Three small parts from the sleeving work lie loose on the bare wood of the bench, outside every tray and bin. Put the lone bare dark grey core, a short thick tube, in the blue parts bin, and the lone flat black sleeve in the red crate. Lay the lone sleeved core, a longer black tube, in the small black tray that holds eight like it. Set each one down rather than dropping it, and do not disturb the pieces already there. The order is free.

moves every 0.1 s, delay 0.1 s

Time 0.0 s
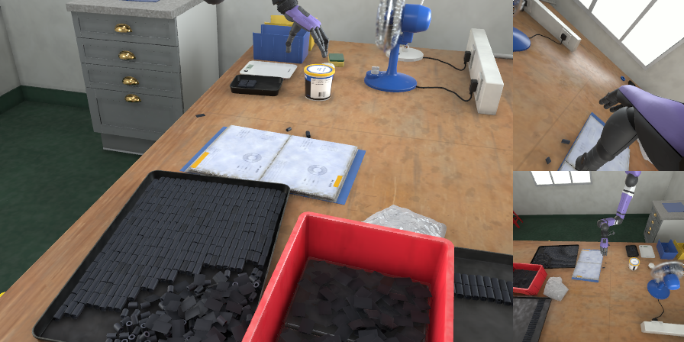C531 R541616626500600501596500472093t515490622i521603619m504605623r487605619l472601598e467581678

hold
Rm500499500
Ri498500500m500485501r500493502l500498501
Ri496500500m500461494r500464501l501481507
Ri495500500m501442477r501441485l504457503
Rm502447465r503437465l509439482
Rm502468470r505459461l509450468
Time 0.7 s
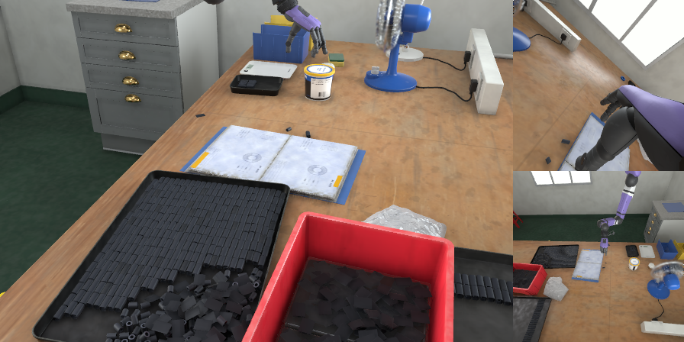C531 R541616626500600501596500472076t515490622i517603619m505557612r487560616l473573605e467581678

Ri499500500r503483470
Rm501497493r501497490l503492483
Rr500499497l502498494
R500502500r500499497
R500506500r500499496l501499498e500506500
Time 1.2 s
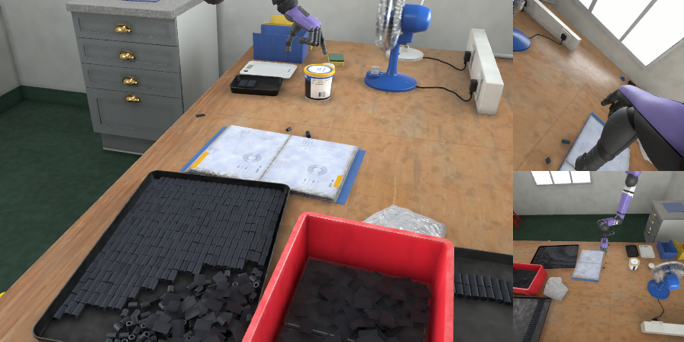C531 R541616626500600501596500472065t515490622i516603619m506537587r491532582l482533572e467581678

R500513500r500499498e500513499
R500519500r500500498e500520499
R500524500e499523501
R500529500e498524504
R500527500e499523503
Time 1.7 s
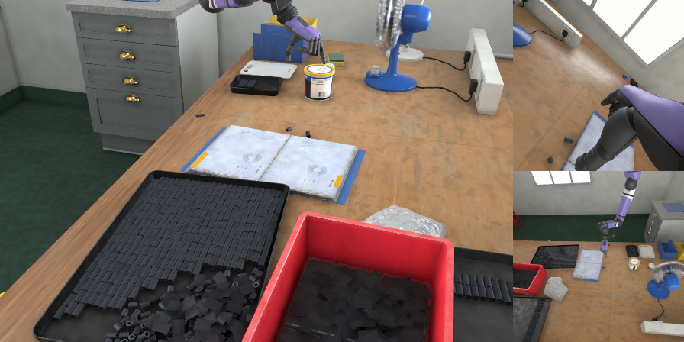C531 R541625626500600501596500472065t515490622i516603619m506537587r491531579l482532570e467588678

R500523500e500522501
R500520500e500522500
R500522500e500522500
R500522500e500522500
R500521500e500522499
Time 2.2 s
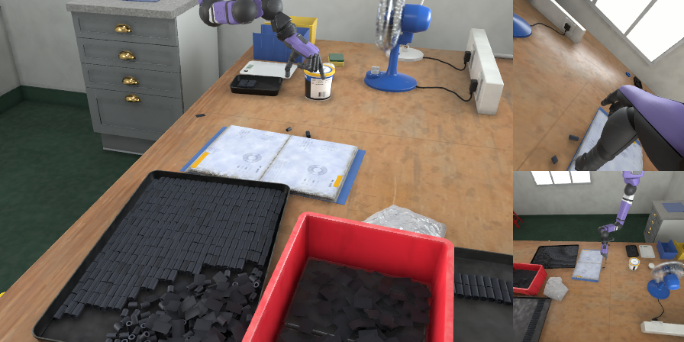C531 R541638626500600501596500472065t515490622i516603619m506537587r491532579l482532570e467600679

R500522500e500522500
R500522500e500522500
R500521500e500522500
R500520500e500522499
R500522500e500522500
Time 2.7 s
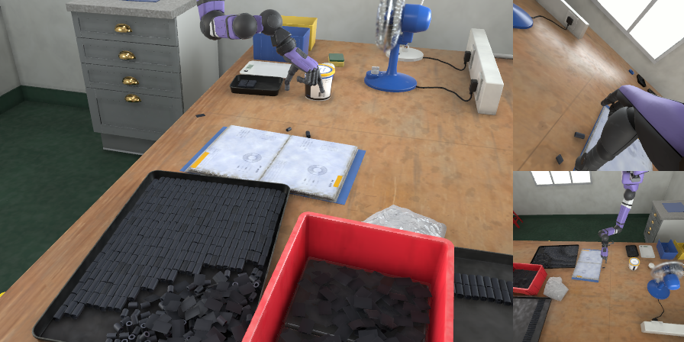C531 R541649626500600501596500472065t515490622i516603619m506537587r491532579l482532570e467611679

R500522500e500522500
R500520500e501521499
R500515500e502520495
R500508500e502512496
hold
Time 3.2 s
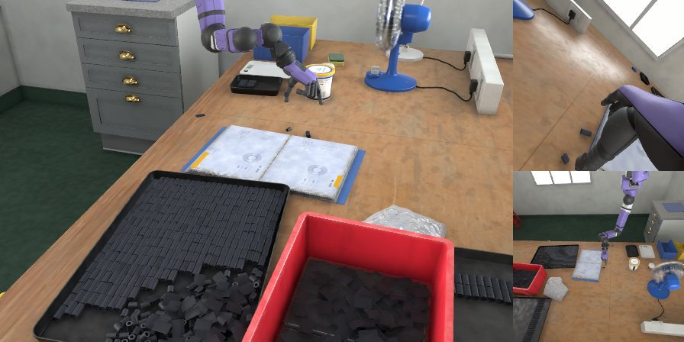C531 R541658626500600501596500472065t515490622i516603619m506537587r491532579l482532570e467622678

hold
hold
hold
hold
R506504500498497499500t500509500i499493502
R512507499495494497500t500512500i499489503
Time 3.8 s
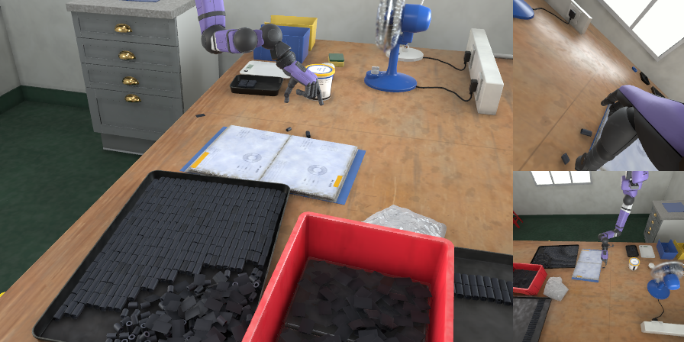C531 R541658626500600501596500472065t515490622i516603619m506537587r491532579l482532570e467623678

R516510499493492496500t500512500
R515512497491491496500t500509498i500491500
R513515494488491497500t500511490i500489490
R510517492487492498500t500511486i501487483
R506518490486493500500t501511487i502489485
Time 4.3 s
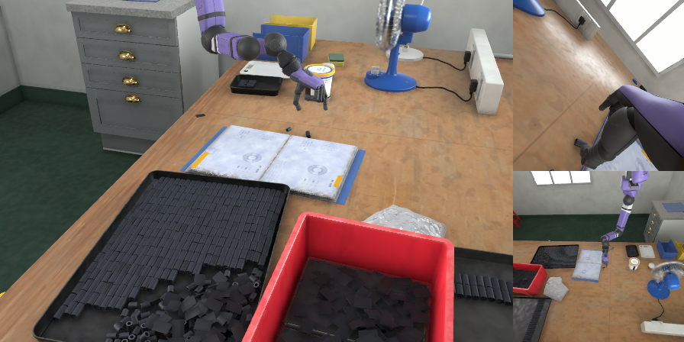C531 R548663624506599488599493486041t515506620i515588620m506537587r491532579l482532570e466625683

R502519487485494501500t501511490i502490491
R497521486484495503500t502511494i502490497
R493522487484496505500t500505498i500498499
R491519488485497505500t501509497i501492497m500499497r500499497l501500498
R491515490488497505500t500503500i500498500m500499500r500500499l500501500
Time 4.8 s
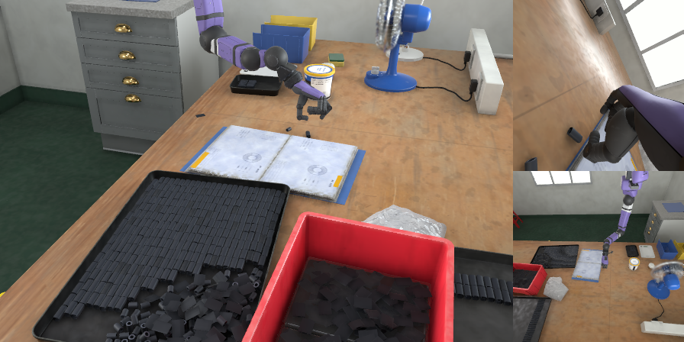C531 R549673617505593465600494499017t517523604i517572605m506537587r491532579l482532570e464627690

R493510494492498504500t500507498i501491498m500499498r500499497l500500499
R496505496t500499500i500500501m500500502r500500501l500500502
R499502499498500501500t501503499i501496499m499500500r500500499l501500500
R499501499t500498501i499502502m500501502r500500501l500500502
hold
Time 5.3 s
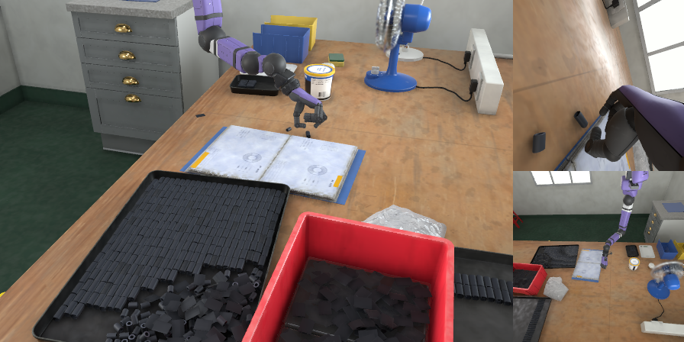C531 R545678614501589454600500502009t517528603i518567604m506536586r491531578l482532570e462627693

hold
Rt500499500i500501500
hold
R500502501
R500510502500501500500
R500519503500503500500
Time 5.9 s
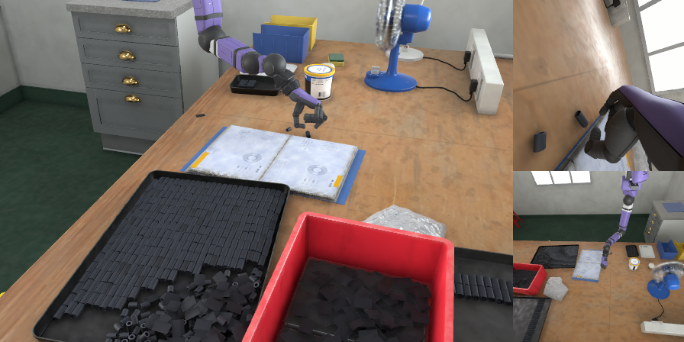C531 R545679614501588453600500502011t517527604i518569605m507536587r491531579l482532571e462627693

R499521503
R499517501
R499512500
R500509500
hold
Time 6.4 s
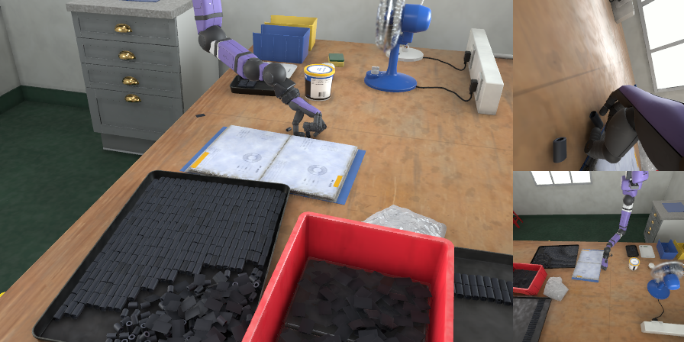C531 R545686614500588453600500499010t517527604i518567604m507536587r491531579l482532571e462627694

R498507501
Ri499503503
hold
R498506502t501500501i499504504
hold
Ri499505504
R497503502i499506504
R496500503
R495501503i499506503
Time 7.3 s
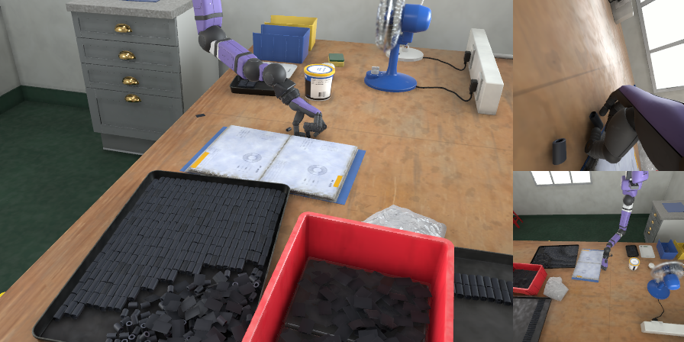C531 R545686614500588453600499500010t517527604i518567604m507536587r491531579l482532571e462627694

R496503503
R498504502
hold
R499505502i500501501
hold
Ri500500501
hold
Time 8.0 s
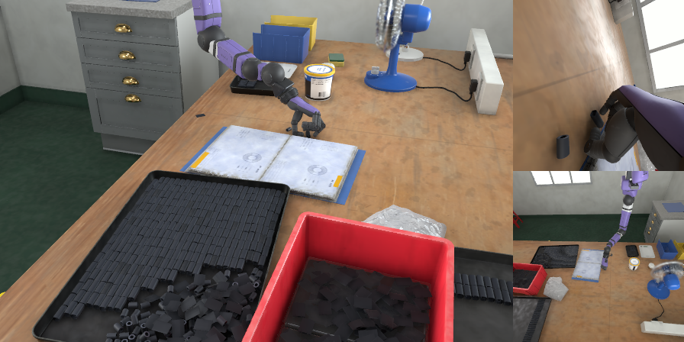C531 R544686615500588453600499499012t518527604i517571606m507537587r491531579l482532571e461628695

R498504502t500504500i501496500
Ri501494499
R498503502
Rt500502500i501494499
Ri501495499
Rt500501499i501495499
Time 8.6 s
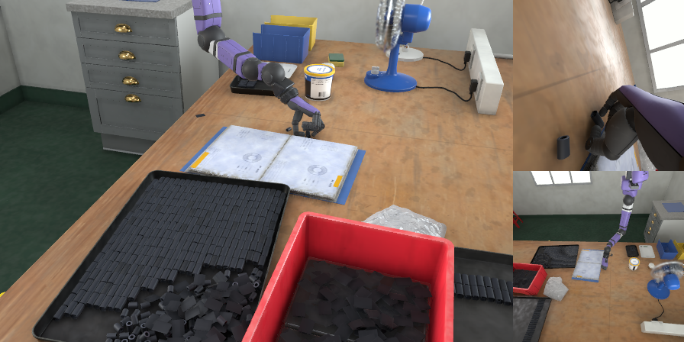C531 R544686615500588453600499499005t518531604i518566605m507536587r491531579l482532571e461628695

Rt500502499i501495499
Rt500503500i501495500
Rt500503500i501496499
Rt500503500i501496499
Rt500499500i500499500
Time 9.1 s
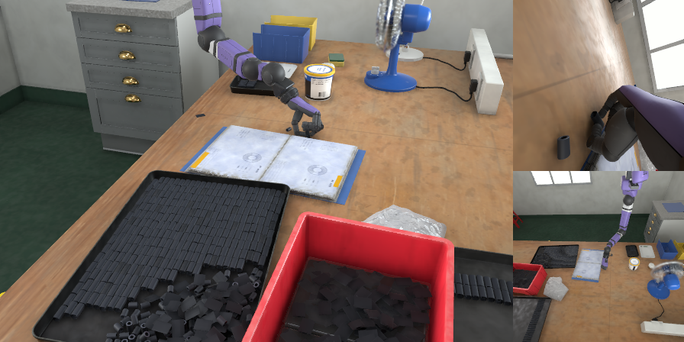C531 R544686615500588453600500499000t518534604i519560604m507537587r491531579l482532571e461628695

Rt500501499i500497499m500499497r500500497l501500498
Rt500502498m500498496r500499496l502499496
Rt501504498i501496498m500498496r500499496
Rm500498496r500499496l502499496
Rt500503499i501496499m500498496r500499496l502499496
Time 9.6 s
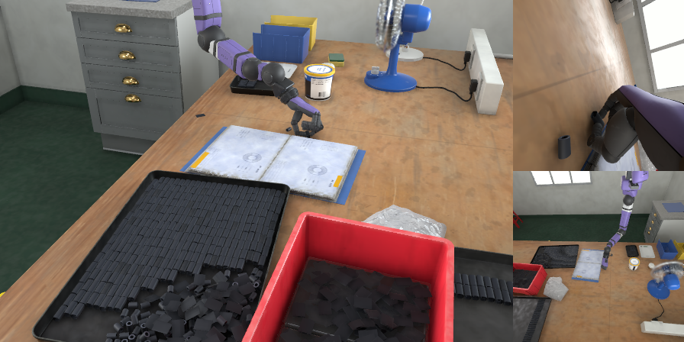C531 R544686615500588453600500499000t518535603i519559603m507535583r492530575l483531567e461628695

Rm500498496r500499496
R499500501500500500500m500499496r500499496l501500497
R499494501i500496498m500499496r500499496
R500484500
R501470499t500501499i500496498m500500497r500500496l500501499
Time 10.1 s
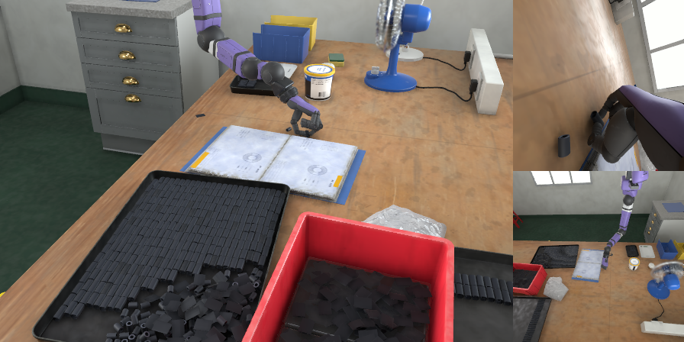C531 R544685615500588453600500499000t518535604i519560604m507533577r492529571l484530562e461628696

R501462501i501497499r500500497l500501500
R498459510500498500500m500501500r500501498l500501501
R495462522500495501500m500501502r500501500l500500502
R491477537499491501500i500496498
R488493550499487501500
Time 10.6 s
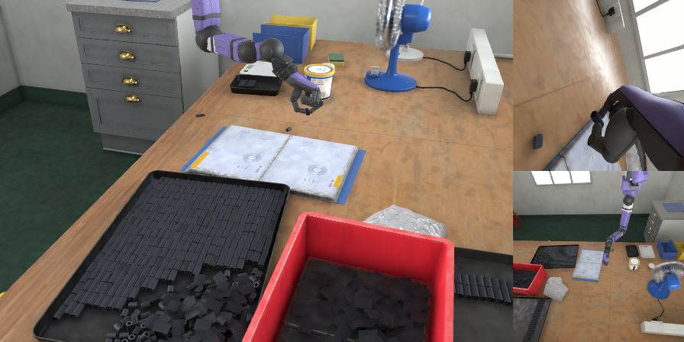C531 R543666621502588452600500504000t518535604i519560605m507533577r492530569l483531561e460628697

R485504557499486501500t500502498m500500499r500500498
R485506557499486501500i501495497r500500497l501500500
R486506557500486501500m500499497r500500496l501500499
R485505557500486501500m500499497l501500498
R484503556500486501500r499500496
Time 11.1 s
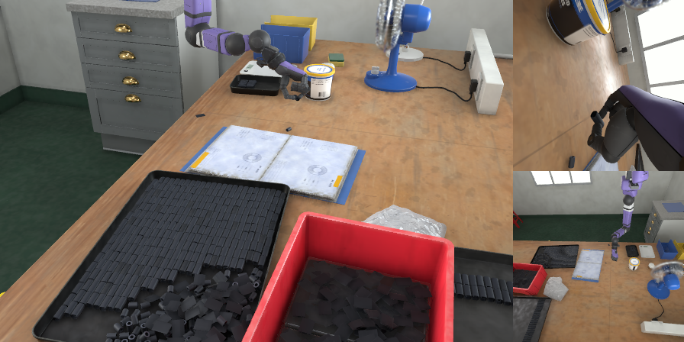C531 R536667649512587452596502528000t518535604i519559604m507533575r492530568l483530561e448628713

R482502556500486501500m500500498
R482499554501487500500
R481498554501487500500
R481496554501487500500
R480495554501486500500
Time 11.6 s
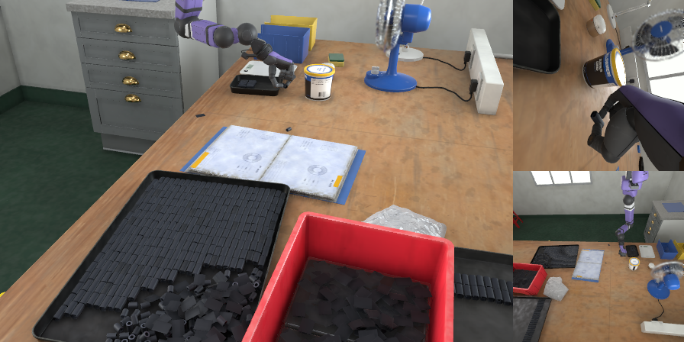C531 R527666677522587456587503549000t518535604i519559604m507533573r492530566l483530559e436624729

R480494554502486500500
R480494553502487500500
R480494553502487499500
R479497553503487499500i501496498r500500498
R482504547503488499500t500501499m500500501r500500499l501501502
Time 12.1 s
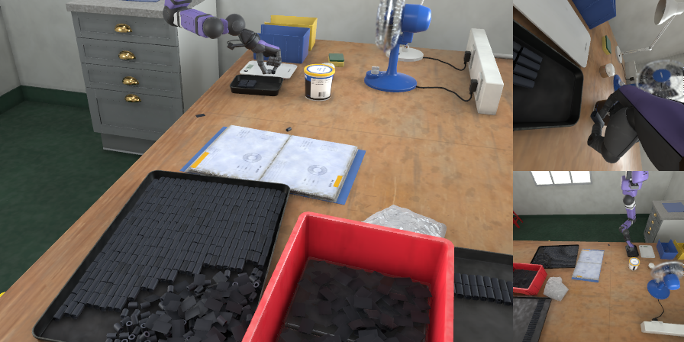C531 R516663705533588465573501568000t518535604i519559604m507533573r492530566l483530559e423616742

R484512538502490499500i501497499m500500502r500500501
R488518522m500500503r500500502l501501503
R492519509500498500500m500500504l501500503
R497515500499500501500r500500501l501500503
R498509499499500501500
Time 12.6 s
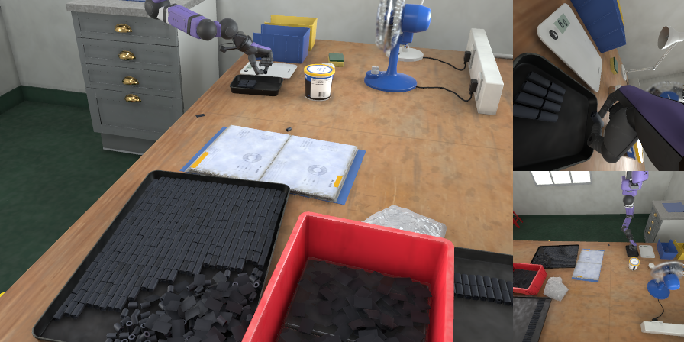C531 R510670718536588470565499576000t518535604i519560605m507533576r492530569l483531561e407609740

hold
R500501500
hold
hold
hold
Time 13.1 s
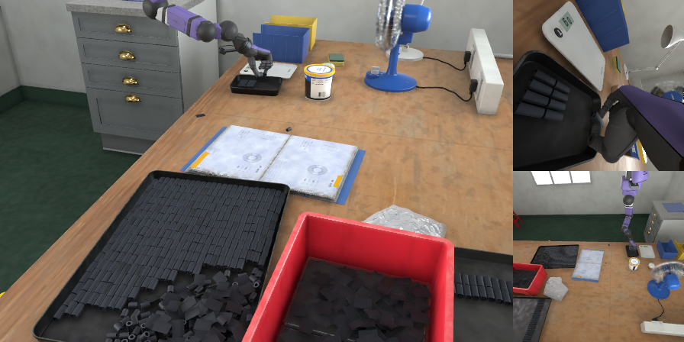C531 R509671717536588470565500576000t518535604i519560605m507533577r492530570l483531562e405609738

R503509500
R505518500
R505524499500499500500
R505523500
R504521500
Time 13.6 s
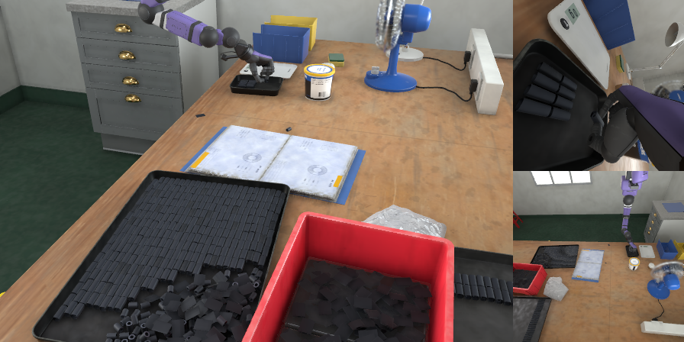C531 R511679717536588470564500577000t518535604i519560605m507533577r492530570l483531562e403611728

R501517499
R500512500
R500508501
R500505500
hold
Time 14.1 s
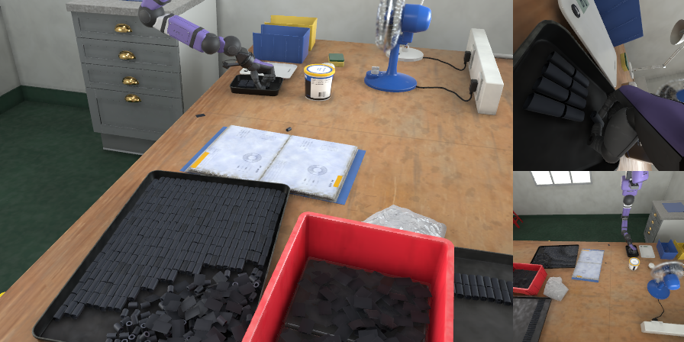C531 R512685717536588470564500577000t518535604i519559604m507533577r492530570l483531562e404613724

R499502500
hold
hold
Rt500501500i500499500r500500499l500500501
Rt500499500i500501500r500500501l501500500
Rt500497501i500502500r499500500l501500500
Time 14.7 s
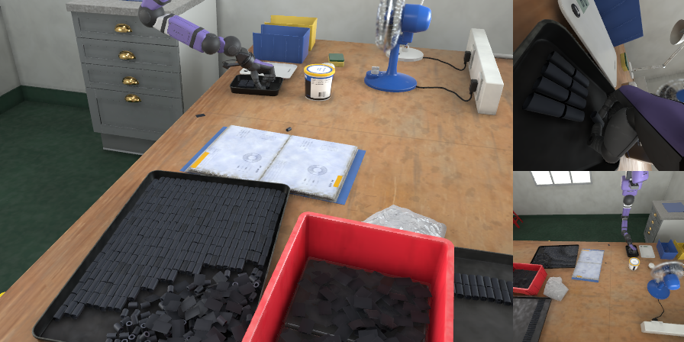C531 R512685717536588470564500577000t518535604i519559604m507533577r492530570l483531562e404613724

Rt500496500i500504500r500500499l501500500
Rt500495500i500505501r500500499l500501500
Rt500494502i499507502m500501504r500501503l500500502
Rt500494502i498508503m499502507l499501506
Rt500495500i498508503m499503507
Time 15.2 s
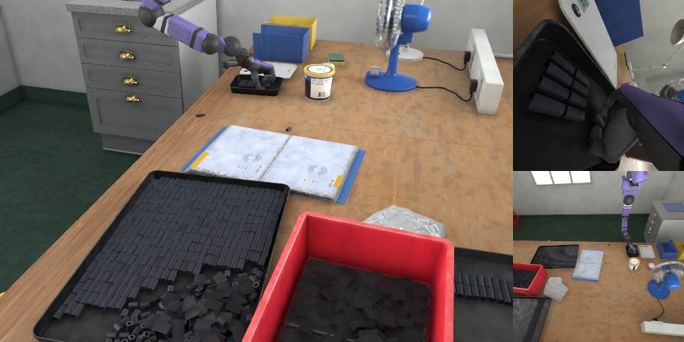C531 R512685717536588470564500577004t517530604i519563603m507533579r492530571l483531563e404613723

Rt500496500i498506503m499502505r499501503l500501506
Ri498505503r499501503
Rt500501499i499501501m500501502r499500503l500501503
Rt500505499i500497500m500500498r500499499l501500500
Rt500506498i500497499m501498496r500499496l502499496
Rt500504499l502500496
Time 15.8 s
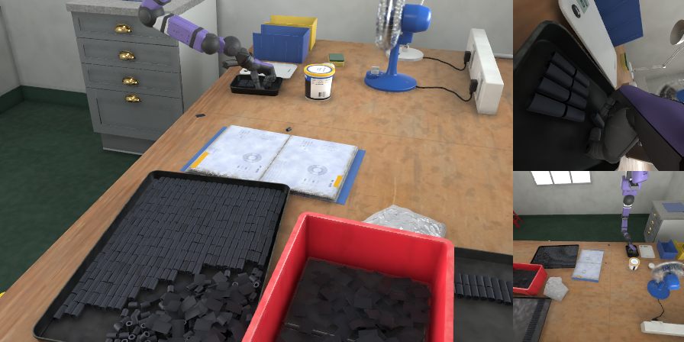C531 R512685717536588470564500577009t517527604i518566604m506536585r491531577l481532570e404613724

R499501499t500498501i500503501m500501503r500500502l500501502
R499494499i499504502m500501503r500501503
R499484500
R500472500m500501502r500500501
R501465498i500499500
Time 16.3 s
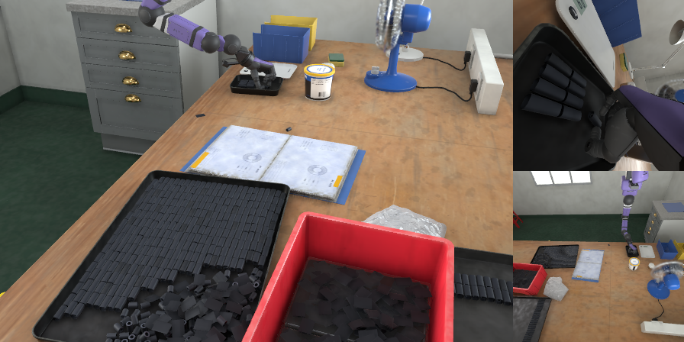C531 R512683717536588470564500577009t517528604i517568605m507535585r491531577l482532569e403612725

R506465490499503500500i500499500
R512472479498507499500
R518483464497512499500
R523494455496515499500
R523499449496516499500
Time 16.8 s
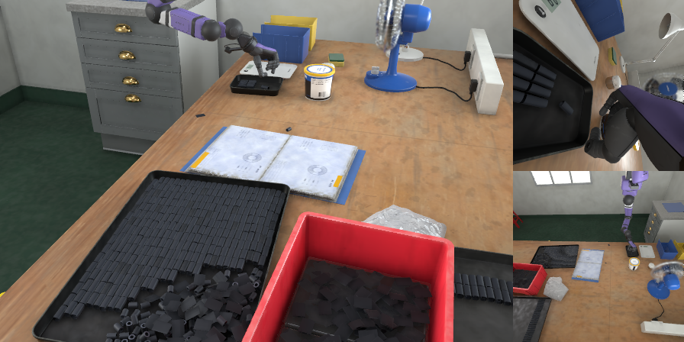C531 R516668709534587465571501571010t518527604i517568605m507536587r491531578l482532570e409613734

R521500448496517498500
R520499448496518498500
R518499447496518499500
R516498445496519499500
R514498446497520498500
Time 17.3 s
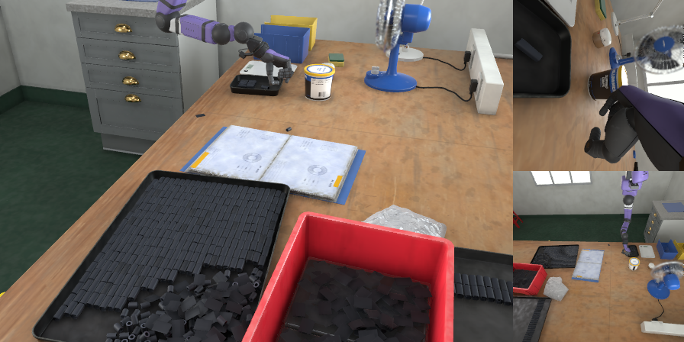C531 R527668683523584451589503546010t517527604i517568605m507536587r491531578l482532570e419620728

R510497448497520498500
R508497450498519499500
R506497452498519499500
R504496453499520499500
R502497457499520499500
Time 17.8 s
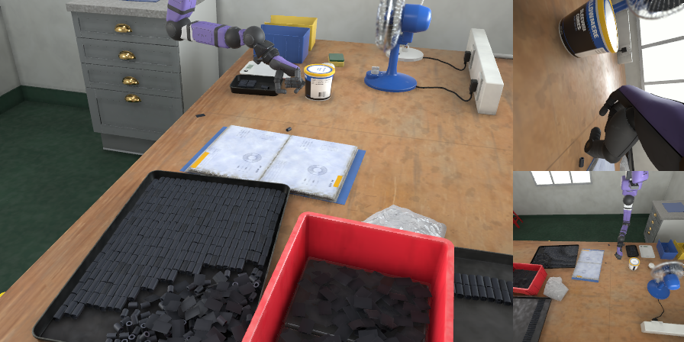C531 R532666656507582443599501514010t517527604i517568605m507536587r491531578l482532570e430625720

R501496460500520499500
R499497464501520499500
R497498466502519499500
R496500470502519499500
R495501473503519499500
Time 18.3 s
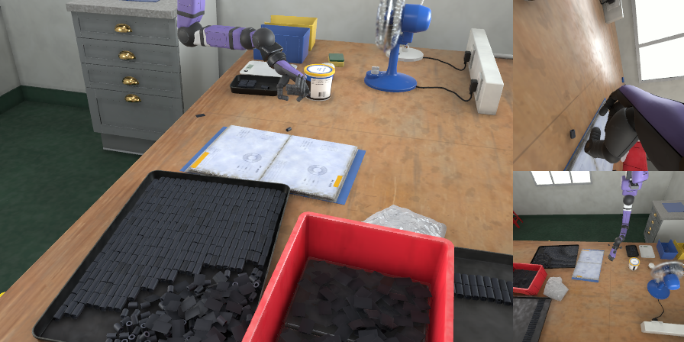C531 R531664636489583445598499480010t517527604i517568605m507536587r491531578l482532570e442628712

R496503478503519499500
R495506481504519498500
R495510485504519498500
R495515488504517499500
R498521492503512499500
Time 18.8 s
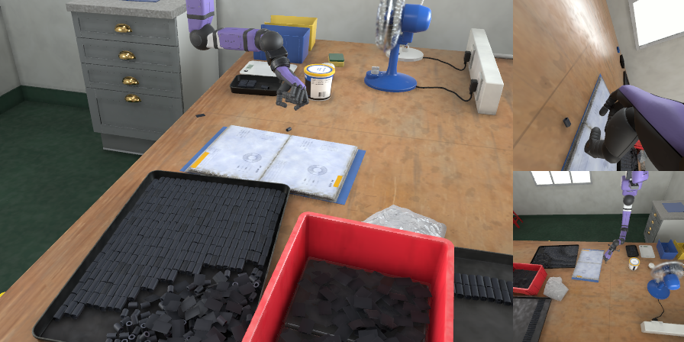C531 R528667626475587457586499449010t517527604i517568605m507536587r491531578l482532570e454629706

R498525496502507499500
R498520500501504500500
R500511501
R502504501
R500502500
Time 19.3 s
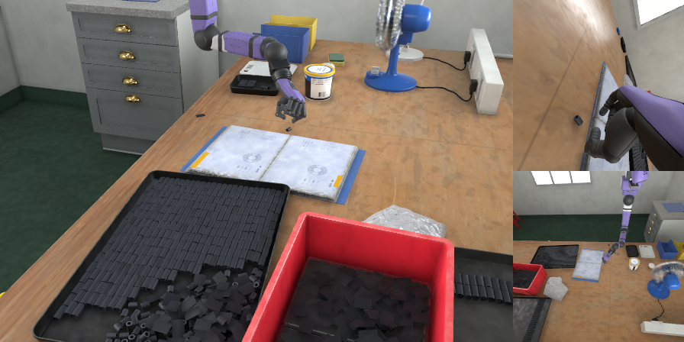C531 R528676624471588463578500438010t517527604i517568605m507536587r491531578l482532570e457629704

R499501500
hold
hold
hold
R500510503500499500500
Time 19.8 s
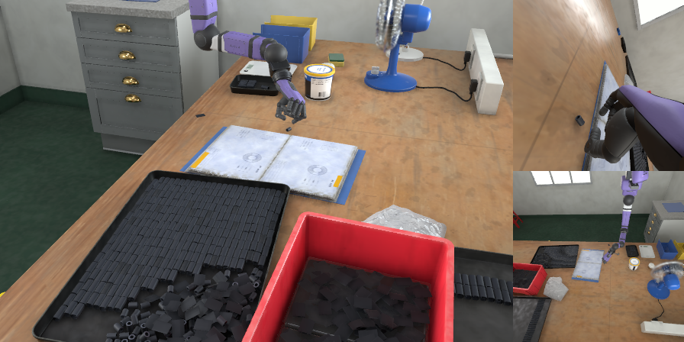C531 R527677624471588463578500438010t517527604i517568605m507536587r491531578l482532570e457629704

R500520506
R499522506
R500517503
R500512501
R500509500
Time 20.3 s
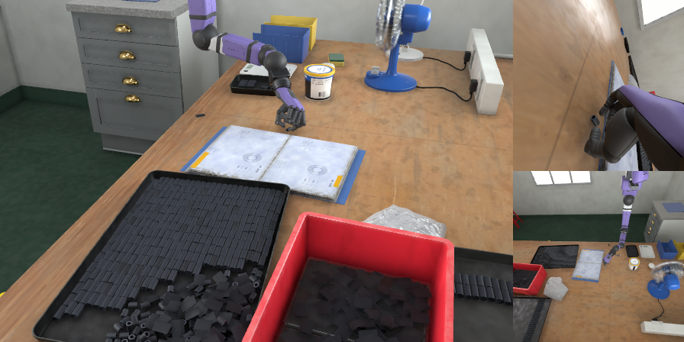C531 R527685626471588463579500438010t517527604i517568605m507536587r491531578l482532570e455629705

hold
hold
R499503501
Ri500502501
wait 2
R499501502i499503502
R500500503
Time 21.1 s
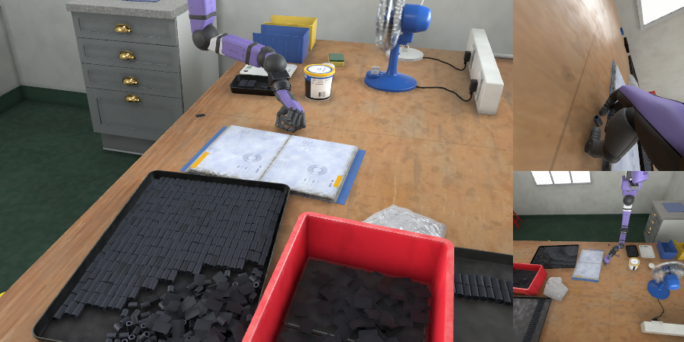C531 R527686625471588463579499438009t517527604i518567604m507536587r491531578l482532570e455629705

hold
R500502502
hold
R500503501
R500504501
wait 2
Rt500504500i500497501
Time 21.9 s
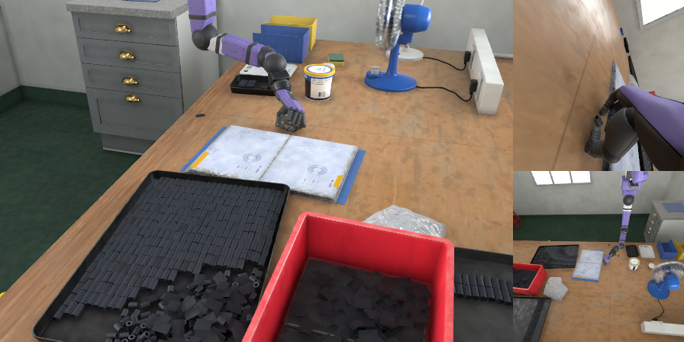C531 R527686626472588462579499438010t517527604i518568605m507536587r491531578l482532570e455629705

Rt500505500i500496500
Ri501496500
Rt500503500i501495499
hold
Ri501495500
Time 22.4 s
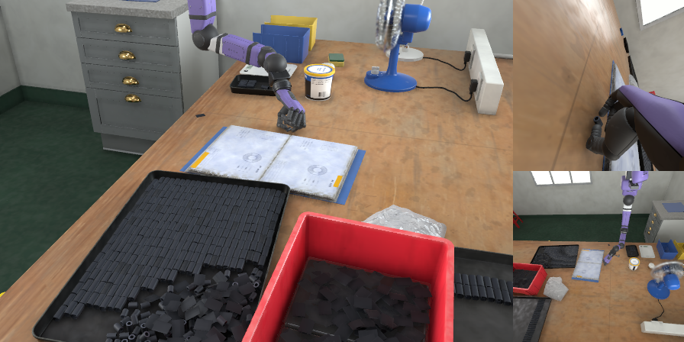C531 R528686626472588462579499438003t517532604i518565605m507536587r491531578l482532570e455629705

Rt500502500
Ri500496500
Rt500503500i500496500
Rt500503500i501495499
R497503502t500503500
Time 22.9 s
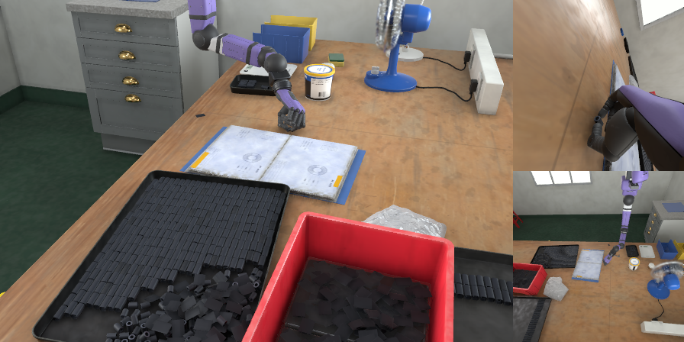C531 R528686626472588462579499438000t517535604i519561604m507536587r491531578l482532570e455629705

Rt500500499i500499500
Rt500500498i500498499m500500499r500500499l501500500
Rt501502497i501497498m500498496r500499496l501499497
Rl502499496
Rt501503499i501496499m500498496r500499496
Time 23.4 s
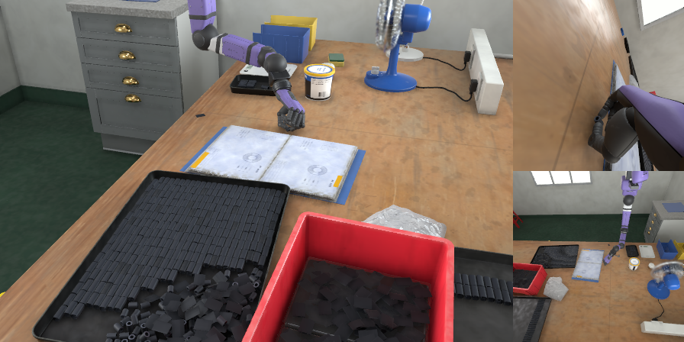C531 R528686626471588463579499438000t517536603i519559603m507535585r492531576l482531568e455629705

Rm500498496r500499496l502500496
Rm500498496r500499496l501500496
Rt500503499m500499496r500499496
R498501501m500499496r500499496l501500497
R498494501m500499496r500499496l501500497
R500485501
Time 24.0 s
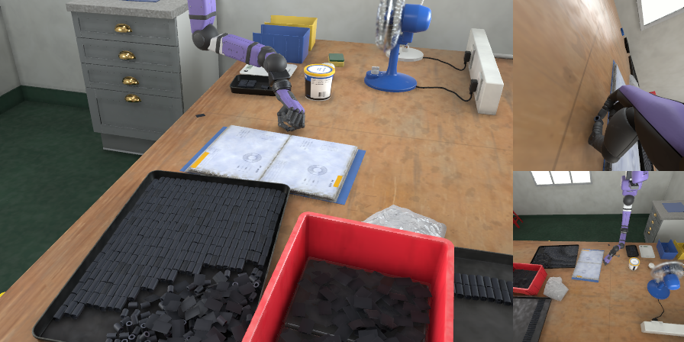C531 R528686626471588463579499438000t518537603i519559603m507533578r492529571l483531562e455629705

R507473502500498498500t500502499m500500497r500500497l500500499
R515465506500495495500t500501499i500498499m500501499l500500501
R526467514499491492500m500501501r500501499l500500503
R536472521499488489500m500501502r500501501
R541475527500486487500m500501502l500500503
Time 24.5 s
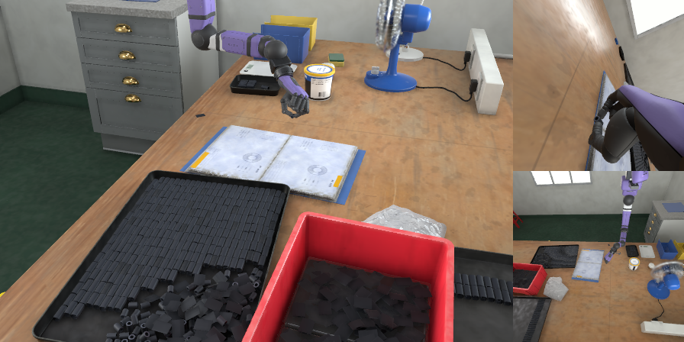C531 R533673629479590461583495444000t518537604i519559604m507533575r492529568l483531560e454629706

R540476532501485487500
R537476536501484487500t500502499i500497499
R534476539502484488500t501503499i501496498r500500498l501500500
R529477543503484489500m500500498r500500497
R526477546504484489500t501504498i501495498r500500496l501500498
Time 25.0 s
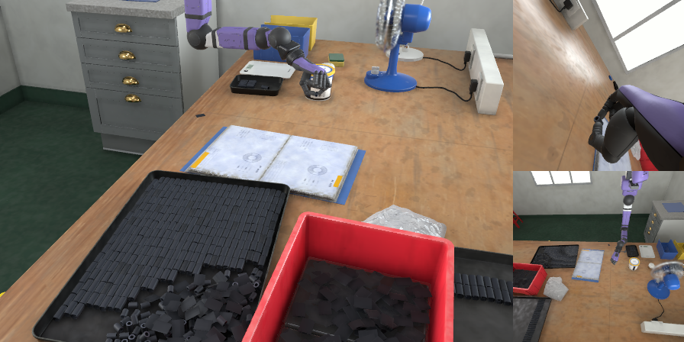C531 R554661645509591460591476466000t517537604i519559604m507533577r492530570l483531562e450629708

R521477548504484490500m500499497
R517478550504484491500r499500497
R513478552505483491500m500499498r499500497
R509479553505483492500
R504481553505483494500
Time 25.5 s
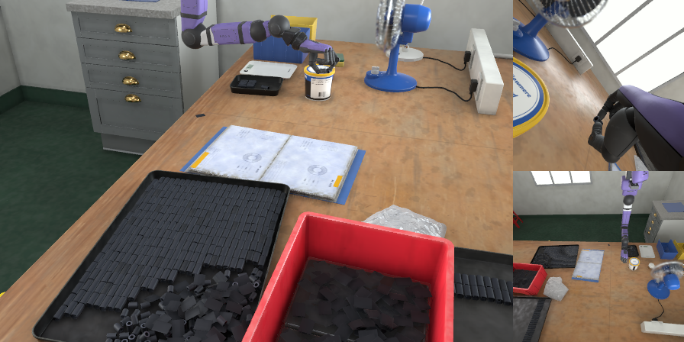C531 R565649670534590472592462490000t518536604i519558604m507533574r492530567l483530560e444628709

R502483555505483495500
R500485556505483496500
R499486557503483497500
R500487557501483498500
R502489557500483499500
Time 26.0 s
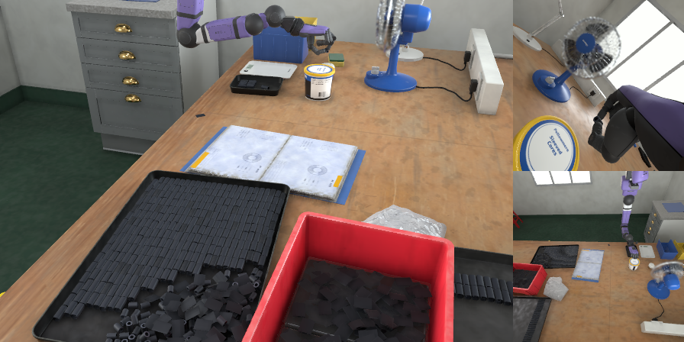C531 R566640699547588490588455514000t518536604i519558604m507532573r492529566l483530559e440628710

R507491557497484499500
R512494557494484499500
R516497558491485500500i500497498
R519500557490487501500t500503498m500501501r500500499
R518503558489489502500i500498498m500501502r500500501l501501502
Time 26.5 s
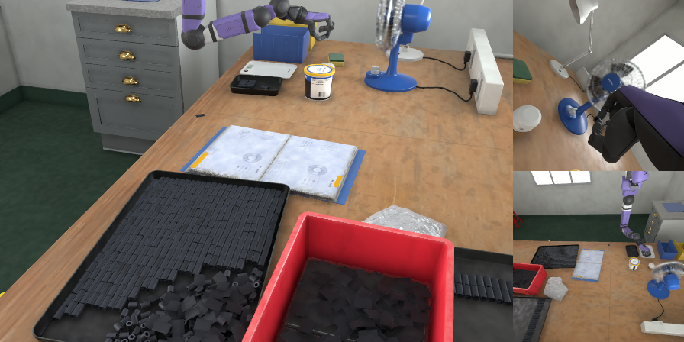C531 R570636728549587496580456541000t518536604i519558604m507532573r492529566l483530559e447628706

R514506558489490502500m500501503r500500502l501501503
R506508559489491503500m500500503
R499508559490491504500t500502499m500500503r500500501l501500503
R491508559490490505500
R485508556491490506500
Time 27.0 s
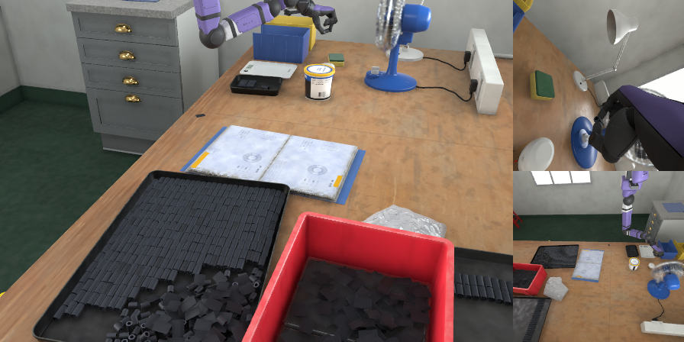C531 R575639757546588488573470562000t518537604i519559604m507533576r492530569l483531562e462628711

R480508555492490506500
R476508553493489506500
R471508551493489506500
R468507548493490505500
R465505547494490505500
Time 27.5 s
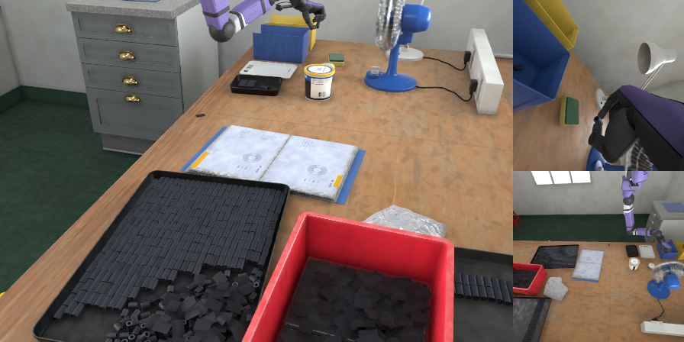C531 R564643784541590483561487578000t518537604i519558603m507533577r492530570l483531562e469626723

R462505544495489506500
R459506541495489506500
R457505539495489506500t500503498
R455504538495489505500t500502499i500497499
R454503535495489505500r499500500
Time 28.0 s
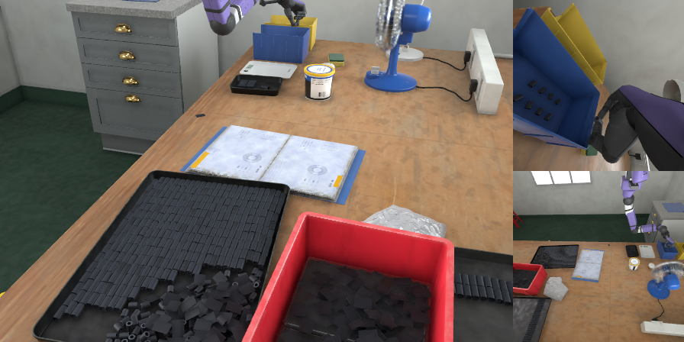C531 R544646806536591481546500589000t518537604i519558603m507533577r492530570l483531562e469623735

R453503531496490505500
R455502528496490505500
R461503522497492505500
R469501517498494504500
R480501510499496502500
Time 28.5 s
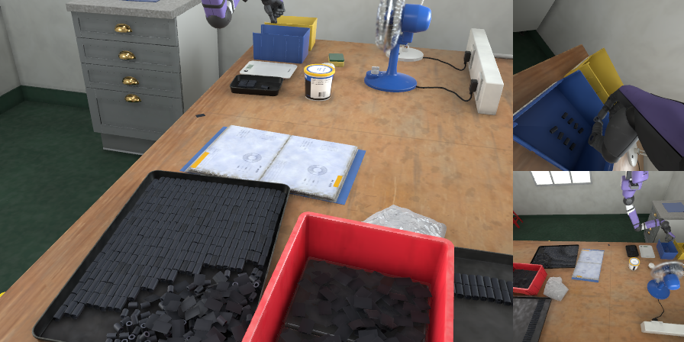C531 R521648821532593481529510595000t517536604i519558604m507533577r492530570l483531563e464619746

R489500506499498501500
R496501502499499501500
hold
hold
hold
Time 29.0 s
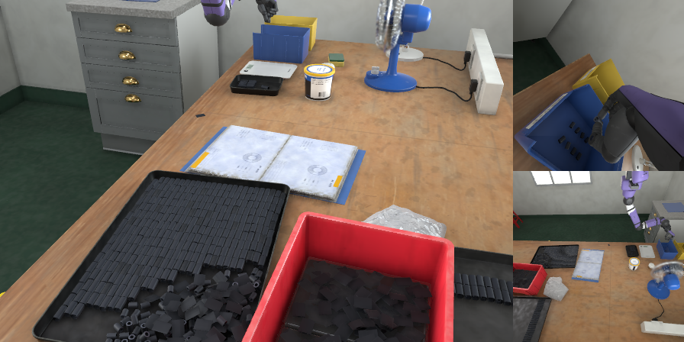C531 R515648824531593481525512596000t517536604i519558604m507533577r492530570l483531563e463618748

hold
R501511498496500501500
R502523496492500501500
R502532495489499502500
R503535493488499502500
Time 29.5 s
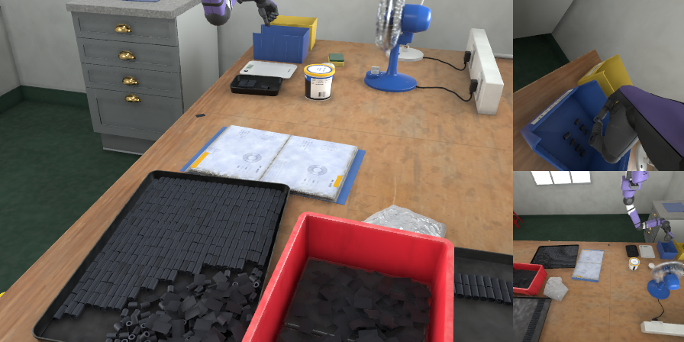C531 R515654823530592474525519595000t517536604i519558604m507533577r492530570l483531563e463618749

R505539493489500501500
R506540494492501500500
R505537496496500499500
R503531499t501503498r500500499
R499526500t501504498i501496498m500500499r500500498l501500500
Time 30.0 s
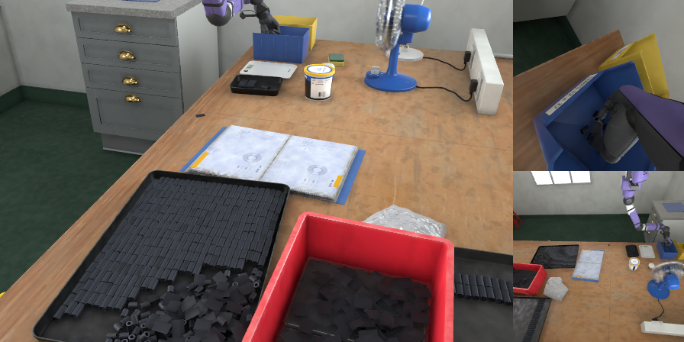C531 R518673820529587460525533591000t517536604i519558604m507533577r492530570l483531563e464618748

R497524500501500501500m500500498r500500497l501500499
R496520500m500500497r500500496l501500498
R496516500501499501500m500500497
R496511500501499501500r500500496
R498508500501500501500t500503499i500498499m500500501r500500499
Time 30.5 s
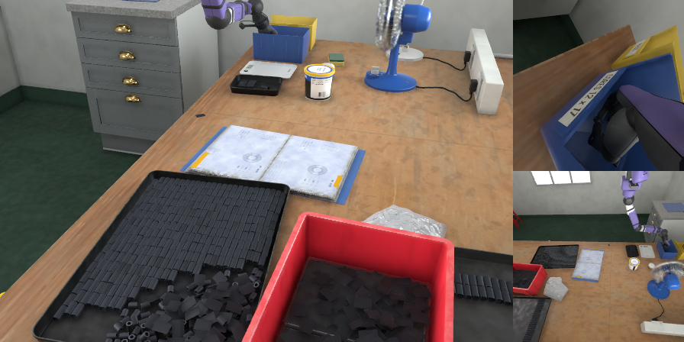C531 R516683820528588461524533591000t518537604i519558604m507533574r492530568l483531560e464620744

R499504501m500500502l501501502
Rm500500503r499500501l501501503
Rr499500502
hold
Rt500502499
Rt500501500i500499500r500500499l501500500
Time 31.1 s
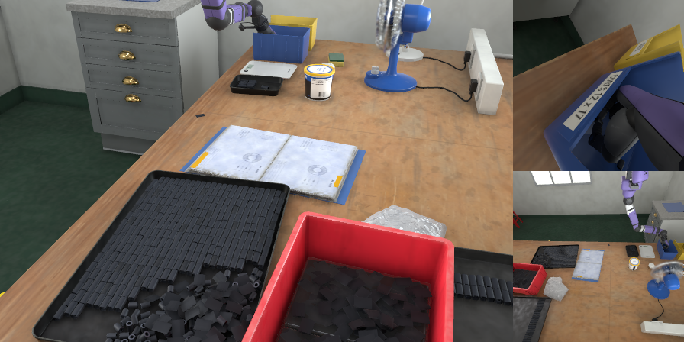C531 R516685820528588462524532592000t517536604i519558604m507533577r492530570l483531562e464620743

Rt500499500i500501500m500500499l500500499
Rt500498500i500502501
Rt500496500i499504501
Rt500495500i499505501
Rt500494501i498509502m500501504r500501503l500500502
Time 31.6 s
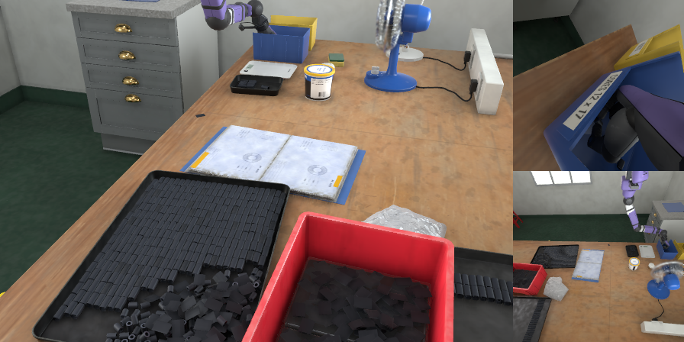C531 R516685820528588462524532592000t517533605i519559604m507533576r492530569l482531561e464620743

Rt500497500i498509502m500500506
Rt500499499i498509502m499500506r500502504l500500506
Ri498508503m499501505r500501506l500501508
R501500499i498508503l500501506
R502495499m500501503
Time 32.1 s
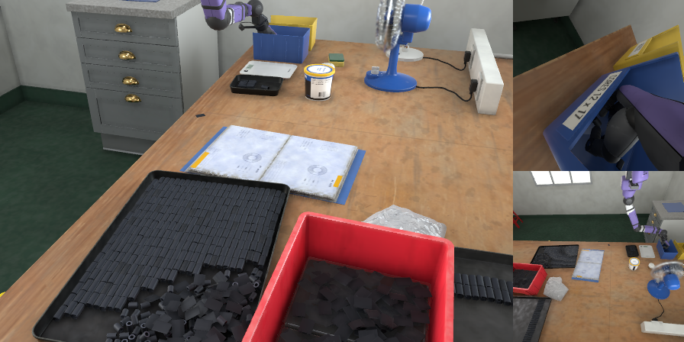C531 R516684820528588462524532592005t517529604i518564603m506534583r492531575l482531568e464620743

R504488499499500499500i499507503m500501502l500501502
R505479500499500498500m500501502
R505471501i500497499r499500501
R501464501i501495499m500502501
R498458501502499500500i501495499
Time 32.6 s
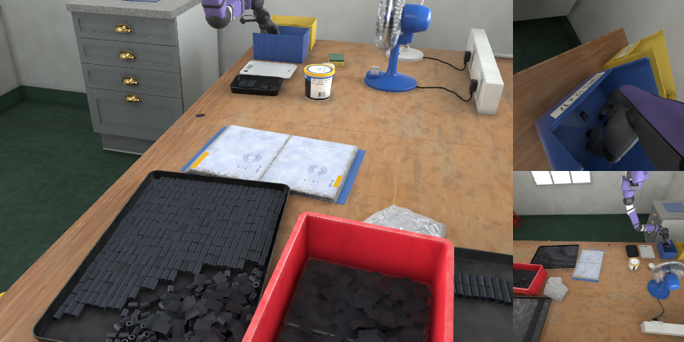C531 R518675820529588462524532592008t517529604i517570606m506535586r491531578l482532570e464620745

R495453502507497501500m500501501
R496452501512496500500
R498457497515499498500
R499466493516503497500
R500480491515508496500
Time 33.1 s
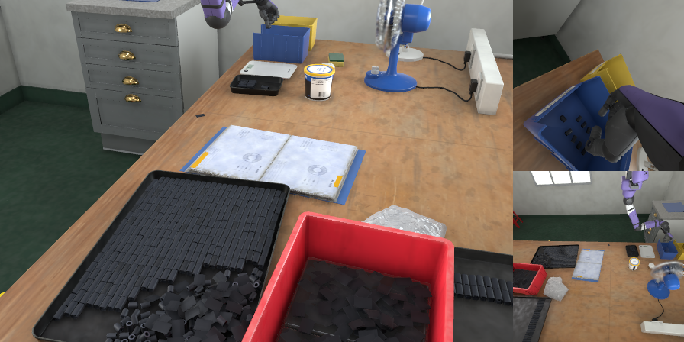C531 R516652821531593479522514597007t517530604i518567606m506536587r491531578l481532570e463620745

R500491491514511496500
R498496494514512498500
R497496496515512499500
R495494497516511499500
R492492498516509500500
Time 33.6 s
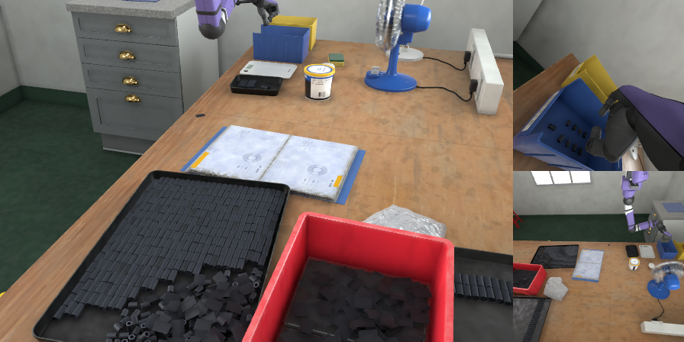C531 R516647818533595497540489591007t517530604i518567606m506536587r491531578l481532570e459626730

R491491498517508501500
R490489500518507502500
R487488500518505503500
R485486500518504503500
R484485500518503504500
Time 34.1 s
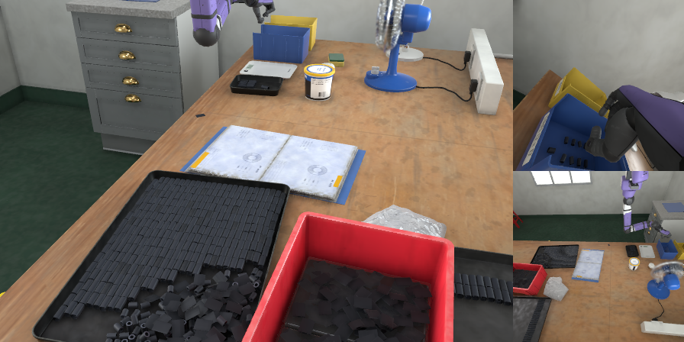C531 R510642818530593522552465578007t517530604i518567606m506536587r491531578l481532570e455628715

R483485500518502505500
R484486500516500505500
R486489499512500505500
R492493499507500503500
hold
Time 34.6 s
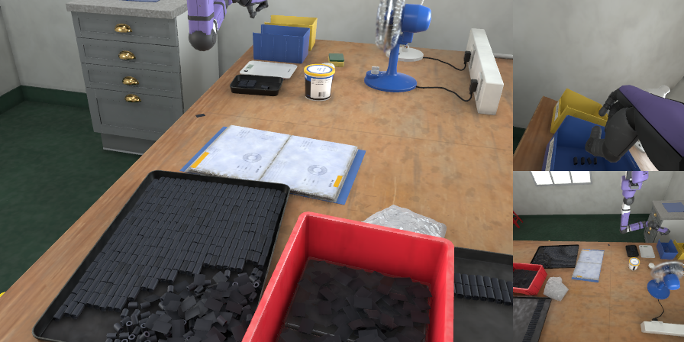C531 R502635819524586544557451566007t517530604i518567606m506536587r491531578l481532570e452629704

hold
hold
hold
B500497500
B500492500
B500485500
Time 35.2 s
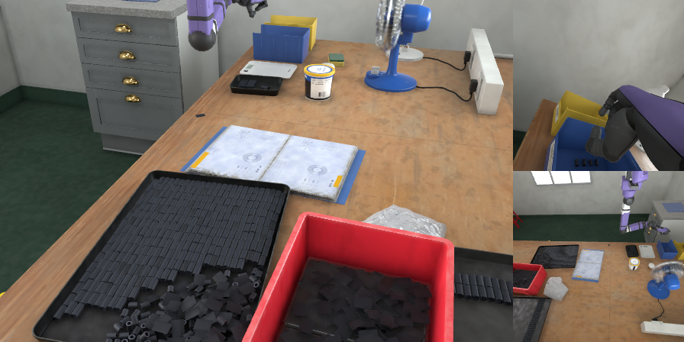C531 R502634818524586545557450565007t517530604i518567606m506536587r491531578l481532570e452629702

B500479500
B500473500
B500467500
B500461500
B500456500
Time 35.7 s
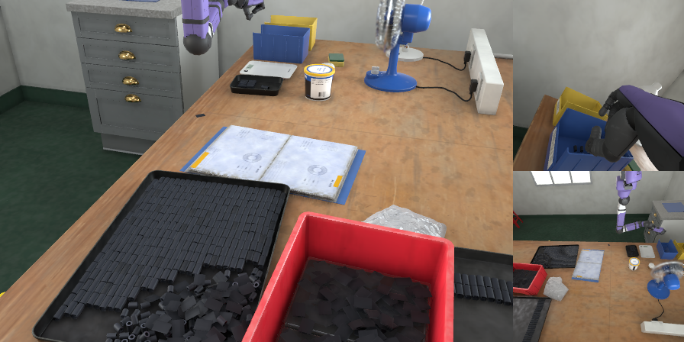C531 R498634806524586545557450565007t517530604i518567606m506536587r491531578l481532570e449629691

B500451500
B500446500
B500442500
B500438500
B500434501
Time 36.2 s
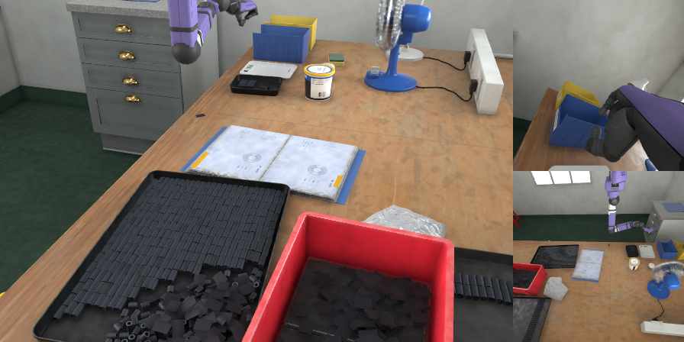C531 R491634780524586545557450565007t517530604i518567606m506536587r491531578l481532570e442629667

B500431501
B500428500
B500426500
B500424500
B500422500
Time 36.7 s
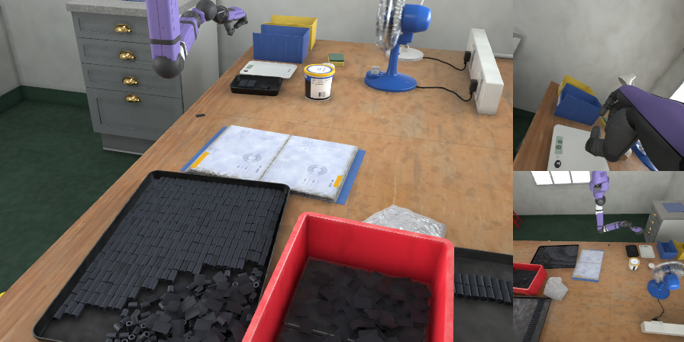C531 R481634745523586545557450565007t517530604i518567606m506536587r491531578l481532570e432629632

B500421500
B500421500
B500422500
R500500501 B500423500
B500424501
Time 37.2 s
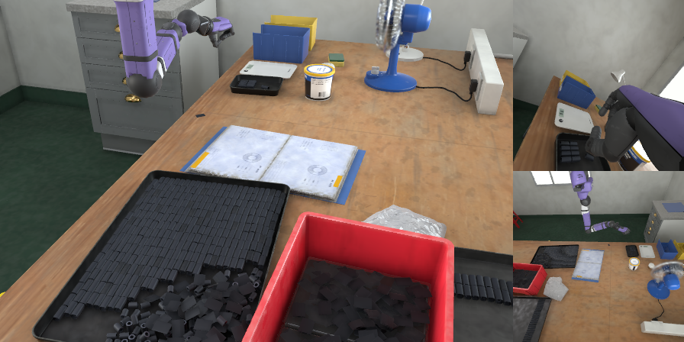C531 R470634706523586545557450565007t517530604i518567606m506536587r491531578l481532570e421629594

B500425501
B499427500
B499430500
B500433500
B501437500
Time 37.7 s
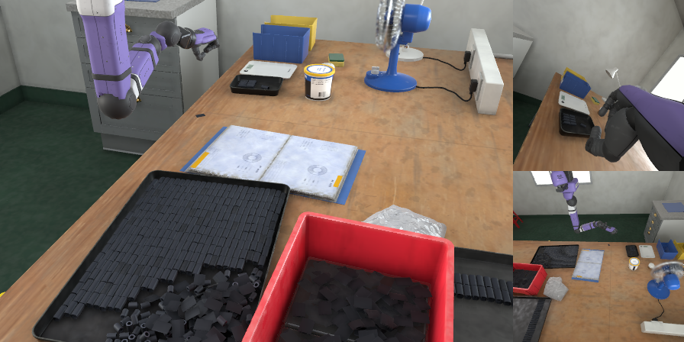C531 R459635671523586545557450565007t517530604i518567606m506536587r491531578l481532570e411629558

R500500500 B500441500
B499445500
B499450500
B500455500
B500460500
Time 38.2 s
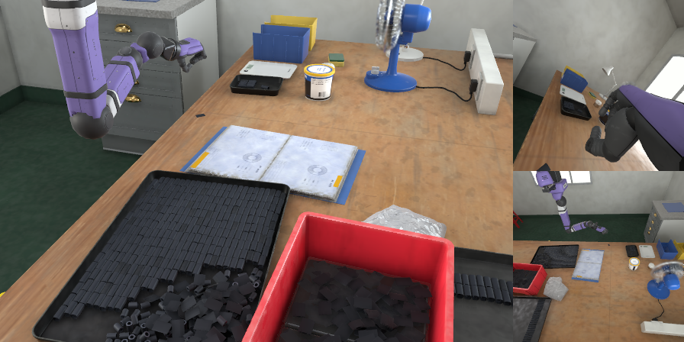C531 R451635643523586545557450565007t517530604i518567606m506536587r491531578l481532570e403629529

B500466500
B500472500
B500478500
B500483500
B500490500
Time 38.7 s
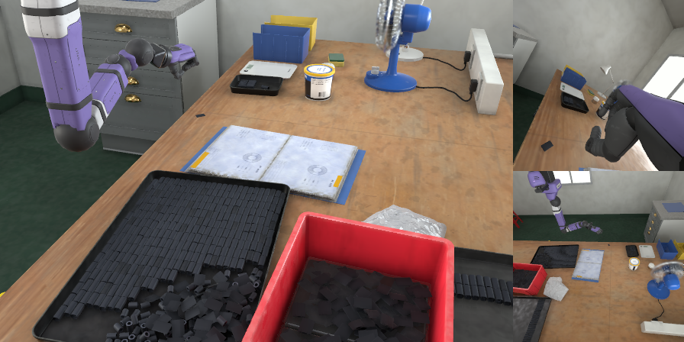C531 R447635628523586545557450565007t517530604i518567606m506536587r491531578l481532570e398629513

hold
hold
hold
hold
R500501500t500499500i499501500
R499508504499503502500t499490502i498509500
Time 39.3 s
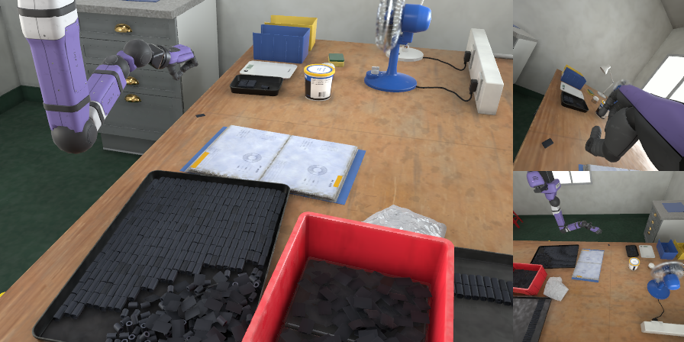C531 R447634627523586545557450565007t517530604i518567606m506536587r491531578l481532570e398629510

R498518508497506505500i498510500
R499529517495508508500
R503538523493509509500
R506542527492510509500
R507543527491510509500
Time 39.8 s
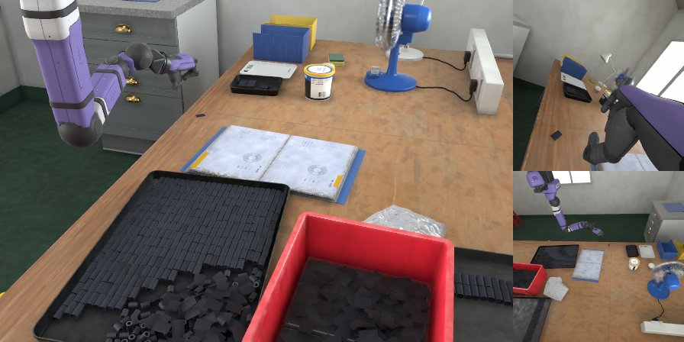C531 R447646632519591538568460562022t516520606i516576606m506536587r491531578l481532570e399628520

R508542526491511509500
R508540525490512509500
R507535523490513508500
R506531520490513508500
R506526515490513507500
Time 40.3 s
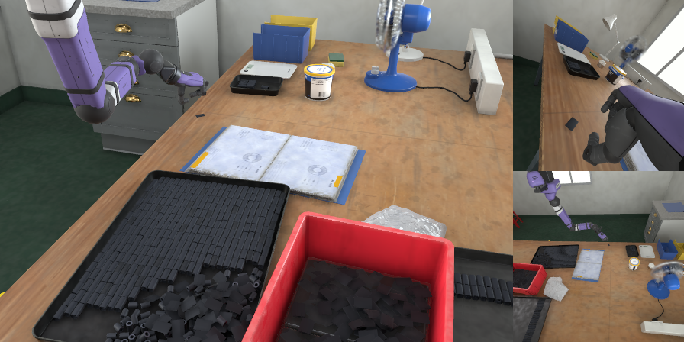C531 R450667645511598519584481551022t516520606i516577606m506536587r491531578l481532570e401624544

R506520512490512506500
R504514508492510504500
R503509504494508503500
R501505501496505502500
R501502501497503501500
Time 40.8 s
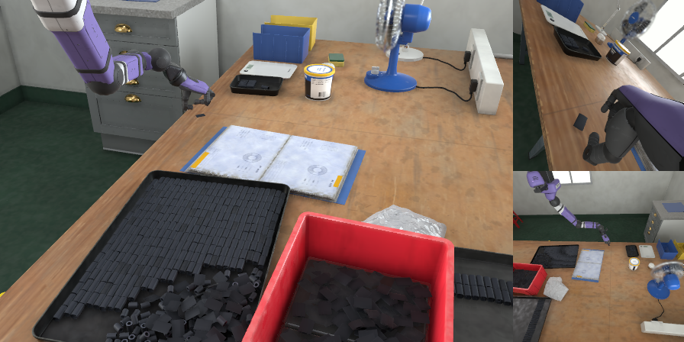C531 R452677650504600503593495535022t516520606i516577606m506536587r491531578l481532570e403614565

hold
hold
hold
R500504505500497500500
R500510509500493500500
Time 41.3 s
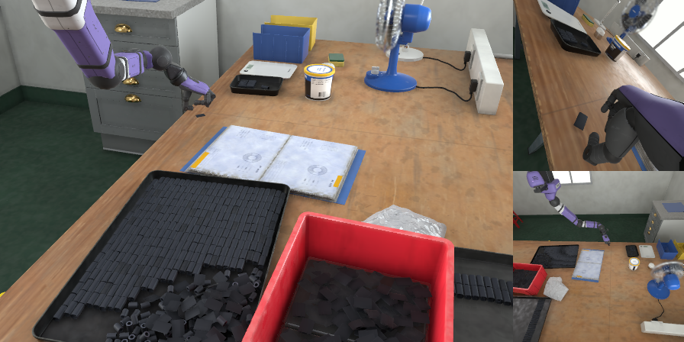C531 R452677650503600501594497533022t516520606i516577606m506536587r491531578l481532570e403612568

R500514510500492500500
R499516508500493500500
R498515506501495500500
R499513503501497500500
R500510501
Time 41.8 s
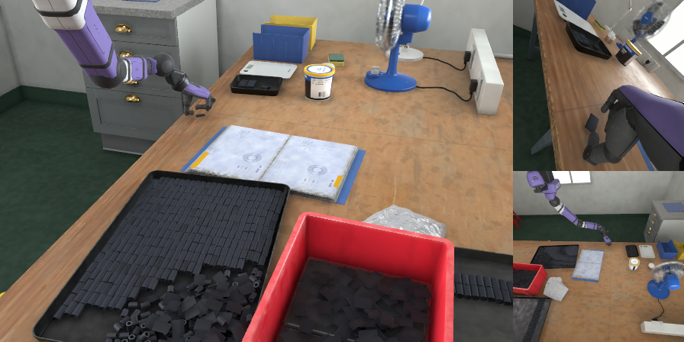C531 R452684654503600501590497543022t516520606i516577606m506536587r491531578l481532570e404611568

R500507501
R500504501
R500503499
Rt501499500
hold
hold
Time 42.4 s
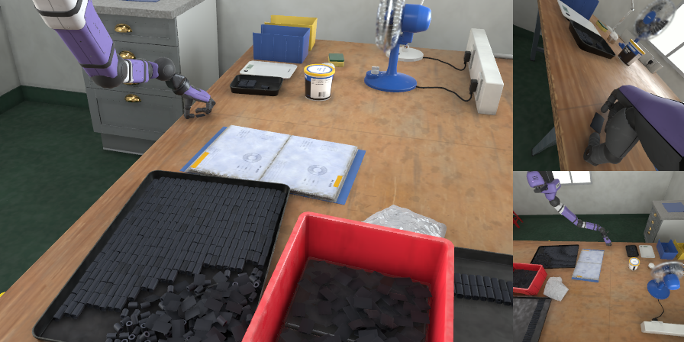C531 R452687655502600501590497544022t516520605i516577606m506536587r491531578l481532570e405611568

Rt502504499i501495500
hold
R500502499i501495500
Rt501504499i500494499
Rt501504499
Ri500495500
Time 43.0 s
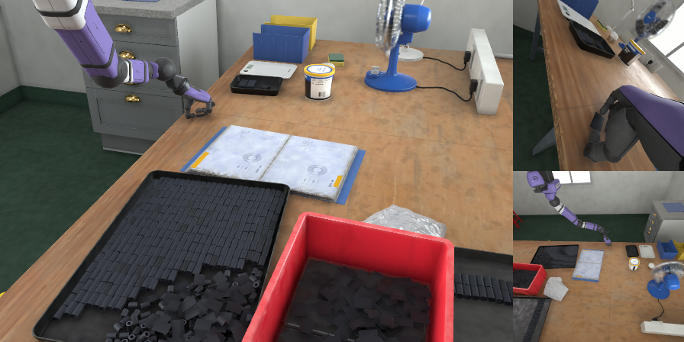C531 R452687655503600501590497544015t517524604i517570605m506536587r491531578l481532570e405611568

Rt501503500i501495500
Rt500503500
Rt499499500i500499500
Rt499501499i500498499m500499498r500499497l501500498
Rt500502499i500497498m500498496r501499496l502499496
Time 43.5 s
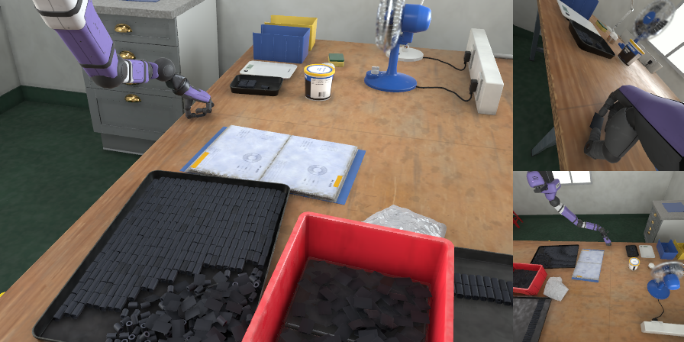C531 R452687655503600501590497544011t517526604i518566605m506536587r491531578l481532570e405611568

Rt501505499i501496498m500498496
Ri501496499m500498496r500499496l502499496
Rm500498496r500499496l501499496
Rt500503499m500498496r500499496
Rm500499496r500499496l501500496
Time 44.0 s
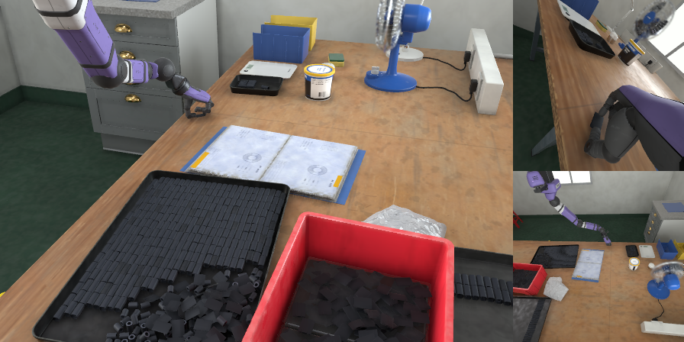C531 R452687654503600501590497544008t518527604i518566605m507533581r492530573l483531564e404611568

R500500499m500499496r500499496
R501493499
R502483499m500500497r500499496l500500498
R508472499500501500500
R517467496501502500500i500494497m500500497r500500497
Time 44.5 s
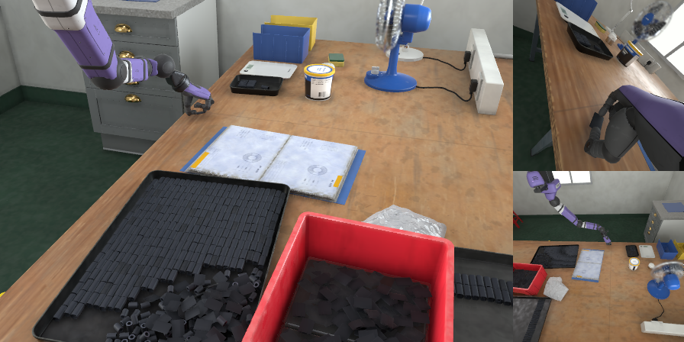C531 R452682654503600501590497544007t518527605i518566605m507532576r492529568l483531560e404612567

R532470489502504499500
R545477483503506499500
R552481479504507498500t499503498i501495498m500500499r500501498
R553482478504506498500
R550482474504506498500
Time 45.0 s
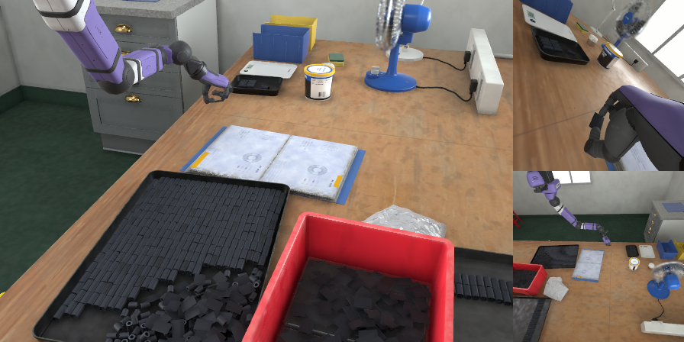C531 R472669648505600506593493536007t518527605i518566605m507532573r492529567l483531559e410614564

R549482472504507497500
R547482470504507497500
R545482469503506497500
R544481465503506497500
R543481464503507496500
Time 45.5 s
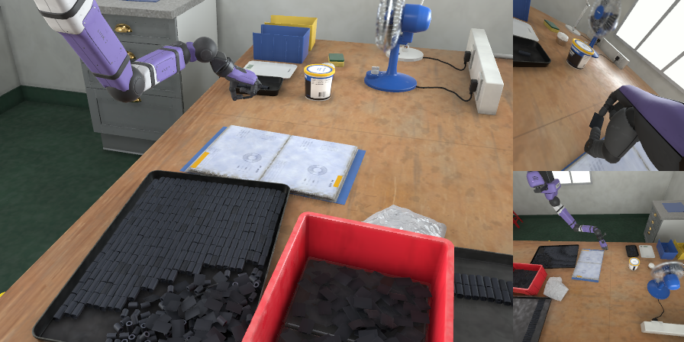C531 R497660633510599512596488525007t518528605i518566605m507532573r492529566l483531559e418616556

R541481462502507496500
R538481461502506496500
R536480459502506495500
R535480457502507495500
R533480456502507495500
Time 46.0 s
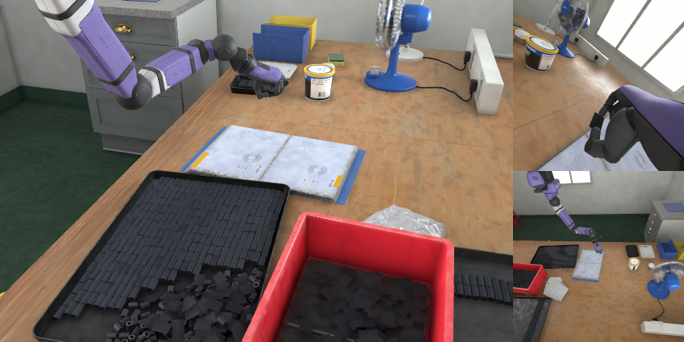C531 R517650613518597515597480513007t518528605i518566605m507532573r492529566l483531559e424618549

R530480454502507496500
R527480452501507496500
R526480452501507495500
R524480451500506494500
R521480449500506495500
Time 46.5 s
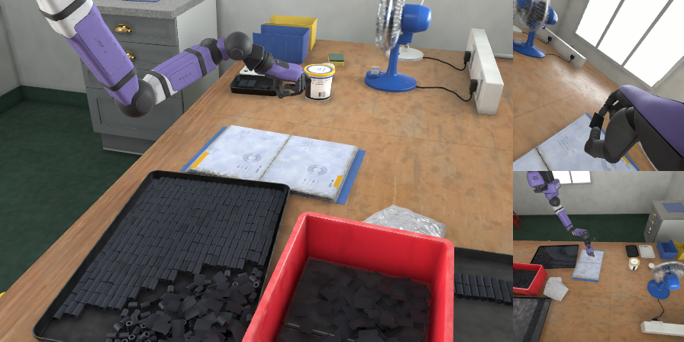C531 R532639590528595515596472501007t518528605i518566605m507532573r492529566l483531559e427620541

R518479449500507495500
R517479449500507495500
R513480448500507495500
R511479446500507494500
R508479446499507494500
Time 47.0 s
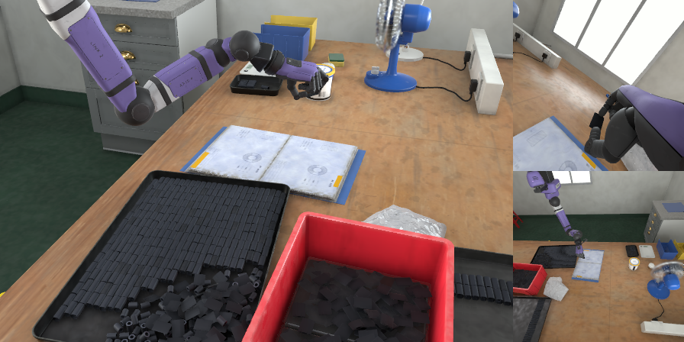C531 R541628563537592512593464490007t518528605i518566605m507532573r492529566l483531559e429621533

R506479446499507495500
R505480446499508495500
R505481445498508495500
R504484445497508496500
R505486444497508497500t498502498i501494497r499500498
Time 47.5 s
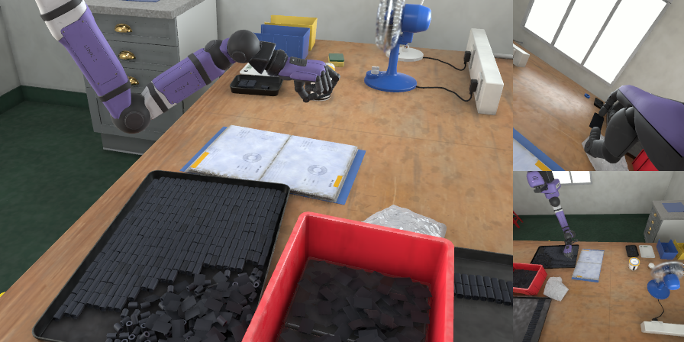C531 R545618535547588504587455479007t518528605i518566605m507532573r492529566l483531559e428623526

R505489444497508498500
R506492443497508499500
R508496443497508500500
R510500442497508501500
R511505443497507503500
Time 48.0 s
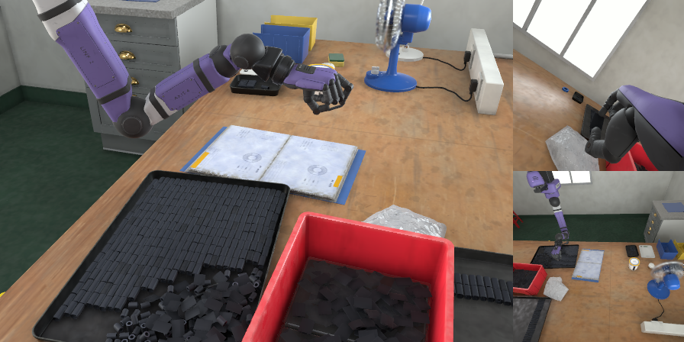C531 R549613506548587493583452470007t517528604i518566605m507532573r492529566l482531559e431623519

R511508444498507504500
R511512444499507505500
R511515444499507505500
R509517444500507506500
R506517445501506506500
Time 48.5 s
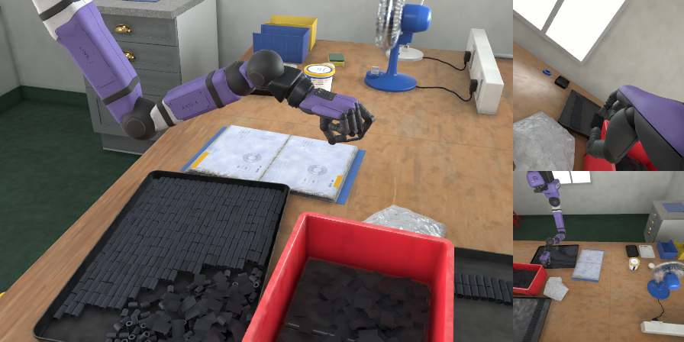C531 R554619477539591486582458461007t517528604i518566605m507532573r492529566l482531559e438620510

R503517445501506506500
R499518444501506506500
R496518444502506506500
R493518444503506506500
R490517446503506506500
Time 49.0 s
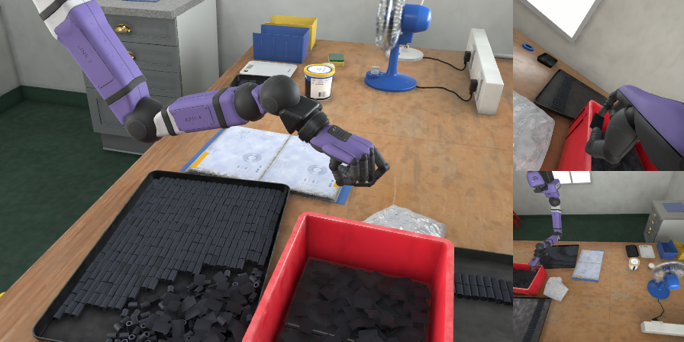C531 R554629448527595485582469451007t517528604i518566605m507532573r492529566l482531559e444615499

R489515450503506506500
R488513458502505505500
R490510468502503503500
R493507481501502502500
R496503489
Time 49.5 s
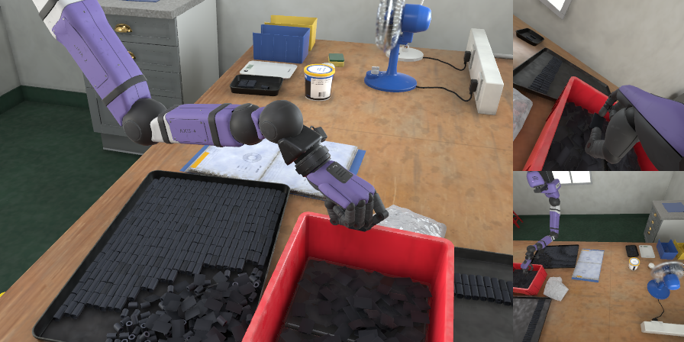C531 R549636427518598488580478443007t517528604i518566605m507532573r492529566l482531559e446611488

R499501496
hold
hold
R500500500
hold
hold
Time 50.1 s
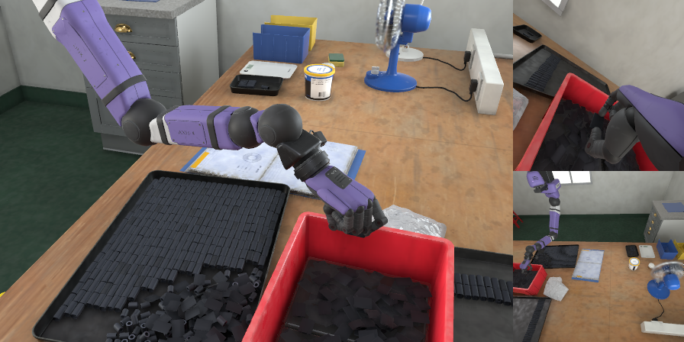C531 R548636425517598487579478443007t517528604i518566605m507532573r492529566l482531559e447610487

R504509500503500503500
R508520500505499507500
R511527500506499509500
R510530501506499509500
R507533502505499507500
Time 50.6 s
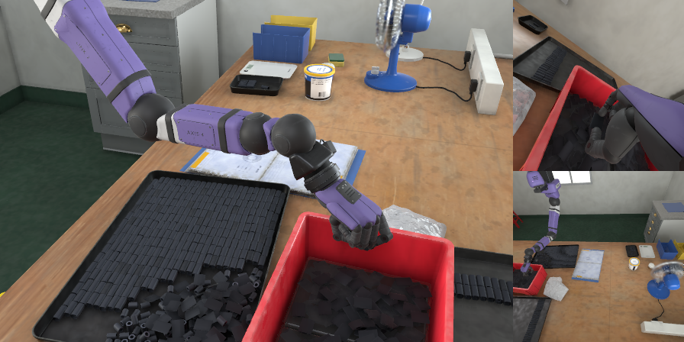C531 R551645425508599494581490443007t517528604i518566605m507532573r492529566l482531559e451607484

R505533501504499505500
R502531500
R501526500
R500521500
R499517501
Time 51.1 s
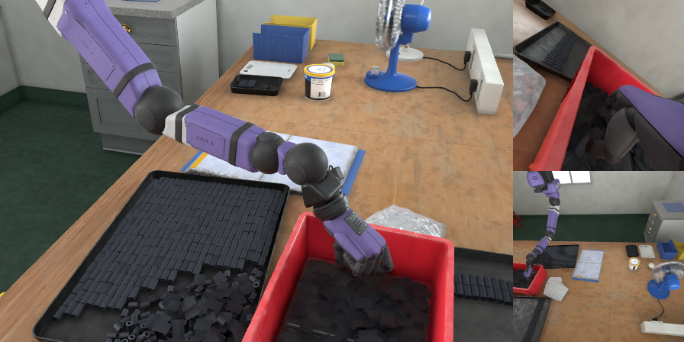C531 R552660426502600499582498443007t517528604i518566605m507532573r492529566l482531559e456601481

R499512500
R499509501
hold
hold
hold
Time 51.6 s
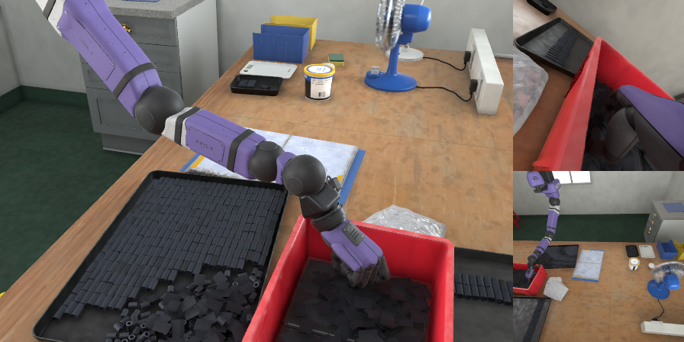C531 R552665426502600499582497443007t517528604i518566605m507532573r492529566l482531559e456601481

hold
Rt500501499i501495498
Ri500498499r500500499
Rt500499500i500501500r500501500l500501500
Rt500498500i500502500r499500500l499500500
Rt500496501i500504500r499500500l500499500
Rt499493501i499508500m500501504r500500503l500500502
Rm500502508r500500505l501500506
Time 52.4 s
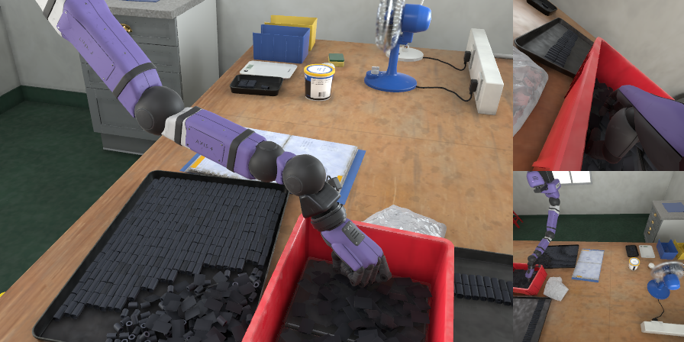C531 R552665426502600498582497443010t517526604i518568605m507532573r491529566l481531558e456601481

Rt500497500m500503509r500500506l501501504
Rm500503508r500500506l501501508
Rm500502506r500500505l500501506
R500499500m500501504r500501503l500501506
R501492499m500501503r500501502l500501502
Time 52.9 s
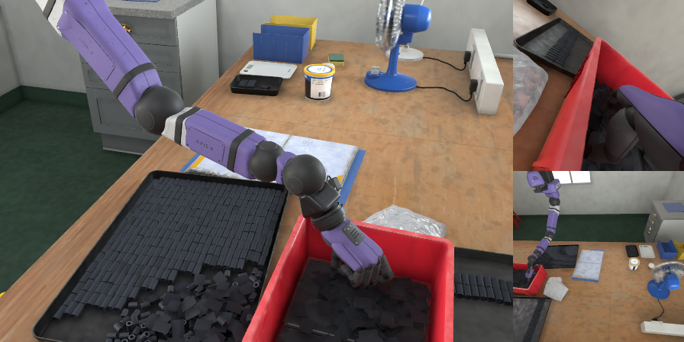C531 R552665426502600498582497443020t517521605i517575605m507536584r491529575l482531566e456601481

R501484499r500501501l500501502
R501472499r500501501l500501502
R499463501499500499500
R496454503496500495500
R491451506493500490500
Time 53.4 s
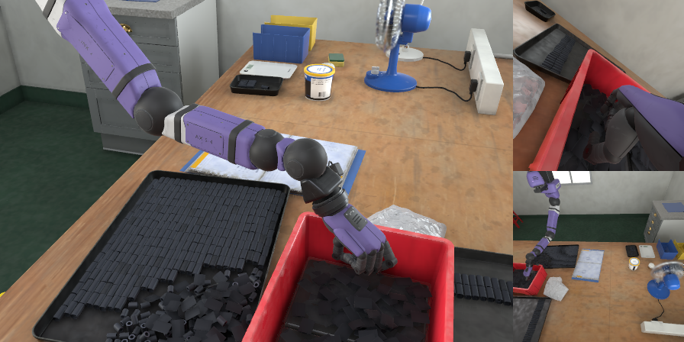C531 R552654426503600498582496443020t517521605i517575605m507536587r491531578l482532570e455602482

R484453510491500486500
R480456512491499485500
R477462514492498485500
R478467513492498486500
R481475511494499489500
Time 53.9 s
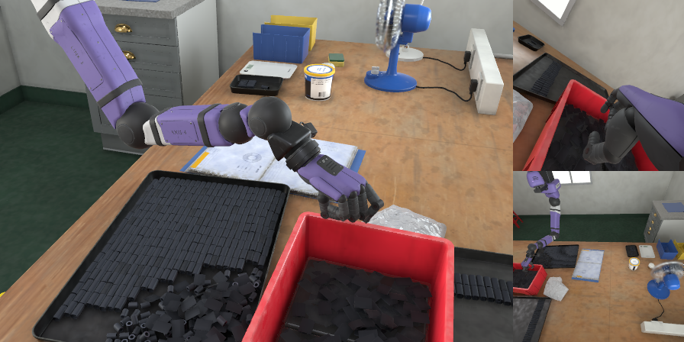C531 R545631430525595485579470447020t517521605i517575605m507536587r491531578l482532570e441615490

R486482509496499492500
R492490505
hold
hold
hold
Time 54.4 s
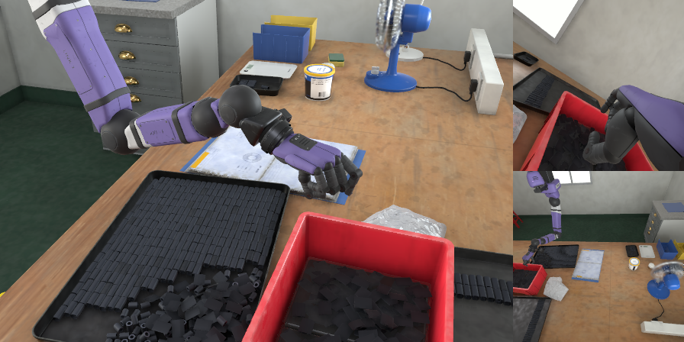C531 R539622434537591479576458450020t517521605i517575605m507536587r491531578l482532570e432620494

R500500500
hold
hold
hold
hold
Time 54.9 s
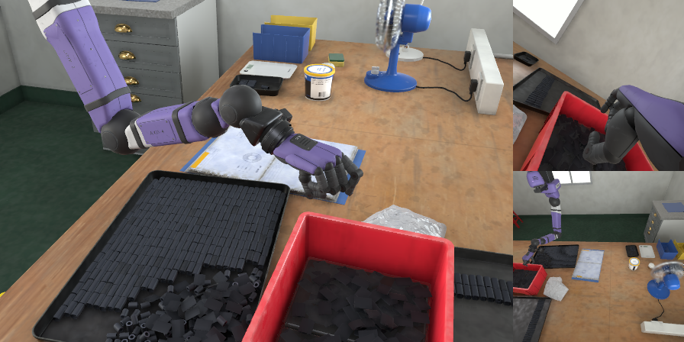C531 R539622434537591479576458450020t517521605i517575605m507536587r491531578l482532570e432620494

hold
hold
hold
hold
hold
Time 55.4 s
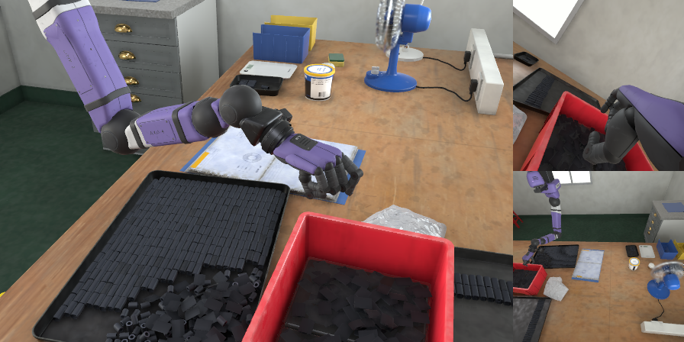C531 R540622434537591479576458450020t517521605i517575605m507536587r491531578l482532570e432620494

done
